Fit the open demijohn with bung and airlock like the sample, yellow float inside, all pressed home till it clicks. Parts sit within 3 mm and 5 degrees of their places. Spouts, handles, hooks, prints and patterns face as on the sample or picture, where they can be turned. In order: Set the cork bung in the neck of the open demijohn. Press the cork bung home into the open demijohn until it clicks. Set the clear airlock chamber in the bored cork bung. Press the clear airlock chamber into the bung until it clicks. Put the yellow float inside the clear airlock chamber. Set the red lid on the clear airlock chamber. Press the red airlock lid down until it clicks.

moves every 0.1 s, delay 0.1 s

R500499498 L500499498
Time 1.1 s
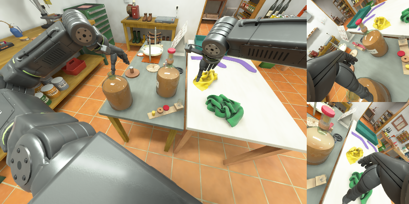C551 R557572348500600500551500586081t513490603i518589604m503590605r489590602l476588586e588517264 L464570357500600500449500414080t513510603i518411604m503410605r489410602l476412586e394556299

B500502504
B500508515
B500515530
B499523545
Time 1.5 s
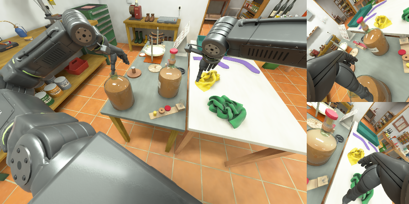C551 R557572348500600500551500586081t513490603i518589604m503590605r489590602l476588586e588517264 L464570357499600500449500414080t513510603i518411604m503410605r489410602l476412586e394556301

B498529557
R497499500 L497500500 B498534566
B498536571
B498538574
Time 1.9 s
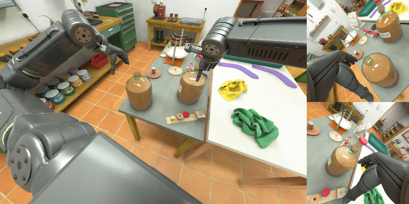C551 R557572347500600500551500586081t513490603i518589604m503590605r489590602l476588586e588517264 L464570357500600500449500414080t513510603i518411604m503410605r489410602l476412586e394556299

B497537574
B497535570
B498532562
B499527552
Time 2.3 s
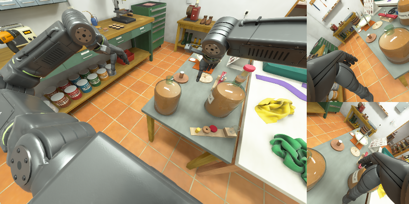C551 R557572347500600500551500586081t513490603i518589604m503590605r489590602l476588586e591517261 L464570357500600500449500414080t513510603i518411604m503410605r489410602l476412586e398556300

B499520539
B499512525
hold
hold
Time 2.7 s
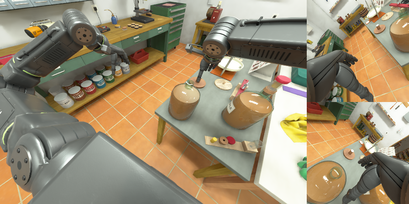C551 R558572347500600500551500586081t513490603i518589604m503590605r489590602l476588586e590517263 L465570357500600500449500414080t513510603i518411604m503410605r489410602l476412586e396556299

hold
hold
hold
hold
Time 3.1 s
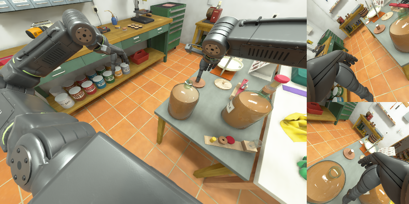C551 R557572348500600500551500586081t513490603i518589604m503590605r489590602l476588586e588517264 L464570357500600500449500414080t513510603i518411604m503410605r489410602l476412586e394556300

hold
hold
hold
hold
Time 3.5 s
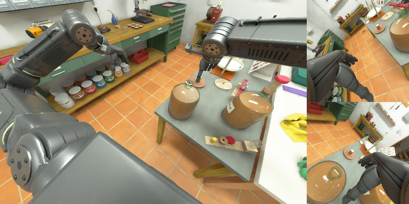C551 R557572347500600500551500586081t513490603i518589604m503590605r489590602l476588586e588517264 L464570357500600500449500414080t513510603i518411604m503410605r489410602l476412586e394556299

hold
hold
Rr500498500
Ri501500500m501500500r500479500l501492504
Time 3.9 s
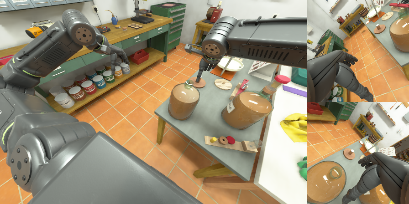C551 R557572348500600500551500586081t513490603i518589604m503590605r489590602l476588586e588517264 L464570357500600500449500414080t513510603i518411604m503410605r489410602l476412586e395556299

Ri502500500r501453487l503466504
Rm502500500r502449465l506447486
Rr502466454l505455465
Rr501489468l503477463
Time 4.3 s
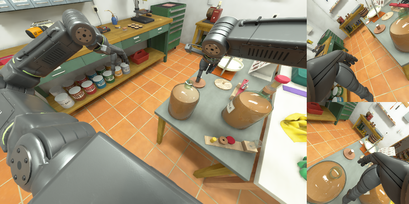C551 R557572348500600500551500586081t513490603i520589604m505590605r491538580l481543584e588517264 L464570357500600500449500414080t513510603i518411604m503410605r489410602l476412586e394556299

Rr501499485l500497477
Rr500500496l500500493
R501499497t500503501i500494501m500497500l500501496
R504500494t500505501i500492501m500495500r500500499
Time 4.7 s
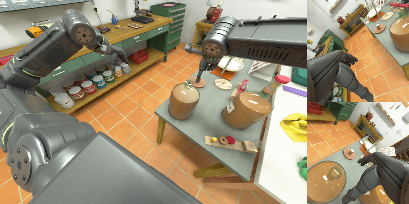C551 R557572347500600500551500586081t513490603i520588605m505589605r492534556l482532552e588517264 L464570357500600500449500414080t513510603i518411604m503410605r489410602l476412586e394556299

R509502489m500495500
R517508481t500505501i500496500m500495500
R525514473t500505500m500495500
R532525465t500502500m500499500
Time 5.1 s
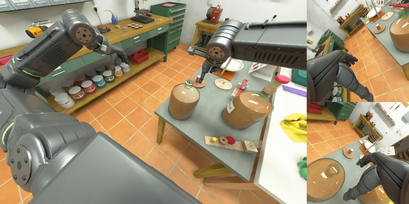C551 R561573344500600500551500586074t513495605i520580605m505583605r492534556l482533550e591517262 L464570357500600500449500414080t513510603i518411604m503410605r489410602l476412586e395556299

R537534460t500509501i500496500m500496500r500500499l501500499e536507472
R539541458t500501500i501500500m500498500
R538546458t500506500i500497500m500496500
R537549458t500498499i500502500m500499500
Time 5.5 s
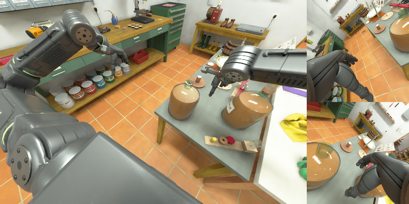C551 R572584332500600500551500586065t513501605i520578605m505580605r492534555l482533550e602519254 L464570357500600500449500414080t513510603i518411604m503410605r489410602l476412586e394556299

R536551459r500500501
R536553460m500501500e529525472
R535554461500499500500e526526472
R533555462e526535471
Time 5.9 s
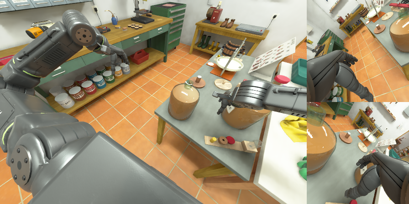C551 R584601320500600500551500586067t513500604i520579605m505579605r492534556l483533550e613527244 L464570357500600500449500414080t513510603i518411604m503410605r489410602l476412586e394556299

R532556463e526546469
R532558465e525554466
R531559466e520551467
R528559469e515550469
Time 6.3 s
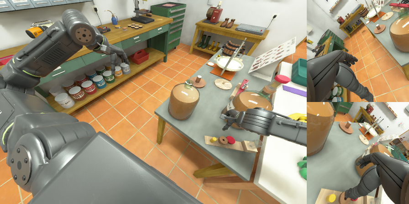C551 R594619309500600500550500586067t513499604i520579605m505580605r492534556l483533550e622539234 L464570357500600500449500414080t513510603i518411604m503410605r489410602l476412586e394556300

R525556472e509545472
R520550478e505535482
R514542483e502528488
R508531489e500518496
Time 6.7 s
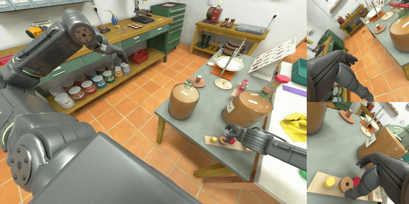C551 R602637301500600500551500586067t513499604i520579605m505580605r492534556l483533550e626554225 L464570357500600500449500414080t513510603i518411604m503410605r489410602l476412586e394556300

R504521494
R502511497
hold
hold
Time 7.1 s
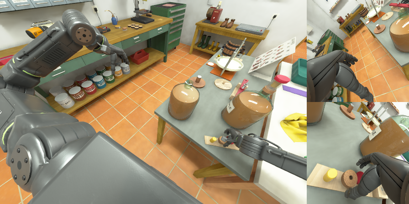C551 R604644299500600500551500586067t513499604i520579605m505580605r492534556l483533550e626559224 L464570357500600500449500414080t513510603i518411604m503410605r489410602l476412586e394556300

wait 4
R500499499
hold
hold
R499507499t500505500i500497500m500497500
R499514500t500510500i500491500m500491500
R499515500t500513500i500488500m500488500
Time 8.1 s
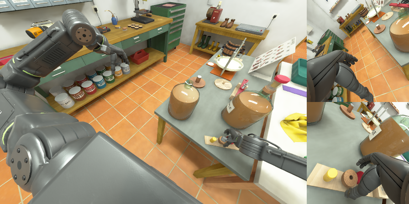C551 R604645299500600500551500586066t513500604i520579605m505579605r492534556l483533550e626560224 L464570357500600500449500414080t513510603i518411604m503410605r489410602l476412586e394556300

R499511499t500513500i500488500m500488500
R500505499500500500500t500511500i500488500m500488500
Rt500504500i500499500m500498500r500500499
Rt500509499i500497500m500497499r500500498l500500499
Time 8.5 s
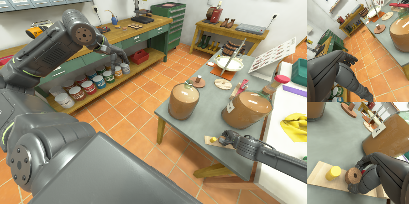C551 R603649299500600500550500586039t513514604i520566606m505565605r492534556l483533550e625562225 L464570357500600500449500414080t513510603i518411604m503410605r489410602l476412586e394556300

Rt501517497i499494499m500495498r500500497l500500498
Rt501517497i499492499m500493498
R500499499t501518496i499490498m500490498r500500498l501500498
R500495499i499489498r500500498l501500498
R499488500r500500498
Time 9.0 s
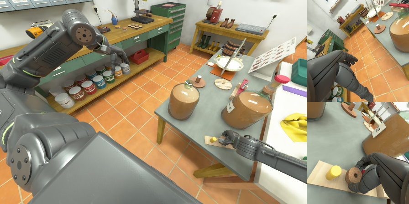C551 R603649299500600500550500586036t513516604i520565605m505565605r492534553l483533547e625562225 L464570357500600500449500414080t513510603i518411604m503410605r489410602l476412586e394556300

R497476503t502518496r500500498l500500498
R493465507500499500500e501479503
R487453514500498500500r500500498l500500498
R480445520500496500500
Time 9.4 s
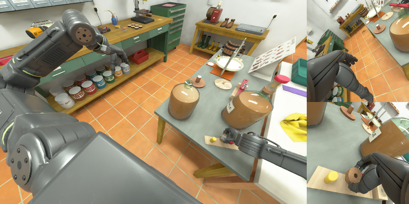C551 R602639301500600500550500587036t513516604i520565605m505565605r492533550l482533545e626557225 L464570357500600500449500414080t513510603i518411604m503410605r489410602l476412586e394556300

R475440525500495500500
R473439528500494500500r500501498l500501499e492465522
R470440530500492500500
R469441531500491500500
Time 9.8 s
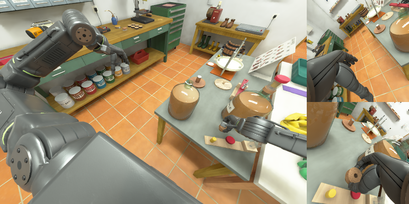C551 R595622308500600500545500589036t513516604i520565605m505565605r492534548l482534544e625549229 L464570357500600500449500414080t513510603i518411604m503410605r489410602l476412586e394556300

R468443533500490500500
R467444534500490500500r499501499l500501499
R466445535500490500500e479470530
R464447537500490500500e477470530
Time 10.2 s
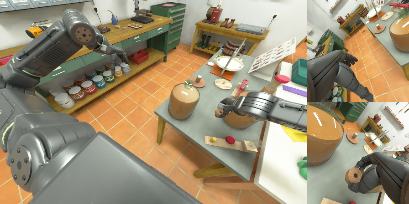C551 R584604319501600500536500593036t513516604i520565605m505564605r492535547l482534543e620539238 L464570357500600500449500414080t513510603i518411604m503410605r489410602l476412586e394556300

R463449538500490501500
R462451539500490501500
R460455541501491501500
R459458543501492500500
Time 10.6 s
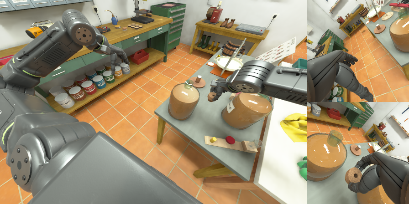C551 R571586334500600499524501597036t513516604i520565605m505564605r491535547l482535543e610529251 L464570357500600500449500414080t513510603i518411604m503410605r489410602l476412586e394556299

R458466544501493500500e460489539
R458475543501495500500e458494538
R462488538501496500500e460500535
R469499531
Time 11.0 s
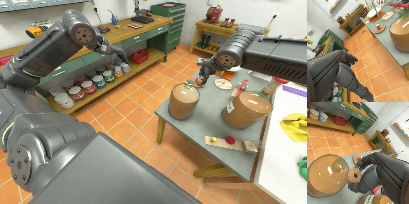C551 R559577347500600499518501598036t513516604i520565605m505564605r491535547l482535543e600526260 L464570357500600500449500414080t513510603i518411604m503410605r489410602l476412586e394556299

R478505522
R487507513
R494505506
hold
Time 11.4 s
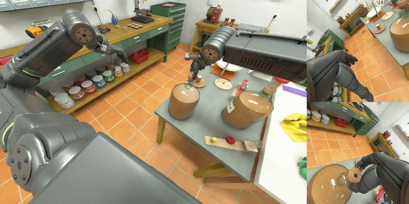C551 R551578354500600499516501599036t513516604i520565605m505564605r491535547l482535543e591528268 L464570357500600500449500414080t513510603i518411604m503410605r489410602l476412586e395556299

hold
R500500499
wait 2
R500500498
R500502498
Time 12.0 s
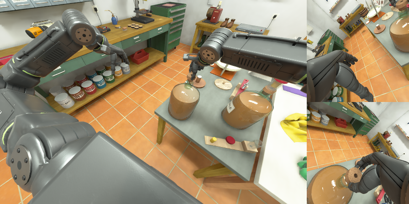C551 R551579355500600500516500599036t513516604i520565605m505564605r491535547l482535543e590528268 L464570357500600500449500414080t513510603i518411604m503410605r489410602l476412586e394556299

R500504498
R500505498
R500506498
R501506498
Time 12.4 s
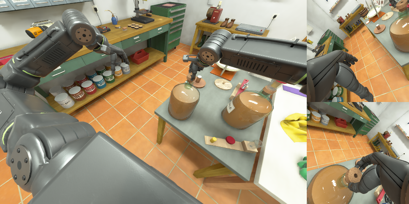C551 R551580355500600500516500599036t513516604i520565605m505564605r491535547l482535543e590529269 L464570357500600500449500414080t513510603i518411604m503410605r489410602l476412586e394556299

R501506498
R501506498
R500506498
R500507498
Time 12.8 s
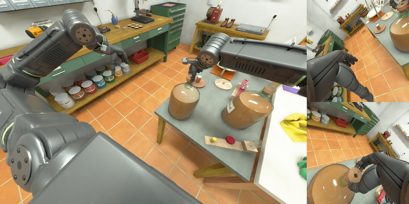C551 R551582354500600500516500599036t513516604i520565605m505564605r491535547l482535543e591530269 L464570357500600500449500414080t513510603i518411604m503410605r489410602l476412586e394556299

R500506499
R500506499
R500504499
hold
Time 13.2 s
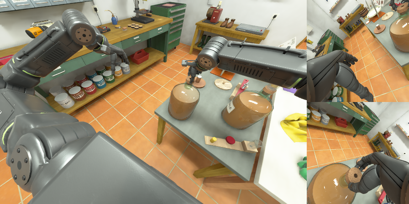C551 R551585355500600500516500599036t513516604i520564605m505564605r491535547l482535543e591531269 L464570357500600500449500414080t513510603i518411604m503410605r489410602l476412586e394556299

hold
hold
R500502498t503522494i499489498m500489497r500501500
R501504498t504531489i498484496m499485495
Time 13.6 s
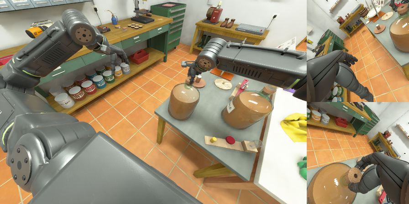C551 R551585355500600500516500599036t513515604i520564605m505564605r491535547l482535543e591532269 L464570357500600500449500414080t513510603i518411604m503410605r489410602l476412586e394556299

R501507499t504532489m499484495
R501509499t504533488i498483496
R501512500m500483495
R501515500
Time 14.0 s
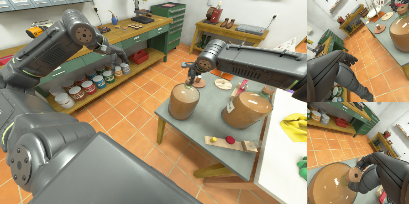C551 R551586355500600500516500599035t514517604i520564605m504564605r491536547l482535543e591532270 L464570357500600500449500414080t513510603i518411604m503410605r489410602l476412586e395556300

R501516501
R501516501t502532488m500484495e498506503
R502514500e498503502
hold
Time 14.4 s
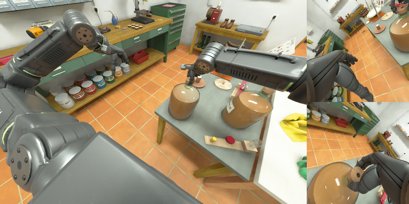C551 R551588356500600501516499599034t515516604i520562605m504563604r491536547l482535543e591533271 L465570358500600500449500414080t513510603i518411604m503410605r489410602l476412586e395556301

hold
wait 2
R502505499t500517496i499492499m501492498
R502500499t499500500i500499500m500499500
Rt500499500i500501500m500501500
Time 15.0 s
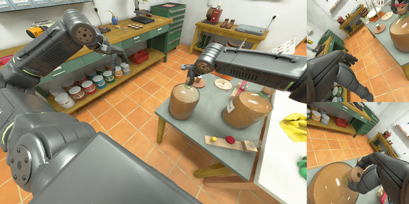C551 R551588356500600501516499599035t516516604i520563605m504564604r491536547l482535543e591533271 L465570358500600500449500414080t513510603i518411604m503410605r489410602l476412586e395556301

Rt500499500i500502500m500501500
R501499497t500499500i500503500m500502500
Rt500499500i500503500m500503500
Rt498491500i500508500m500509501r500500502l500499503
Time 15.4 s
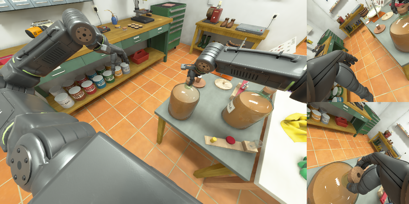C551 R551588355500600500516500599039t516513604i520565605m504565604r491536547l482535543e590532270 L464570357500600500449500414080t513510603i518411604m503410605r489410602l476412586e395556299

R500498499t498492500m501508501r500499503
R501494499t497494500m501505500r500498506l500498505
R501489499t498499500m501501500l500499503
R502483498r500500503
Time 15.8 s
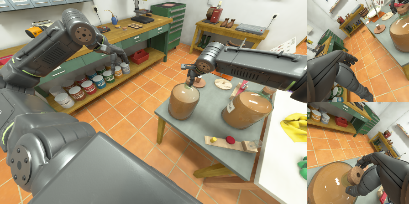C551 R551588355500600500516500599054t514505604i520572605m505573605r492535550l482534546e590532270 L464570357500600500449500414080t513510603i518411604m503410605r489410602l476412586e395556299

R502480497r500500502l501500501
R501481495499500500500r500500502l501500502
R500486492
R498492486
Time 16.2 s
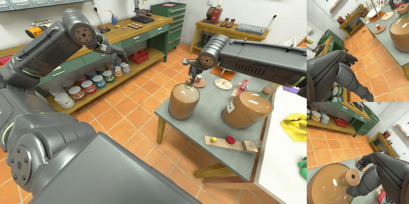C551 R551582354500600500516500599054t513506604i520572605m505573605r492534554l482533548e591530269 L464570357500600500449500414080t513510603i518411604m503410605r489410602l476412586e394556299

R497496480r500500501l500500501
R497500478
R498503480e507494493
R498503487
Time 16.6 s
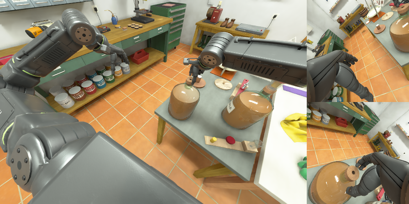C551 R551581349501600499516501599054t513506604i520572605m505573605r492534555l482533550e593528266 L464570357500600500449500414080t513510603i518411604m503410605r489410602l476412586e395556299

hold
hold
R500500498
hold
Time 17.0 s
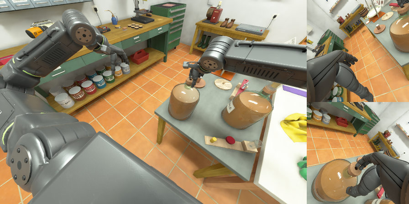C551 R550582347500600499516501599054t513506604i520572605m505573605r492534556l482533550e594527265 L464570357500600500449500414080t513510603i518411604m503410605r489410602l476412586e394556299

hold
hold
hold
R501499498
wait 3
R499502498501501501500
R498504498
R499507499501500501500
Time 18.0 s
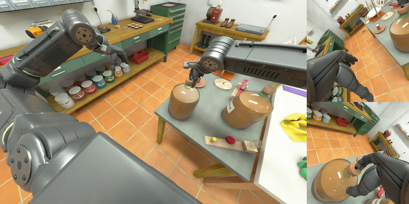C551 R550582346500600499517501599054t513506604i520572605m505573605r492534556l482533550e594527265 L464570357500600500449500414080t513510603i518411604m503410605r489410602l476412586e394556299

R500508499
R500510500501500500500
R500513500
R501515500
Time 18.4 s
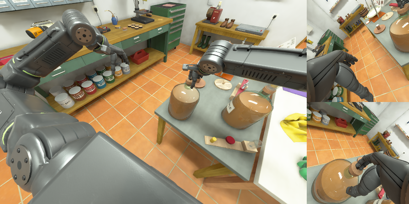C551 R550584347500600501517499599054t513506604i520572605m505572604r492534556l482533550e595528266 L464570357500600500449500414080t513510603i518411604m503410605r489410602l476412586e395556300

R501516500i500500501
R501516500i500501501m501501502
R501514499
R501509499
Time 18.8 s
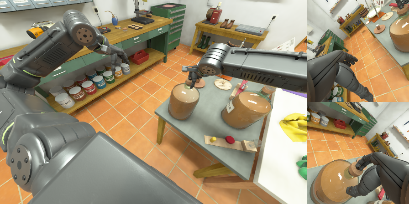C551 R550584348500600504517496598053t513506604i520572605m505572604r492534556l482533550e595529267 L464570358500600500449500414080t513510603i518411604m503410605r489410602l476412586e395556301

R501503499m501502502
R501497498i500501501m501502502
R500493498m501503502
R500492497i499502501m501503502
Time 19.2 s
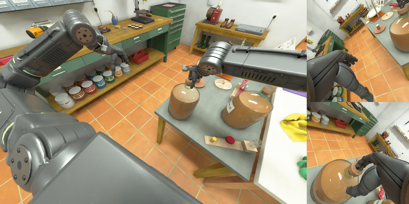C551 R550584347500600502517498599053t513506604i520572606m505571605r492534556l482533550e595528266 L464570358500600500449500414080t513510603i518411604m503410605r489410602l476412586e395556300

hold
Ri500499499m500499499
Rm499498499
hold
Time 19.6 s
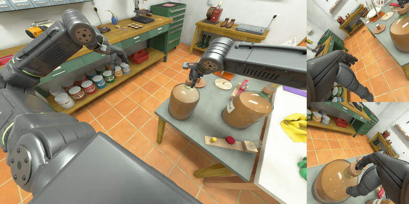C551 R550582346500600500517500599054t513506604i520572605m506573606r492534556l482533550e595527265 L464570357500600500449500414080t513510603i518411604m503410605r489410602l476412586e394556300

hold
R502495498t500495500i500505500m500505499
R504491496t500492500i500508500m500508499
R514488490m500507500e510493489
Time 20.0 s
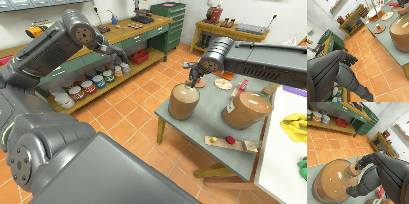C551 R550581346500600500517500599058t513504604i520575605m505575605r492534556l482533550e595527265 L464570357500600500449500414080t513510603i518411604m503410605r489410602l476412586e394556299

R526490482500501500500i500504500e519493481
R541497474500503500500e530497471
R551505467500504500500e536501464
R557513463500506500500e538506460
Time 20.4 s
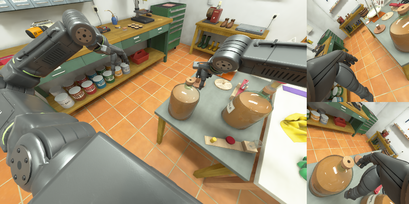C551 R559579341500600501518499598070t513498604i520580605m505581605r492534556l482533550e600525259 L464570357500600500449500414080t513510603i518411604m503410605r489410602l476412586e395556299

R559518462500508500500e537509458
R559523462499510500500e534512458
R558525462499511500500e530514459
R557527462499512500500e528516457
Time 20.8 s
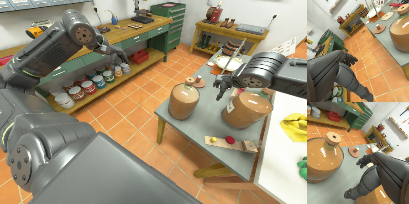C551 R577585330500600501527499596070t513498604i520580605m505581605r492534556l482533550e612528246 L464570357500600500449500414080t513510603i518411604m503410605r489410602l476412586e394556300

R557529463499513500500e524517459
R556530463500513500500e521519460
R556532464500514500500e518519461
R555534464500514500500
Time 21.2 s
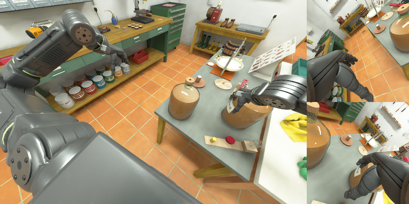C551 R596594318499600501540500592070t513498604i520580605m505580605r492534556l482533550e621533232 L464570357500600500449500414080t513510603i518411604m503410605r489410602l476412586e394556300

R554535464499513500500
R553536465499513500500
R553537465499512499500
R552539466500511499500e506519469
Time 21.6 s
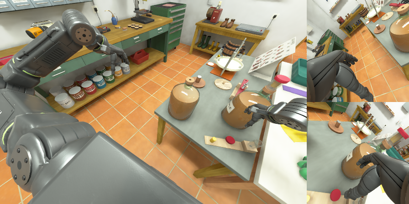C551 R613606307499600500554500584070t513498604i520580605m505580605r492534556l482533550e626540219 L464570357500600500449500414080t513510603i518411604m503410605r489410602l476412586e394556300

R551540466500510499500
R548541468500508500500
R543541471500506500500
R535539476500504499500
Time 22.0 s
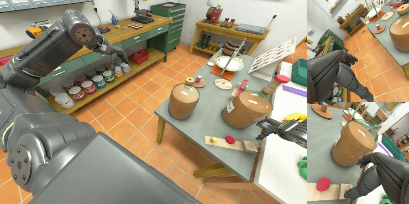C551 R629619297499600500562500578070t513498604i520580605m505580605r492534556l482533550e628546209 L464570357500600500449500414080t513510603i518411604m503410605r489410602l476412586e394556300

R527534482500503499500e501518491
R517526488e501514496
R509518493e499510499
R504510497e500505502
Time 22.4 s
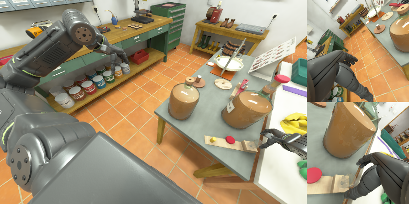C551 R638629292500600500565500576070t513498604i520580605m505580605r492534556l482533550e628552205 L464570357500600500449500414080t513510603i518411604m503410605r489410602l476412586e394556300

R501505498e500502502
Re500501502
hold
hold
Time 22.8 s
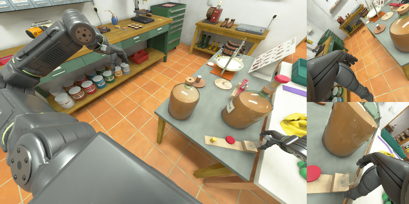C551 R639632291500600500565500576070t513498604i520580605m505580605r492534556l482533550e628553205 L464570357500600500449500414080t513510603i518411604m503410605r489410602l476412586e394556300

hold
hold
hold
R499499500
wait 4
R499510499t500507500i500494500m500495500
R499520500t500513500i500488500m500489500
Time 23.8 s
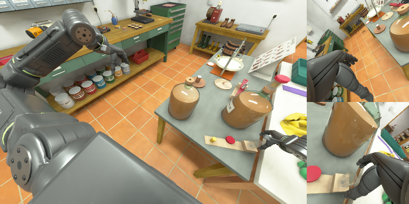C551 R639631291500600500565500576070t513498604i520580605m505580605r492534556l482533550e628553206 L464570357500600500449500414080t513510603i518411604m503410605r489410602l476412586e394556300

R499524500t500513500i500487500m500488500
R500521499t500513500i500488500m500488500
R500513499t500512500i500488500m500488500
Rt500510500i500493500m500489500
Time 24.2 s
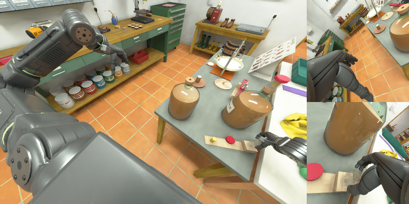C551 R638638291500600500565500576044t513511604i520567605m505568606r492534556l482533550e628556208 L464570357500600500449500414080t513510603i518411604m503410605r489410602l476412586e394556300

Rt500502500i500495500m500494500
Ri500498500m500499499
Rt501508498i499495499m500496498r500500498l500500499
Rt501515497i499493499m500494498l501500498
Rt501517496i499492498m500493497r500500497
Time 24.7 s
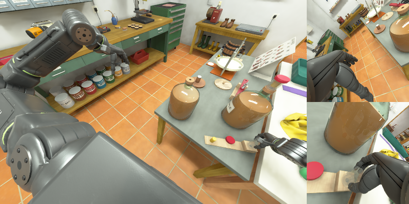C551 R638640291500600500565500576032t513516604i520561605m505561605r492534555l482533549e628557208 L464570357500600500449500414080t513510603i518411604m503410605r489410602l476412586e394556300

R500499499t501517496i499491498m500491497l501500498
R500495499m500491498r500500498l500500498
R500489499i499491498r500500498l500500498
R499477500m500492498r500500498l500500498
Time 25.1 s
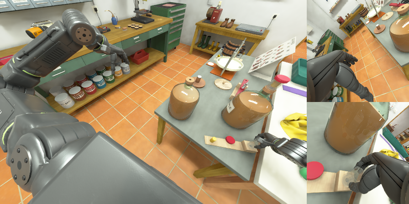C551 R638639291500600500565500576031t512517604i520561605m505560605r492534552l482533547e628557208 L464570357500600500449500414080t513510603i518411604m503410605r489410602l476412586e394556300

R497466501
R490455507500499500500r500500498l500501498
R480448513500498500500e500481500
R471445520499496500500e499478511
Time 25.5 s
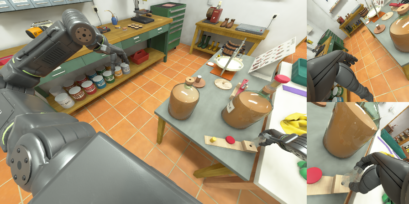C551 R637628293500600500565500576031t512517604i521560605m505560605r492534550l482533545e628554206 L464570357500600500449500414080t513510603i518411604m503410605r489410602l476412586e394556300

R465445524499495500500t502516496r500501498l500501499e499477516
R462448527499494500500e498479522
R459449529500493500500e497478525
R458451530500491500500e495476529
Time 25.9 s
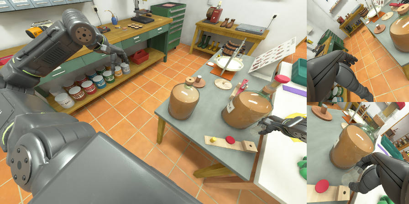C551 R624609302500600499560500580031t513517604i521561605m505560605r492535548l482535544e627545211 L464570357500600500449500414080t513510603i518411604m503410605r489410602l476412586e394556300

R456453530500490500500
R455454531500489500500r500501499l500501499
R455456531500489501500
R454457532500488501500
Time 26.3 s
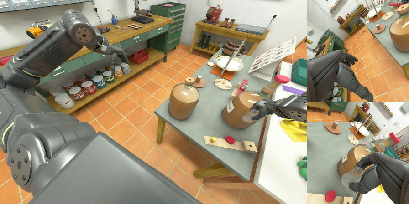C551 R610594312500600499550501587031t513517604i521561605m505560605r492535547l482535543e625538221 L464570357500600500449500414080t513510603i518411604m503410605r489410602l476412586e394556300

R453458533501488501500e485477536
R452459533501487500500e482476537
R452460534501488500500e479477538
R451462534500488500500e477480539
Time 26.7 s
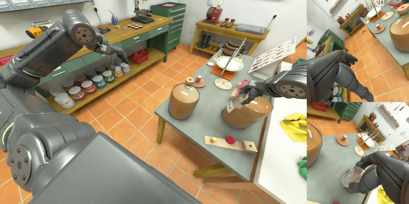C551 R597583322500600499539500592031t513517604i521561605m505560605r492536547l482536543e621532230 L464570357500600500449500414080t513510603i518411604m503410605r489410602l476412586e394556300

R450465535500489500500e474483541
R449467536500489500500e471485542
R448470536501490500500e468487542
R447474537501491501500e464488542
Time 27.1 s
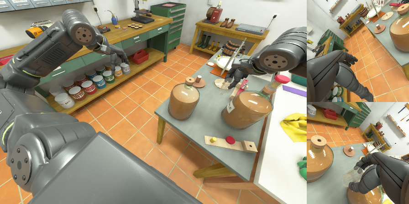C551 R581571334500600499527501596031t513517604i521561605m505560605r492536547l482536543e613526243 L464570357500600500449500414080t513510603i518411604m503410605r489410602l476412586e394556300

R446478537501492501500
R447485537501493501500
R450492535501495500500
R457500530501497500500
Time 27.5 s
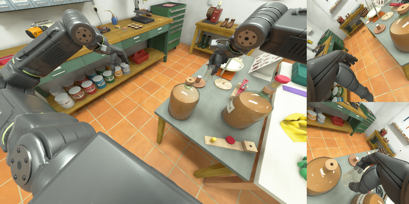C551 R563565346500600499519501598031t513517604i521561605m505560605r492536547l482536543e601522257 L464570357500600500449500414080t513510603i518411604m503410605r489410602l476412586e394556299

R465505524501498500500
R476507516
R484506509
R492504504
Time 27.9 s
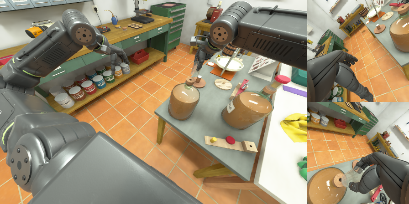C551 R552566354500600499516501599031t513517604i521561605m505560605r492536547l482536543e590525267 L464570357500600500449500414080t513510603i518411604m503410605r489410602l476412586e395556299

hold
hold
Rt503516497i498491498r499501500
hold
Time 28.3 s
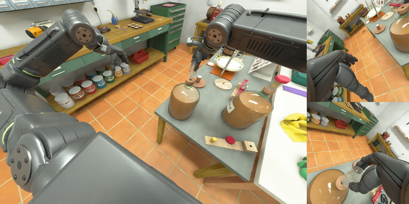C551 R551567355500600499516501599031t513517604i521561605m505560605r492536547l482536543e589525268 L464570357500600500449500414080t513510603i518411604m503410605r489410602l476412586e394556299

hold
hold
hold
R501499498t500517496
hold
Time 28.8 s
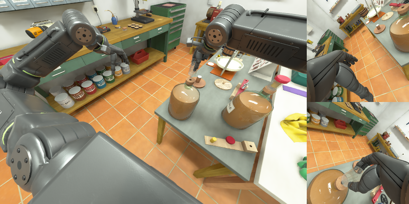C551 R551567355500600500516500599031t515517604i520561605m505560605r491536547l482536543e589525268 L464570357500600500449500414080t513510603i518411604m503410605r489410602l476412586e394556299

hold
R502499497e499497499
R503501497
R503502497501500500500
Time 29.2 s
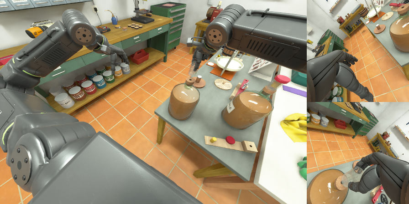C551 R551567355500600500516500599031t514517604i520561605m505560605r491536547l481536543e589525268 L464570357500600500449500414080t513510603i518411604m503410605r489410602l476412586e394556299

R502504497
R501505498
R500506498
R500506499t499517496
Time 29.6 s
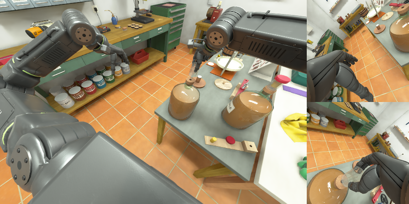C551 R552568355500600500516500599031t514517604i520561605m505560605r491536547l481536543e590524267 L464570357500600500449500414080t513510603i518411604m503410605r489410602l476412586e394556299

R500506498
R500506498
R501507498
R501507498
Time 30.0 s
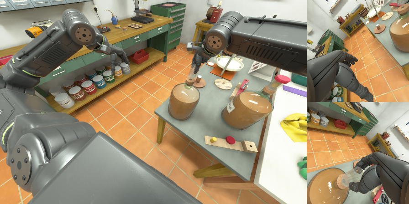C551 R552570354500600500516500599031t512517604i520561605m505560605r491536547l481536543e590525267 L464570357500600500449500414080t513510603i518411604m503410605r489410602l476412586e395556299

R501507499
R500506498
R500506498
R500505498
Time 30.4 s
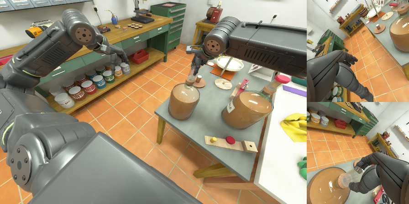C551 R552573355500600500516500599031t512517604i520561605m505560605r491536547l481536543e590527267 L464570357500600500449500414080t513510603i518411604m503410605r489410602l476412586e394556299

Rt502516496i499491498
hold
hold
hold
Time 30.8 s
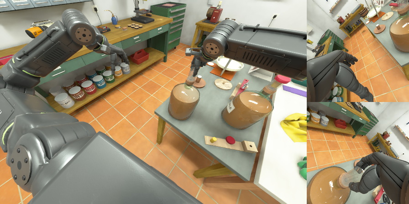C551 R552574355500600500516500599031t513517604i520560605m505560605r491536547l481536543e591527268 L464570357500600500449500414080t513510603i518411604m503410605r489410602l476412586e394556299

R501500498t501508499i499495499m500496499
Rt499500500i499500500m500499500
R501497498t500499500i500501500m500501500
R500493498t499499500i500502500m500502500
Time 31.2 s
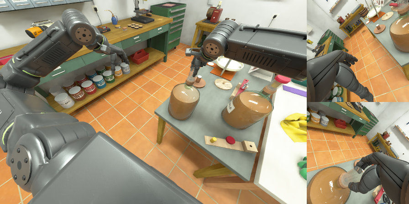C551 R552574354500600500516500599033t513515604i520561605m505561606r491536547l481536543e591527268 L464570357500600500449500414080t513510603i518411604m503410605r489410602l476412586e395556299

R500485499t500498500i500502500m500503500
R499479499t500498500i500503500m500503500
R499479499t500495500i500505500m500506500r500498502l500499503
R499484498t500497500r500499502
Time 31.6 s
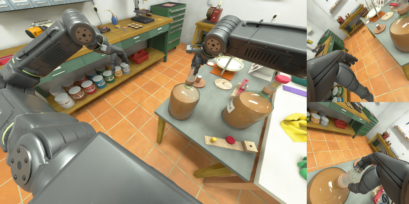C551 R552570355500600500516500599038t513513604i520564605m505564606r491536547l481536543e590525267 L464570357500600500449500414080t513510603i518411604m503410605r489410602l476412586e394556299

R500490498r500498505l500499503
Rr500500504l501498504
Rr500499503
Rl500500502
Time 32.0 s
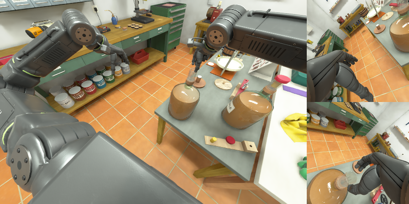C551 R551567355500600500516500599045t513511604i520568605m505569606r491534551l481534546e590525267 L464570357500600500449500414080t513510603i518411604m503410605r489410602l476412586e395556299

Rr500500502l500500501
Rl500500501
R500500498t500505500i500495500m500494499r500500503l501499502
R500502498499500500500m500489499
Rt500505500i500495500m500495500
R500502498t500504500i500495500m500495500
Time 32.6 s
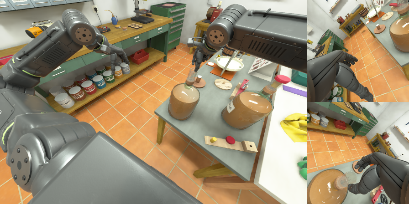C551 R551567355500600500516500599038t513514604i520564605m505564605r491534555l482533550e590525267 L464570357500600500449500414080t513510603i518411604m503410605r489410602l476412586e394556299

R500502498t500504500i500495500m500497500
R500502498t500504500m500497500
R500503499t499500500i500499500m500499500
R501506499t500506499i499497499m500497499r500500499l500500499
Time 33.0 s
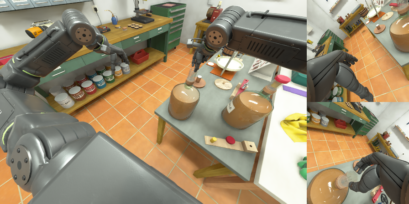C551 R551568354500600499516501599027t513519604i520559605m505558605r491534556l482532550e589525268 L464570357500600500449500414080t513510603i518411604m503410605r489410602l476412586e394556299

R501508499t500502500i500499500m500499500l500501500e499501502
R501511499t500504500i500498500m500498500
R501513499t501508499i500496500m500497500r500500498l500501498
R501514499t501509498i499495499m500496500l501500498
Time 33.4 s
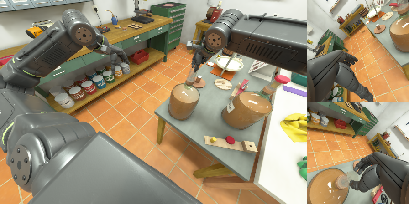C551 R551570355500600500516500599023t513521604i520557605m505557604r491534555l482533550e590525268 L464570357500600500449500414080t513510603i518411604m503410605r489410602l476412586e395556300

R501515499t501507498i499496499r500500498l501500498
Rt500505499i500497499m500497500r500500498l501500498
R501512499t500503500i500498500m500498501r500500498
R501506498t501505500m500498501r500500498l500500498
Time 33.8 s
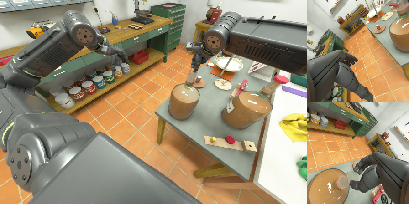C551 R552570356500600501516499599023t513521604i520556605m505557603r491534552l482533547e590526269 L465570358500600500449500414080t513510603i518411604m503410605r489410602l476412586e395556301

R500500498t501506499i499497500m500497501r500500498l500500498
R500494497r500500498
R500492496t500504499i500498499m500498500r500501498l500501498
R500492496t500502499i500499499m500499500r500501499l500501499
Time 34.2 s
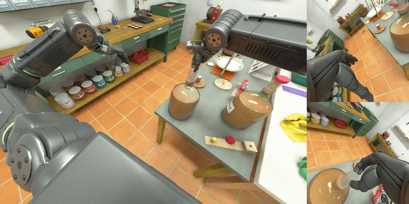C551 R551569355500600499516501599021t513522604i520556605m505556604r492534550l482533545e589525268 L464571357500600500449500414080t513510603i518411604m503410605r489410602l476412586e395556300

Rt500497501i500502500m500503501r500500505l500499504
hold
Rt500497501
hold
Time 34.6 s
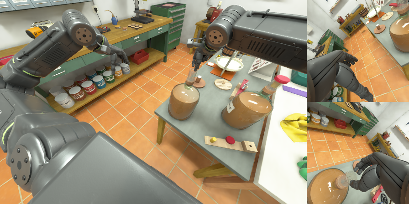C551 R551567354500600499516501599023t513522604i520557605m505557605r492534554l482533548e589525267 L464570357500600500449500414080t513510603i518411604m503410605r489410602l476412586e394556300

Rr500500501l501500501
R501498498t500496500i500504500m500504500r500500501
R501494497t500491500i500510500m500509500
R505490496t500488500i500512500m500511500
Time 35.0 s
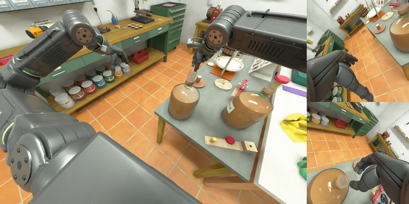C551 R551567354500600499516501599031t513518605i520561605m505561605r492534555l482533550e589524267 L464570357500600500449500414080t513510603i518411604m503410605r489410602l476412586e394556299

R514487491t500491500
R524489483500501500500
R535498472
R541511463500502500500e539501468
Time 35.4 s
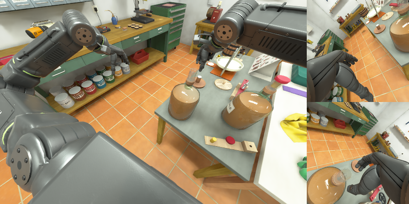C551 R557564350500600500517500599048t513509605i520570605m505569605r492534555l482533550e595523263 L464570357500600500449500414080t513510603i518411604m503410605r489410602l476412586e395556299

R543523458500503500500
R540532455500505500500
R536539455500505500500
R532544455499506500500
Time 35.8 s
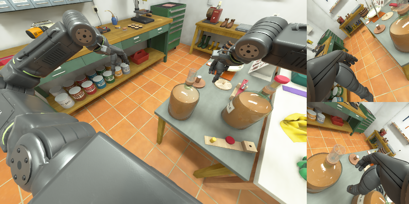C551 R570573337500600500521500598048t513509605i520570605m505569605r492534555l482533550e608526251 L464571357500600500449500414080t513510603i518411604m503410605r489410602l476412586e394556299

R529547456499506500500e529518466
R527549457499507500500e525518468
R524551458500507500500
R522553459500507500500
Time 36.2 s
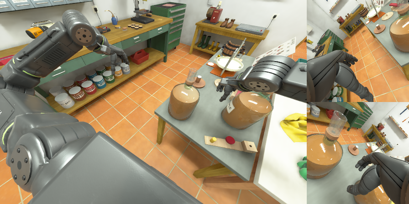C551 R579586325500600500527500596048t513509605i520570605m505569605r492534555l482533550e615530243 L464570357500600500449500414080t513510603i518411604m503410605r489410602l476412586e394556299

R520555461500507500500
R518556462500507501500
R516558464500507501500e513530479
R514560467500506500500e510531483
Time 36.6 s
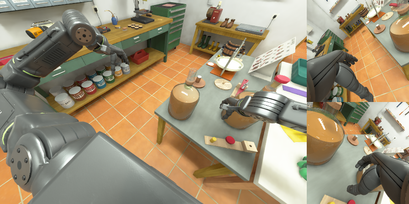C551 R585604313500600501535500594048t513509605i520570605m505569605r492534555l482533550e622539234 L464570357500600500449500414080t513510603i518411604m503410605r489410602l476412586e394556300

R512562470500506500500e507531488
R510562473499505500500
R508561477500504500500
R506557482500503500500
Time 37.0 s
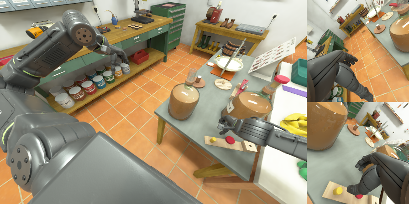C551 R589625304500600500541500591048t513509605i520570605m505569605r492534555l482533550e625550229 L464570357500600500449500414080t513510603i518411604m503410605r489410602l476412586e394556300

R504550487
R503540492
R501528495e497515505
R501518498
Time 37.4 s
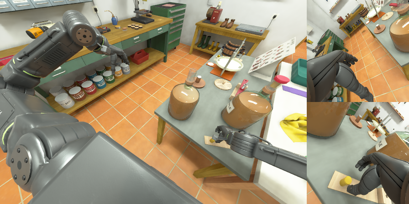C551 R590641300500600500543500590048t513509605i520570605m505569605r492534555l482533550e625560228 L464571357500600500449500414080t513510603i518411604m503410605r489410602l476412586e394556300

R500509499
R500504499
hold
hold
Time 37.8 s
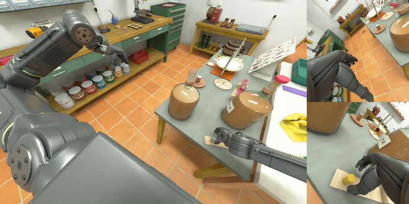C551 R591644300500600500543500590048t513509605i520570605m505569605r492534555l482533550e624562229 L464570357500600500449500414080t513510603i518411604m503410605r489410602l476412586e394556300

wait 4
R500499500
hold
hold
hold
R500507498t500505500i500496500m500496500
R500513498t500511500i500490500m500490500
R500514498t500513500i500488500m500488500
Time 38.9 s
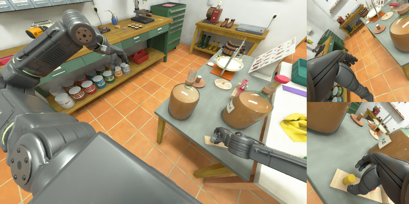C551 R591645300500600500543500590044t513511605i520568605m505568605r492534555l482533550e624562229 L464570357500600500449500414080t513510603i518411604m503410605r489410602l476412586e394556300

R500509499t500511500i500488500m500488500
Rt500510500i500489500m500492500
Rt500504499i500498500m500497499
Rt501508498i500498499m500496498r500500498l500500498
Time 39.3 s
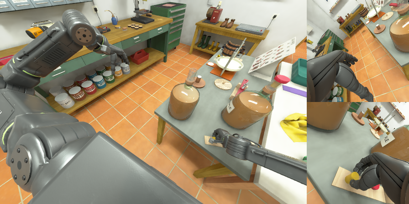C551 R590648300500600500543500590019t513523605i520554605m505555606r492534555l482533550e624565230 L464570357500600500449500414080t513510603i518411604m503410605r489410602l476412586e394556300

Rt501511496i499497498m500494497
Ri499495499r500500497
R500499499i499494499l501500498
R500495499r500500498
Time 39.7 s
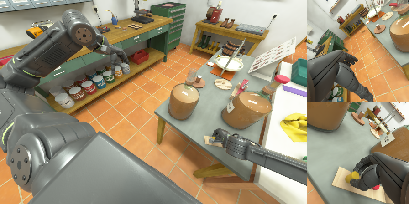C551 R590648300500600500543500590017t513525604i519555605m506555605r492534553l482533548e624565230 L464570357500600500449500414080t513510603i518411604m503410605r489410602l476412586e394556300

R500488499r500500498l501501498
R500476500r500500498l500500498
R499464501e503479497
R496450504499499500500r500500498l500500498e504469497
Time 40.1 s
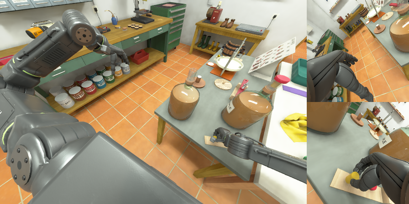C551 R590642301500600500543500590017t513525604i519554605m506554605r492534550l482533545e624561228 L464570357500600500449500414080t513510603i518411604m503410605r489410602l476412586e394556300

R493439508499498500500e502464501
R490433512499497500500e500462502
R488431516500496500500r500501498l500501499e497462506
R485431519500495500500e494461510
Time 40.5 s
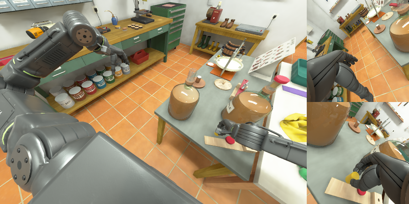C551 R588625304500600500541500591017t513525604i519554605m506554605r492534549l482533544e625553228 L464571357500600500449500414080t513510603i518411604m503410605r489410602l476412586e394556300

R484431522500494500500e492461512
R481433524500493500500e489462515
R480435526500493500500e487464517
R478436529500493500500m499495499r499501499l500501500
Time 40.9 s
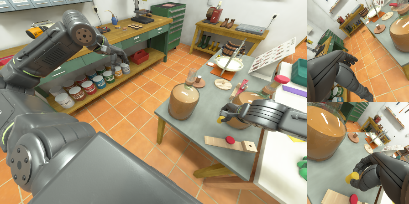C551 R583603311500600500535500594017t513525604i519554605m506554605r492535548l482534543e623540232 L464570357500600500449500414080t513510603i518411604m503410605r489410602l476412586e394556300

R476438531500493500500
R475439533500493500500
R474441534501493500500
R472444537501493500500e473475530
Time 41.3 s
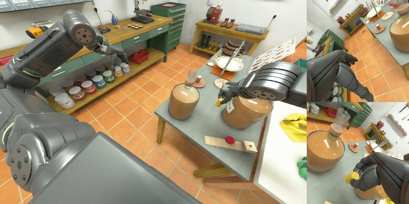C551 R575583321500600499528501596017t513525604i519554605m505554605r491535547l482535543e617530239 L464570357500600500449500414080t513510603i518411604m503410605r489410602l476412586e394556299

R470446539501493500500e469476532
R468450542500494500500e464479536
R467454544501495500500e461484538
R466463546501496500500e457490540
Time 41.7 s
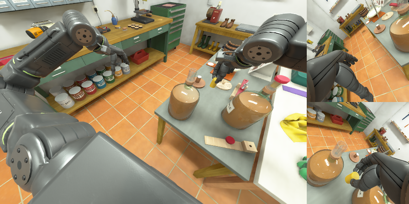C551 R566566335500600499520501598017t513525604i519554605m505554605r491535547l482535543e608522249 L464570357500600500449500414080t513510603i518411604m503410605r489410602l476412586e394556299

R466473546501497500500e455495540
R469487541t499510498r500501500e458502536
R474499535501499500500e465506530
R482506524
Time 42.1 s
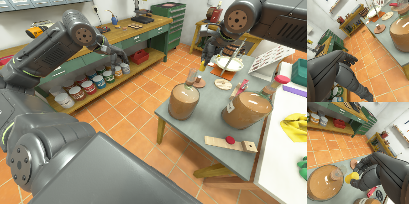C551 R555557349500600499517501599017t512525604i519554605m505554605r491536547l482535543e594519261 L464570357500600500449500414080t513510603i518411604m503410605r489410602l476412586e395556299

R489508515
R495506507
hold
hold
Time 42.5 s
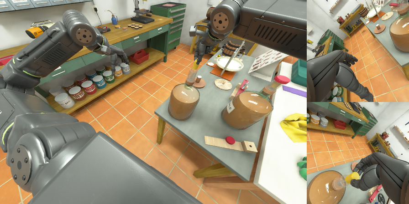C551 R551560355500600499517501599017t512525604i519554605m505554605r491536547l482535543e587521267 L464571357500600500449500414080t513510603i518411604m503410605r489410602l476412586e394556299

hold
R500502498500500501500
R500505498499500502500
R501510498
R501514498
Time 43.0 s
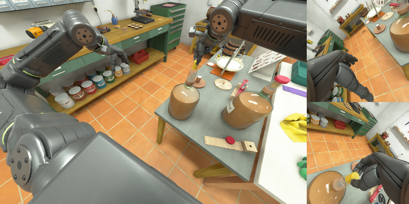C551 R551561355500600499517501599017t512525604i519554605m505554605r491536547l482535543e587522267 L464571357500600500449500414080t513510603i518411604m503410605r489410602l476412586e394556299

R501518498500500501500
R500519498t502510497
R500516498
R500511498
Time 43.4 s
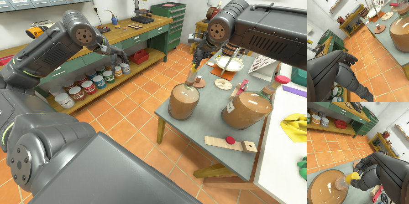C551 R551566355498600499517502599017t512525604i519554605m505554605r491536547l482535543e589525268 L464571357500600500449500414080t513510603i518411604m503410605r489410602l476412586e394556299

R500506498
hold
hold
hold
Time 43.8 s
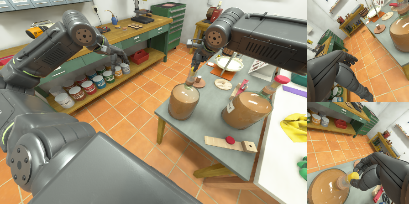C551 R551569355498600499517502599016t513525604i519554605m505554605r491536547l482535543e589526268 L464571357500600500449500414080t513510603i518411604m503410605r489410602l476412586e394556299

hold
hold
R501499498
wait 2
Rt500505499i500497499m500497499
Rt500501500i500499500m500499500
Rt500499500i500501500m500501500
Rt500499500i500502500m500502500
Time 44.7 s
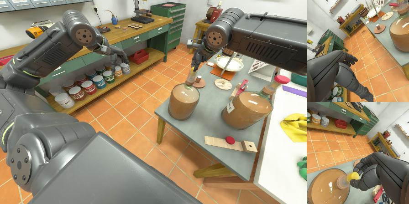C551 R551569355498600499517502599018t512524605i520554605m505554606r491536547l482535543e589526268 L464571357500600500449500414080t513510603i518411604m503410605r489410602l476412586e394556299

Rt500498500i500503500m500503500
Rt500497500i500503500m500503500
Rt500496500i500504500m500505500r500498502l500500501
Rr500498503l501498503
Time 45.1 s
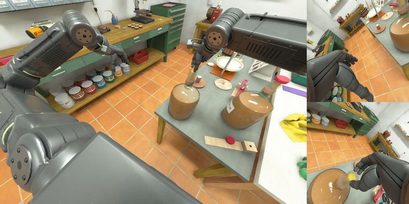C551 R551569355498600499517502599025t512521605i520558605m505558606r491536548l482535543e589526268 L464571357500600500449500414080t513510603i518411604m503410605r489410602l476412586e394556299

Rr500498506l500499503
Ri500501500m501501500l501498503
R500498498t500499500l501498503
R500497498r500500502
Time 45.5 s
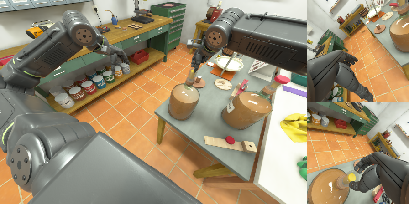C551 R551569355498600499517502599029t512519605i520560605m505561606r491534553l482533547e589526268 L464571357500600500449500414080t513510603i518411604m503410605r489410602l476412586e394556299

R500495498r500500502l500500501
R501494498l500500501
R501494498
Rl500500501
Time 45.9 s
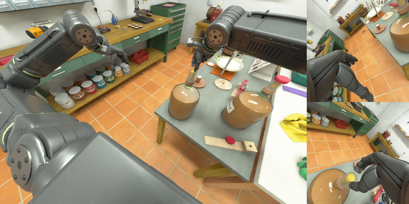C551 R551568355498600499517502599030t512518605i520560605m506561606r491533555l482532549e589526268 L464571357500600500449500414080t513510603i518411604m503410605r489410602l476412586e394556299

hold
Rl500501501
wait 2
R501495498t500494500i500506500m500505500
R503491496t500489500i500511500m500510500
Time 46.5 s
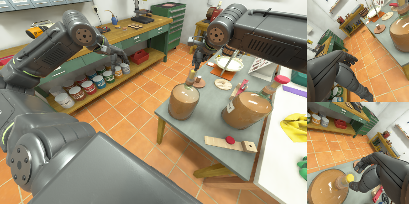C551 R551567355498600499517502599031t512517605i520561605m506562606r491534555l482533550e589525268 L464571357500600500449500414080t513510603i518411604m503410605r489410602l476412586e394556299

R511490489t500484500i500516500m500515500e508493491
R522493480t500484500i500515500m500515500e519493483
R534504471500501500500e531497475
R542514465500503500500i500505500
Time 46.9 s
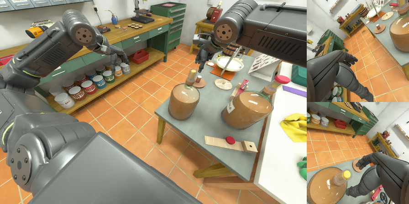C551 R555564351498600499517501599063t512501605i520578606m506577606r491534555l482533550e592523265 L464570357500600500449500414080t513510603i518411604m503410605r489410602l476412586e395556299

R546526462500505500500
R546533461499506500500
R545538461499507500500
R544541462499508500500e532515466
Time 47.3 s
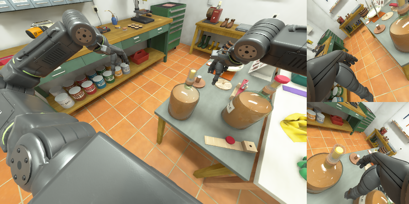C551 R569573340498600499522501598070t512498605i520581606m506580606r491534555l482533550e605525255 L464570357500600500449500414080t513510603i518411604m503410605r489410602l476412586e394556299

R543543463500509499500
R542545464500509499500
R541546465500510499500
R540547466500510500500
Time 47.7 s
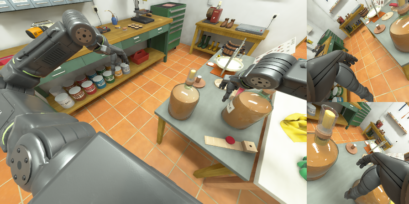C551 R583587329499600499531501595070t512498605i520581606m506580606r491534555l482533550e615531243 L464570357500600500449500414080t513510603i518411604m503410605r489410602l476412586e394556299

R539549467499510500500
R537550468500510500500e516524473
R536552468500510499500e513525476
R536553469500510499500e511525477
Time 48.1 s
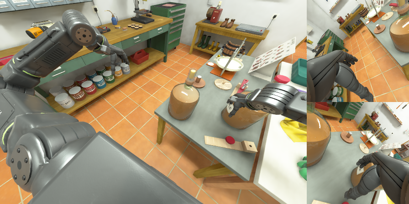C551 R597605317499600500543501590070t512498605i520581606m506580606r491534555l482533550e623541231 L464570357500600500449500414080t513510603i518411604m503410605r489410602l476412586e394556299

R535554470500510499500e510526477
R534555471500509499500e508528479
R532557473500508499500e506527483
R530558474500507500500
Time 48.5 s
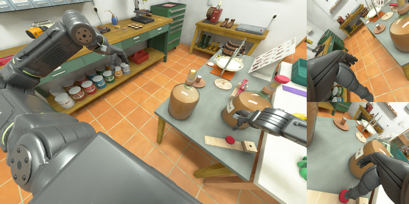C551 R607620309500600500551500586070t512498605i520581606m506580606r491534555l482533550e625547226 L464570357500600500449500414080t513510603i518411604m503410605r489410602l476412586e394556300

R526557477500506500500
R522555480
R516549485500503499500
R511541489
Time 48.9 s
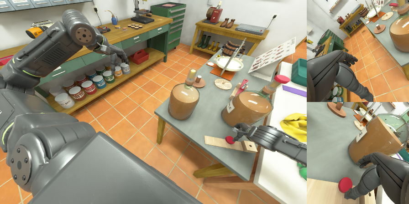C551 R616641302499600499557501582070t512498605i520581606m506580606r491534555l482533550e626559221 L464570357500600500449500414080t513510603i518411604m503410605r489410602l476412586e394556300

R506530493e498514503
R503520496e498509505
R501511498
hold
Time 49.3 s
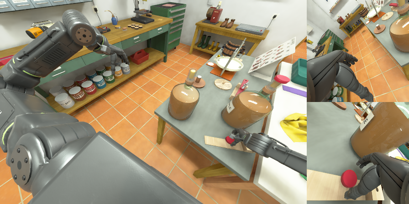C551 R618649301500600499558500582070t512498605i520581606m506580606r491534555l482533550e626562222 L464570357500600500449500414080t513510603i518411604m503410605r489410602l476412586e394556300

hold
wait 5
R499500500
hold
hold
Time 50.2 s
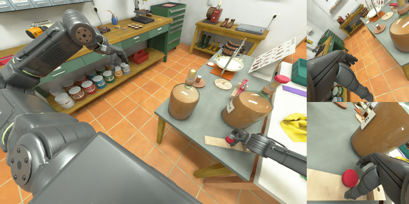C551 R618650301500600500558500582070t512498605i520581606m506580606r491534555l482533550e626563223 L464570357500600500449500414080t513510603i518411604m503410605r489410602l476412586e394556300

R500499499
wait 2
R500507499t501505500i500495500m500495500
R500514500501500501500t501511500i500490500m500489500
R500515500t500511500i500489500m500489500
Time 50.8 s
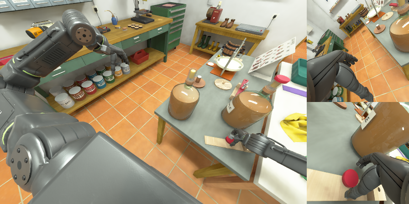C551 R618651301500600500558500582065t512500605i520578606m506578606r491534555l482533550e626563223 L464570357500600500449500414080t513510603i518411604m503410605r489410602l476412586e394556300

Rt500511500i500489500m500488500
R500504499t500511500i500490500m500495500
Rt500504500i500495500m500494500
Rt500499500i500499500m500498500
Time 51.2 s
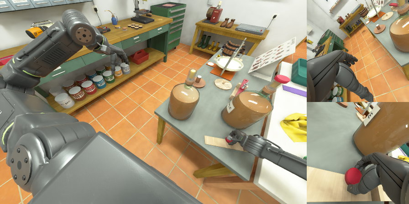C551 R618654301499600500558500582043t513511605i520566606m506567606r491534555l482533550e625566223 L464570357500600500449500414080t513510603i518411604m503410605r489410602l476412586e394556300

Rt500506499i500497499m500495498l500500499
Rt501514498i499494499m499493498r500500498l500500498
R500499499t501519497i499492499m499491498l501500498
R500495499r500500497l501501498
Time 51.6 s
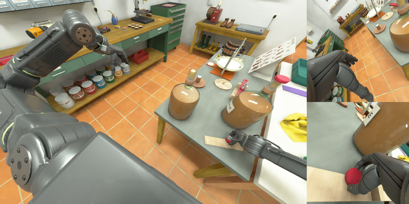C551 R618654301499600500558500582041t513511605i520565605m505565605r491534554l482533549e625566223 L464570357500600500449500414080t513510603i518411604m503410605r489410602l476412586e394556300

R499488499t501519497i499490499m500489498l501501498
R498476501m500489497r500500498
R496464504r500500498l500500498e503481497
R492451509500499500500e503473499
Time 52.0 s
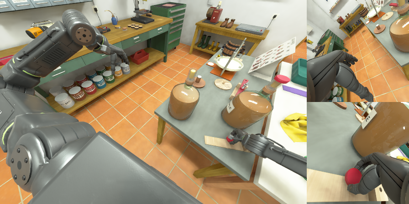C551 R617648301499600500558500582040t513511605i520564606m505564605r492534551l482534546e626563222 L464570357500600500449500414080t513510603i518411604m503410605r489410602l476412586e394556300

R487442514499497500500r500500498l500500498e502468503
R482437519499495500500e500466509 Le500498501
R478435523498494500500t500520496r500501498l500501498
R475436526498493501500
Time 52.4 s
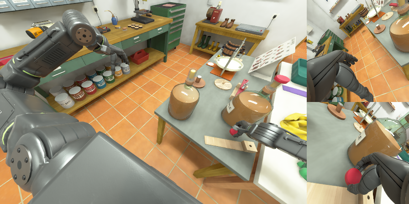C551 R612629307500600500554501584040t513511605i520564606m505564605r492534549l482534544e626552224 L464570357500600500449500414080t513510603i518411604m503410605r489410602l476412586e394556300

R474437528498492501500
R472439529498491501500
R471439531498490501500r500501499e488468525
R469441532498490501500e485468528
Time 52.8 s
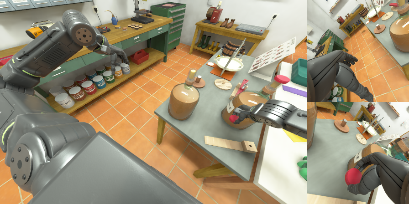C551 R604609317499600497546503589040t512511604i520564606m505564605r492535548l482535543e624543230 L464570357500600500449500414080t513510603i518411604m503410605r489410602l476412586e394556300

R468442532498490501500e482468530
R466444533498490501500
R465445533498489501500
R463447534498489501500
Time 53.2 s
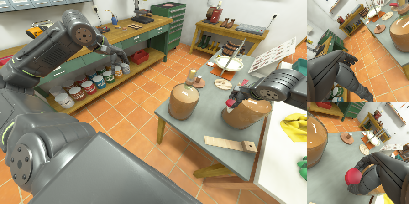C551 R593591328499600494536506593040t512511604i520564606m505564605r492535548l482535543e618533240 L464570357500600500449500414080t513510603i518411604m503410605r489410602l476412586e394556299

R461448535498490501500
R459450535498491501500
R457453535498491501500e464482538
R454457535499492502500e460484538
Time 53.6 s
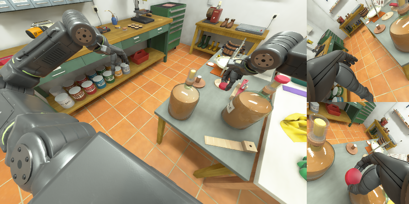C551 R582576338498600491527509596040t512511604i520564606m505564605r492535548l482535543e611528249 L464570357500600500449500414080t513510603i518411604m503410605r489410602l476412586e394556299

R451461535499493501500
R448469533499494501500
R447478531500495501500
R452490524
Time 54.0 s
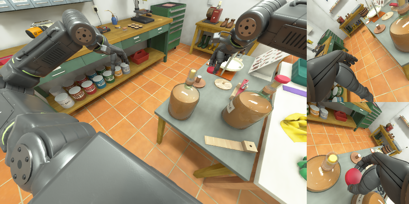C551 R566564349498599489519511598040t512511604i520564606m505564605r492535548l482535543e597523261 L464570357500600500449500414080t513510603i518411604m503410605r489410602l476412586e394556299

R459500517501498500500
R470505510
R480506505e484501510
hold
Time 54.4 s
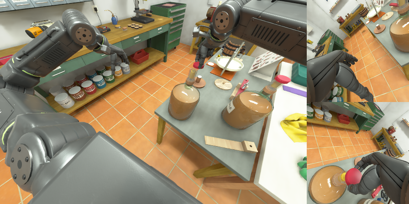C551 R553564355498599489516511598040t512511604i520564606m505564605r492535548l482535543e586524269 L464570357500600500449500414080t513510603i518411604m503410605r489410602l476412586e395556299

hold
hold
R500500498
hold
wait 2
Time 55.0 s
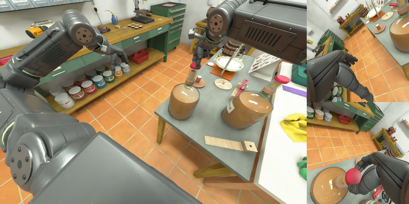C551 R551565356498599489516511598040t512511604i520564606m505564605r492535548l482535543e584524270 L464570357500600500449500414080t513510603i518411604m503410605r489410602l476412586e394556299

hold
R501499497
hold
hold
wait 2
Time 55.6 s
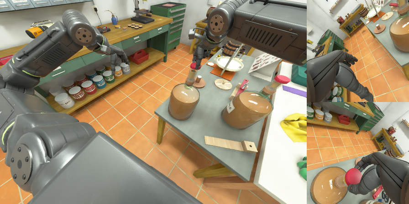C551 R551565356498599490516511598040t512511604i520564606m505564605r492535548l482535543e584524270 L464570357500600500449500414080t513510603i518411604m503410605r489410602l476412586e394556299

R500501499
R500503499499500501500
R500505500
R500506500
R500506499
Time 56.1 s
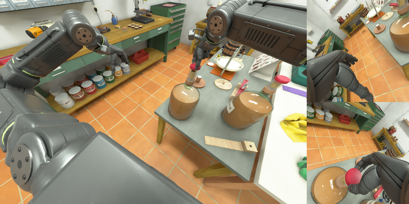C551 R551566356497599489516512598040t512511604i520564606m505564605r492535548l482535543e584525270 L464570357500600500449500414080t513510603i518411604m503410605r489410602l476412586e394556299

R500505497
R500505496
R500504495502500499500
R500504496505500499500t501519497i499491498m501490498r500501499
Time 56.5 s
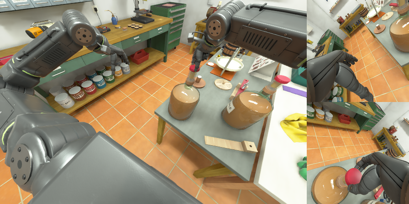C551 R551568356497599489516512598040t512511604i520564606m505564605r492535548l482535543e585525270 L464570357500600500449500414080t513510603i518411604m503410605r489410602l476412586e394556299

R500503496508500499500
R500503496510500499500
R500502496508500499500
R500501497
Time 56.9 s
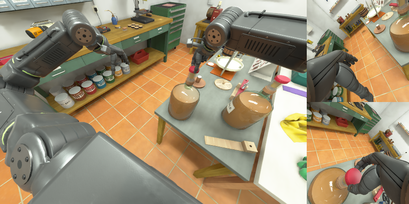C551 R551569355499600497516503599040t512511605i520564605m506565606r492536547l482535543e588525268 L464570357500600500449500414080t513510603i518411604m503410605r489410602l476412586e394556299

hold
hold
hold
hold
R501500498t500511499i499495500m500495499
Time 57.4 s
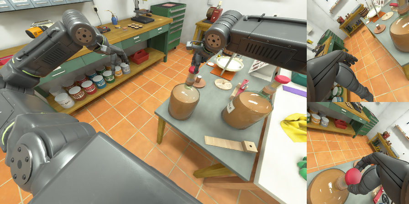C551 R551570355499600500516501599040t512511605i520564605m506564606r492536547l482535543e589524267 L464570357500600500449500414080t513510603i518411604m503410605r489410602l476412586e394556299

R501501498t500501500i500499500m500499500
Rt500499500i500501500m500501500
Rt500499500i500502500m500502500
R500498498t500499500i500502500m500502500
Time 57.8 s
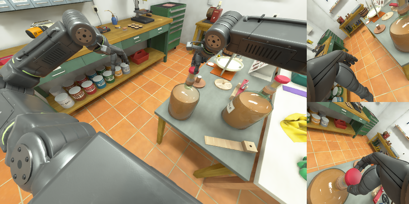C551 R551570355499600500516501599044t512509605i520565605m506566606r492536547l482535543e589525268 L464570357500600500449500414080t513510603i518411604m503410605r489410602l476412586e394556299

R501495497t500498500i500503500m500503500
R501490497t500493500i500508500m500508500r500500501l500499502
R501488496501500499500t500495500r500498505l500499503
R500487494t500497500r500499504
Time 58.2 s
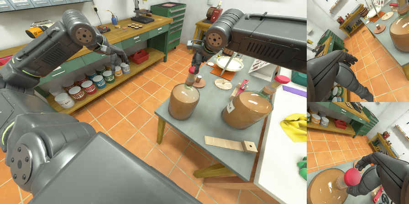C551 R551569355499600500516501599053t512505605i520571606m506571606r492536548l482534544e589524267 L464570357500600500449500414080t513510603i518411604m503410605r489410602l476412586e394556299

R499489491m499501499l501498503e500491495
R498493485t500501500r500498503l501499504
R497497479r500498503
R497501478
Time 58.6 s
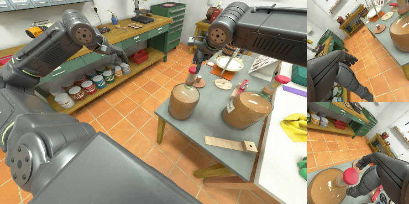C551 R551565351500600500517499599057t512504605i520574606m505574605r492533553l482532549e590521265 L464570357500600500449500414080t513510603i518411604m503410605r489410602l476412586e394556299

R498503480r500500502
R498502486
R499501492
Rr500501501
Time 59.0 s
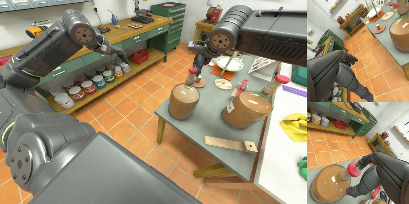C551 R550566347500600501517499599057t512505605i520574606m505574605r492533555l482533550e593520263 L464570357500600500449500414080t513510603i518411604m503410605r489410602l476412586e394556299

hold
hold
R500502498
R500504498499500500500
R500507499
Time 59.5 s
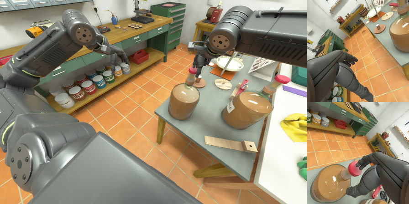C551 R550567346500600500516500599057t512505605i520574606m505574605r492534556l482533550e593520262 L464570357500600500449500414080t513510603i518411604m503410605r489410602l476412586e394556299

R501508499
R501510500
R501513500
R501515500
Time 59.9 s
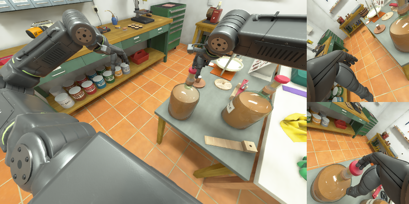C551 R550568347500600501516499599057t512505605i520574605m505574605r492534556l482533550e593521263 L464570357500600500449500414080t513510603i518411604m503410605r489410602l476412586e395556300

R502516500
R502516500m500501502
R502515500
R502509500
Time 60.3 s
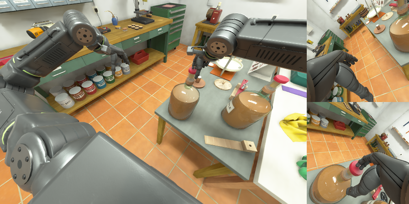C551 R550569348500600503516497599056t512505605i520574605m505573604r492534556l482533550e594521264 L465570358500600500449500414080t513510603i518411604m503410605r489410602l476412586e395556301

R501503499
R501497499e496496501
R501493498e496494500
R500492498
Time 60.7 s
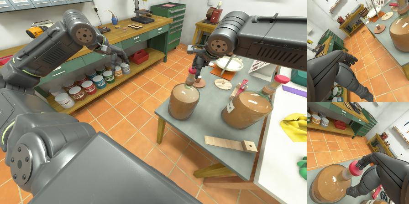C551 R550568347500600501516499599056t512505605i520574606m505573606r492534556l482533550e593520263 L464570357500600500449500414080t513510603i518411604m503410605r489410602l476412586e395556300

R500493497
hold
Rm500500499
hold
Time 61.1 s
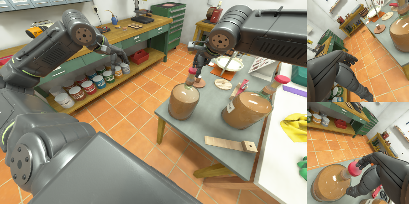C551 R550566346500600500516500599057t512505605i520574606m505574606r492534556l482533550e593519262 L464570357500600500449500414080t513510603i518411604m503410605r489410602l476412586e394556299

hold
hold
R500495497t501496500i500503500m500503500
R500489493t501493500i500506500m500506500
R501482482i500506500
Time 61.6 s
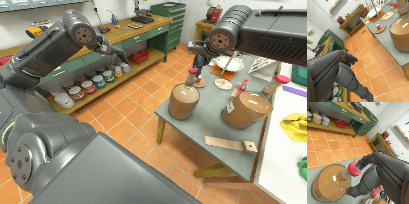C551 R550566346500600499516501599060t512503605i520576606m505576605r492534556l482533550e593519262 L464570357500600500449500414080t513510603i518411604m503410605r489410602l476412586e394556299

R501478470
R501479456t500499500
R501482447e520483468
R501487449e519485468
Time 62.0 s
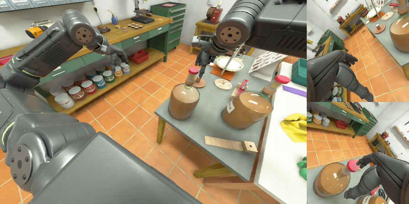C551 R550560339500600500517500599070t513498605i520580606m505580605r492534556l482533550e596516257 L464570357500600500449500414080t513510603i518411604m503410605r489410602l476412586e394556299

R501491457
R501495472
hold
hold
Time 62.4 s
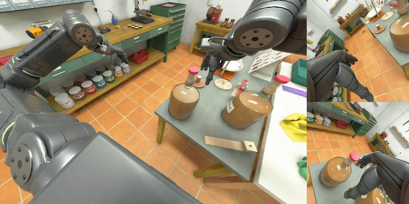C551 R550557324500600500517500599070t513498605i520580606m505580605r492534556l482533550e601511248 L464570357500600500449500414080t513510603i518411604m503410605r489410602l476412586e394556300

hold
hold
hold
hold
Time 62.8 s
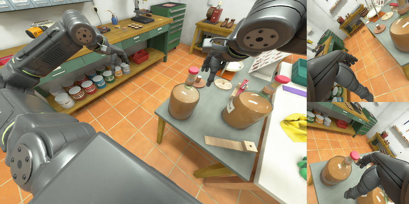C551 R550557324500600499516501599070t513498605i520580606m505580605r492534556l482533550e602511248 L464570357500600500449500414080t513510603i518411604m503410605r489410602l476412586e394556299

hold
hold
hold
hold
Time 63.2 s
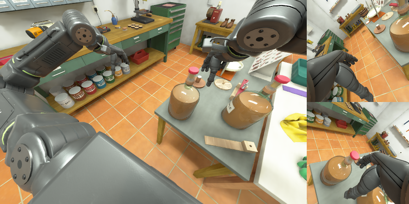C551 R550557324500600499516501599070t513498605i520580606m505580605r492534556l482533550e602511248 L464570357500600500449500414080t513510603i518411604m503410605r489410602l476412586e394556299

hold
hold
hold
hold
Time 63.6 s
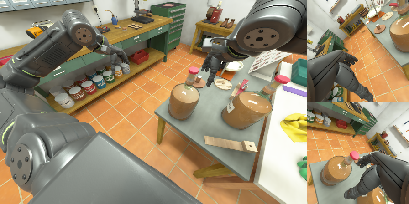C551 R550557324500600499516501599070t513498605i520580606m505580605r492534556l482533550e602511248 L464570357500600500449500414080t513510603i518411604m503410605r489410602l476412586e394556299

done
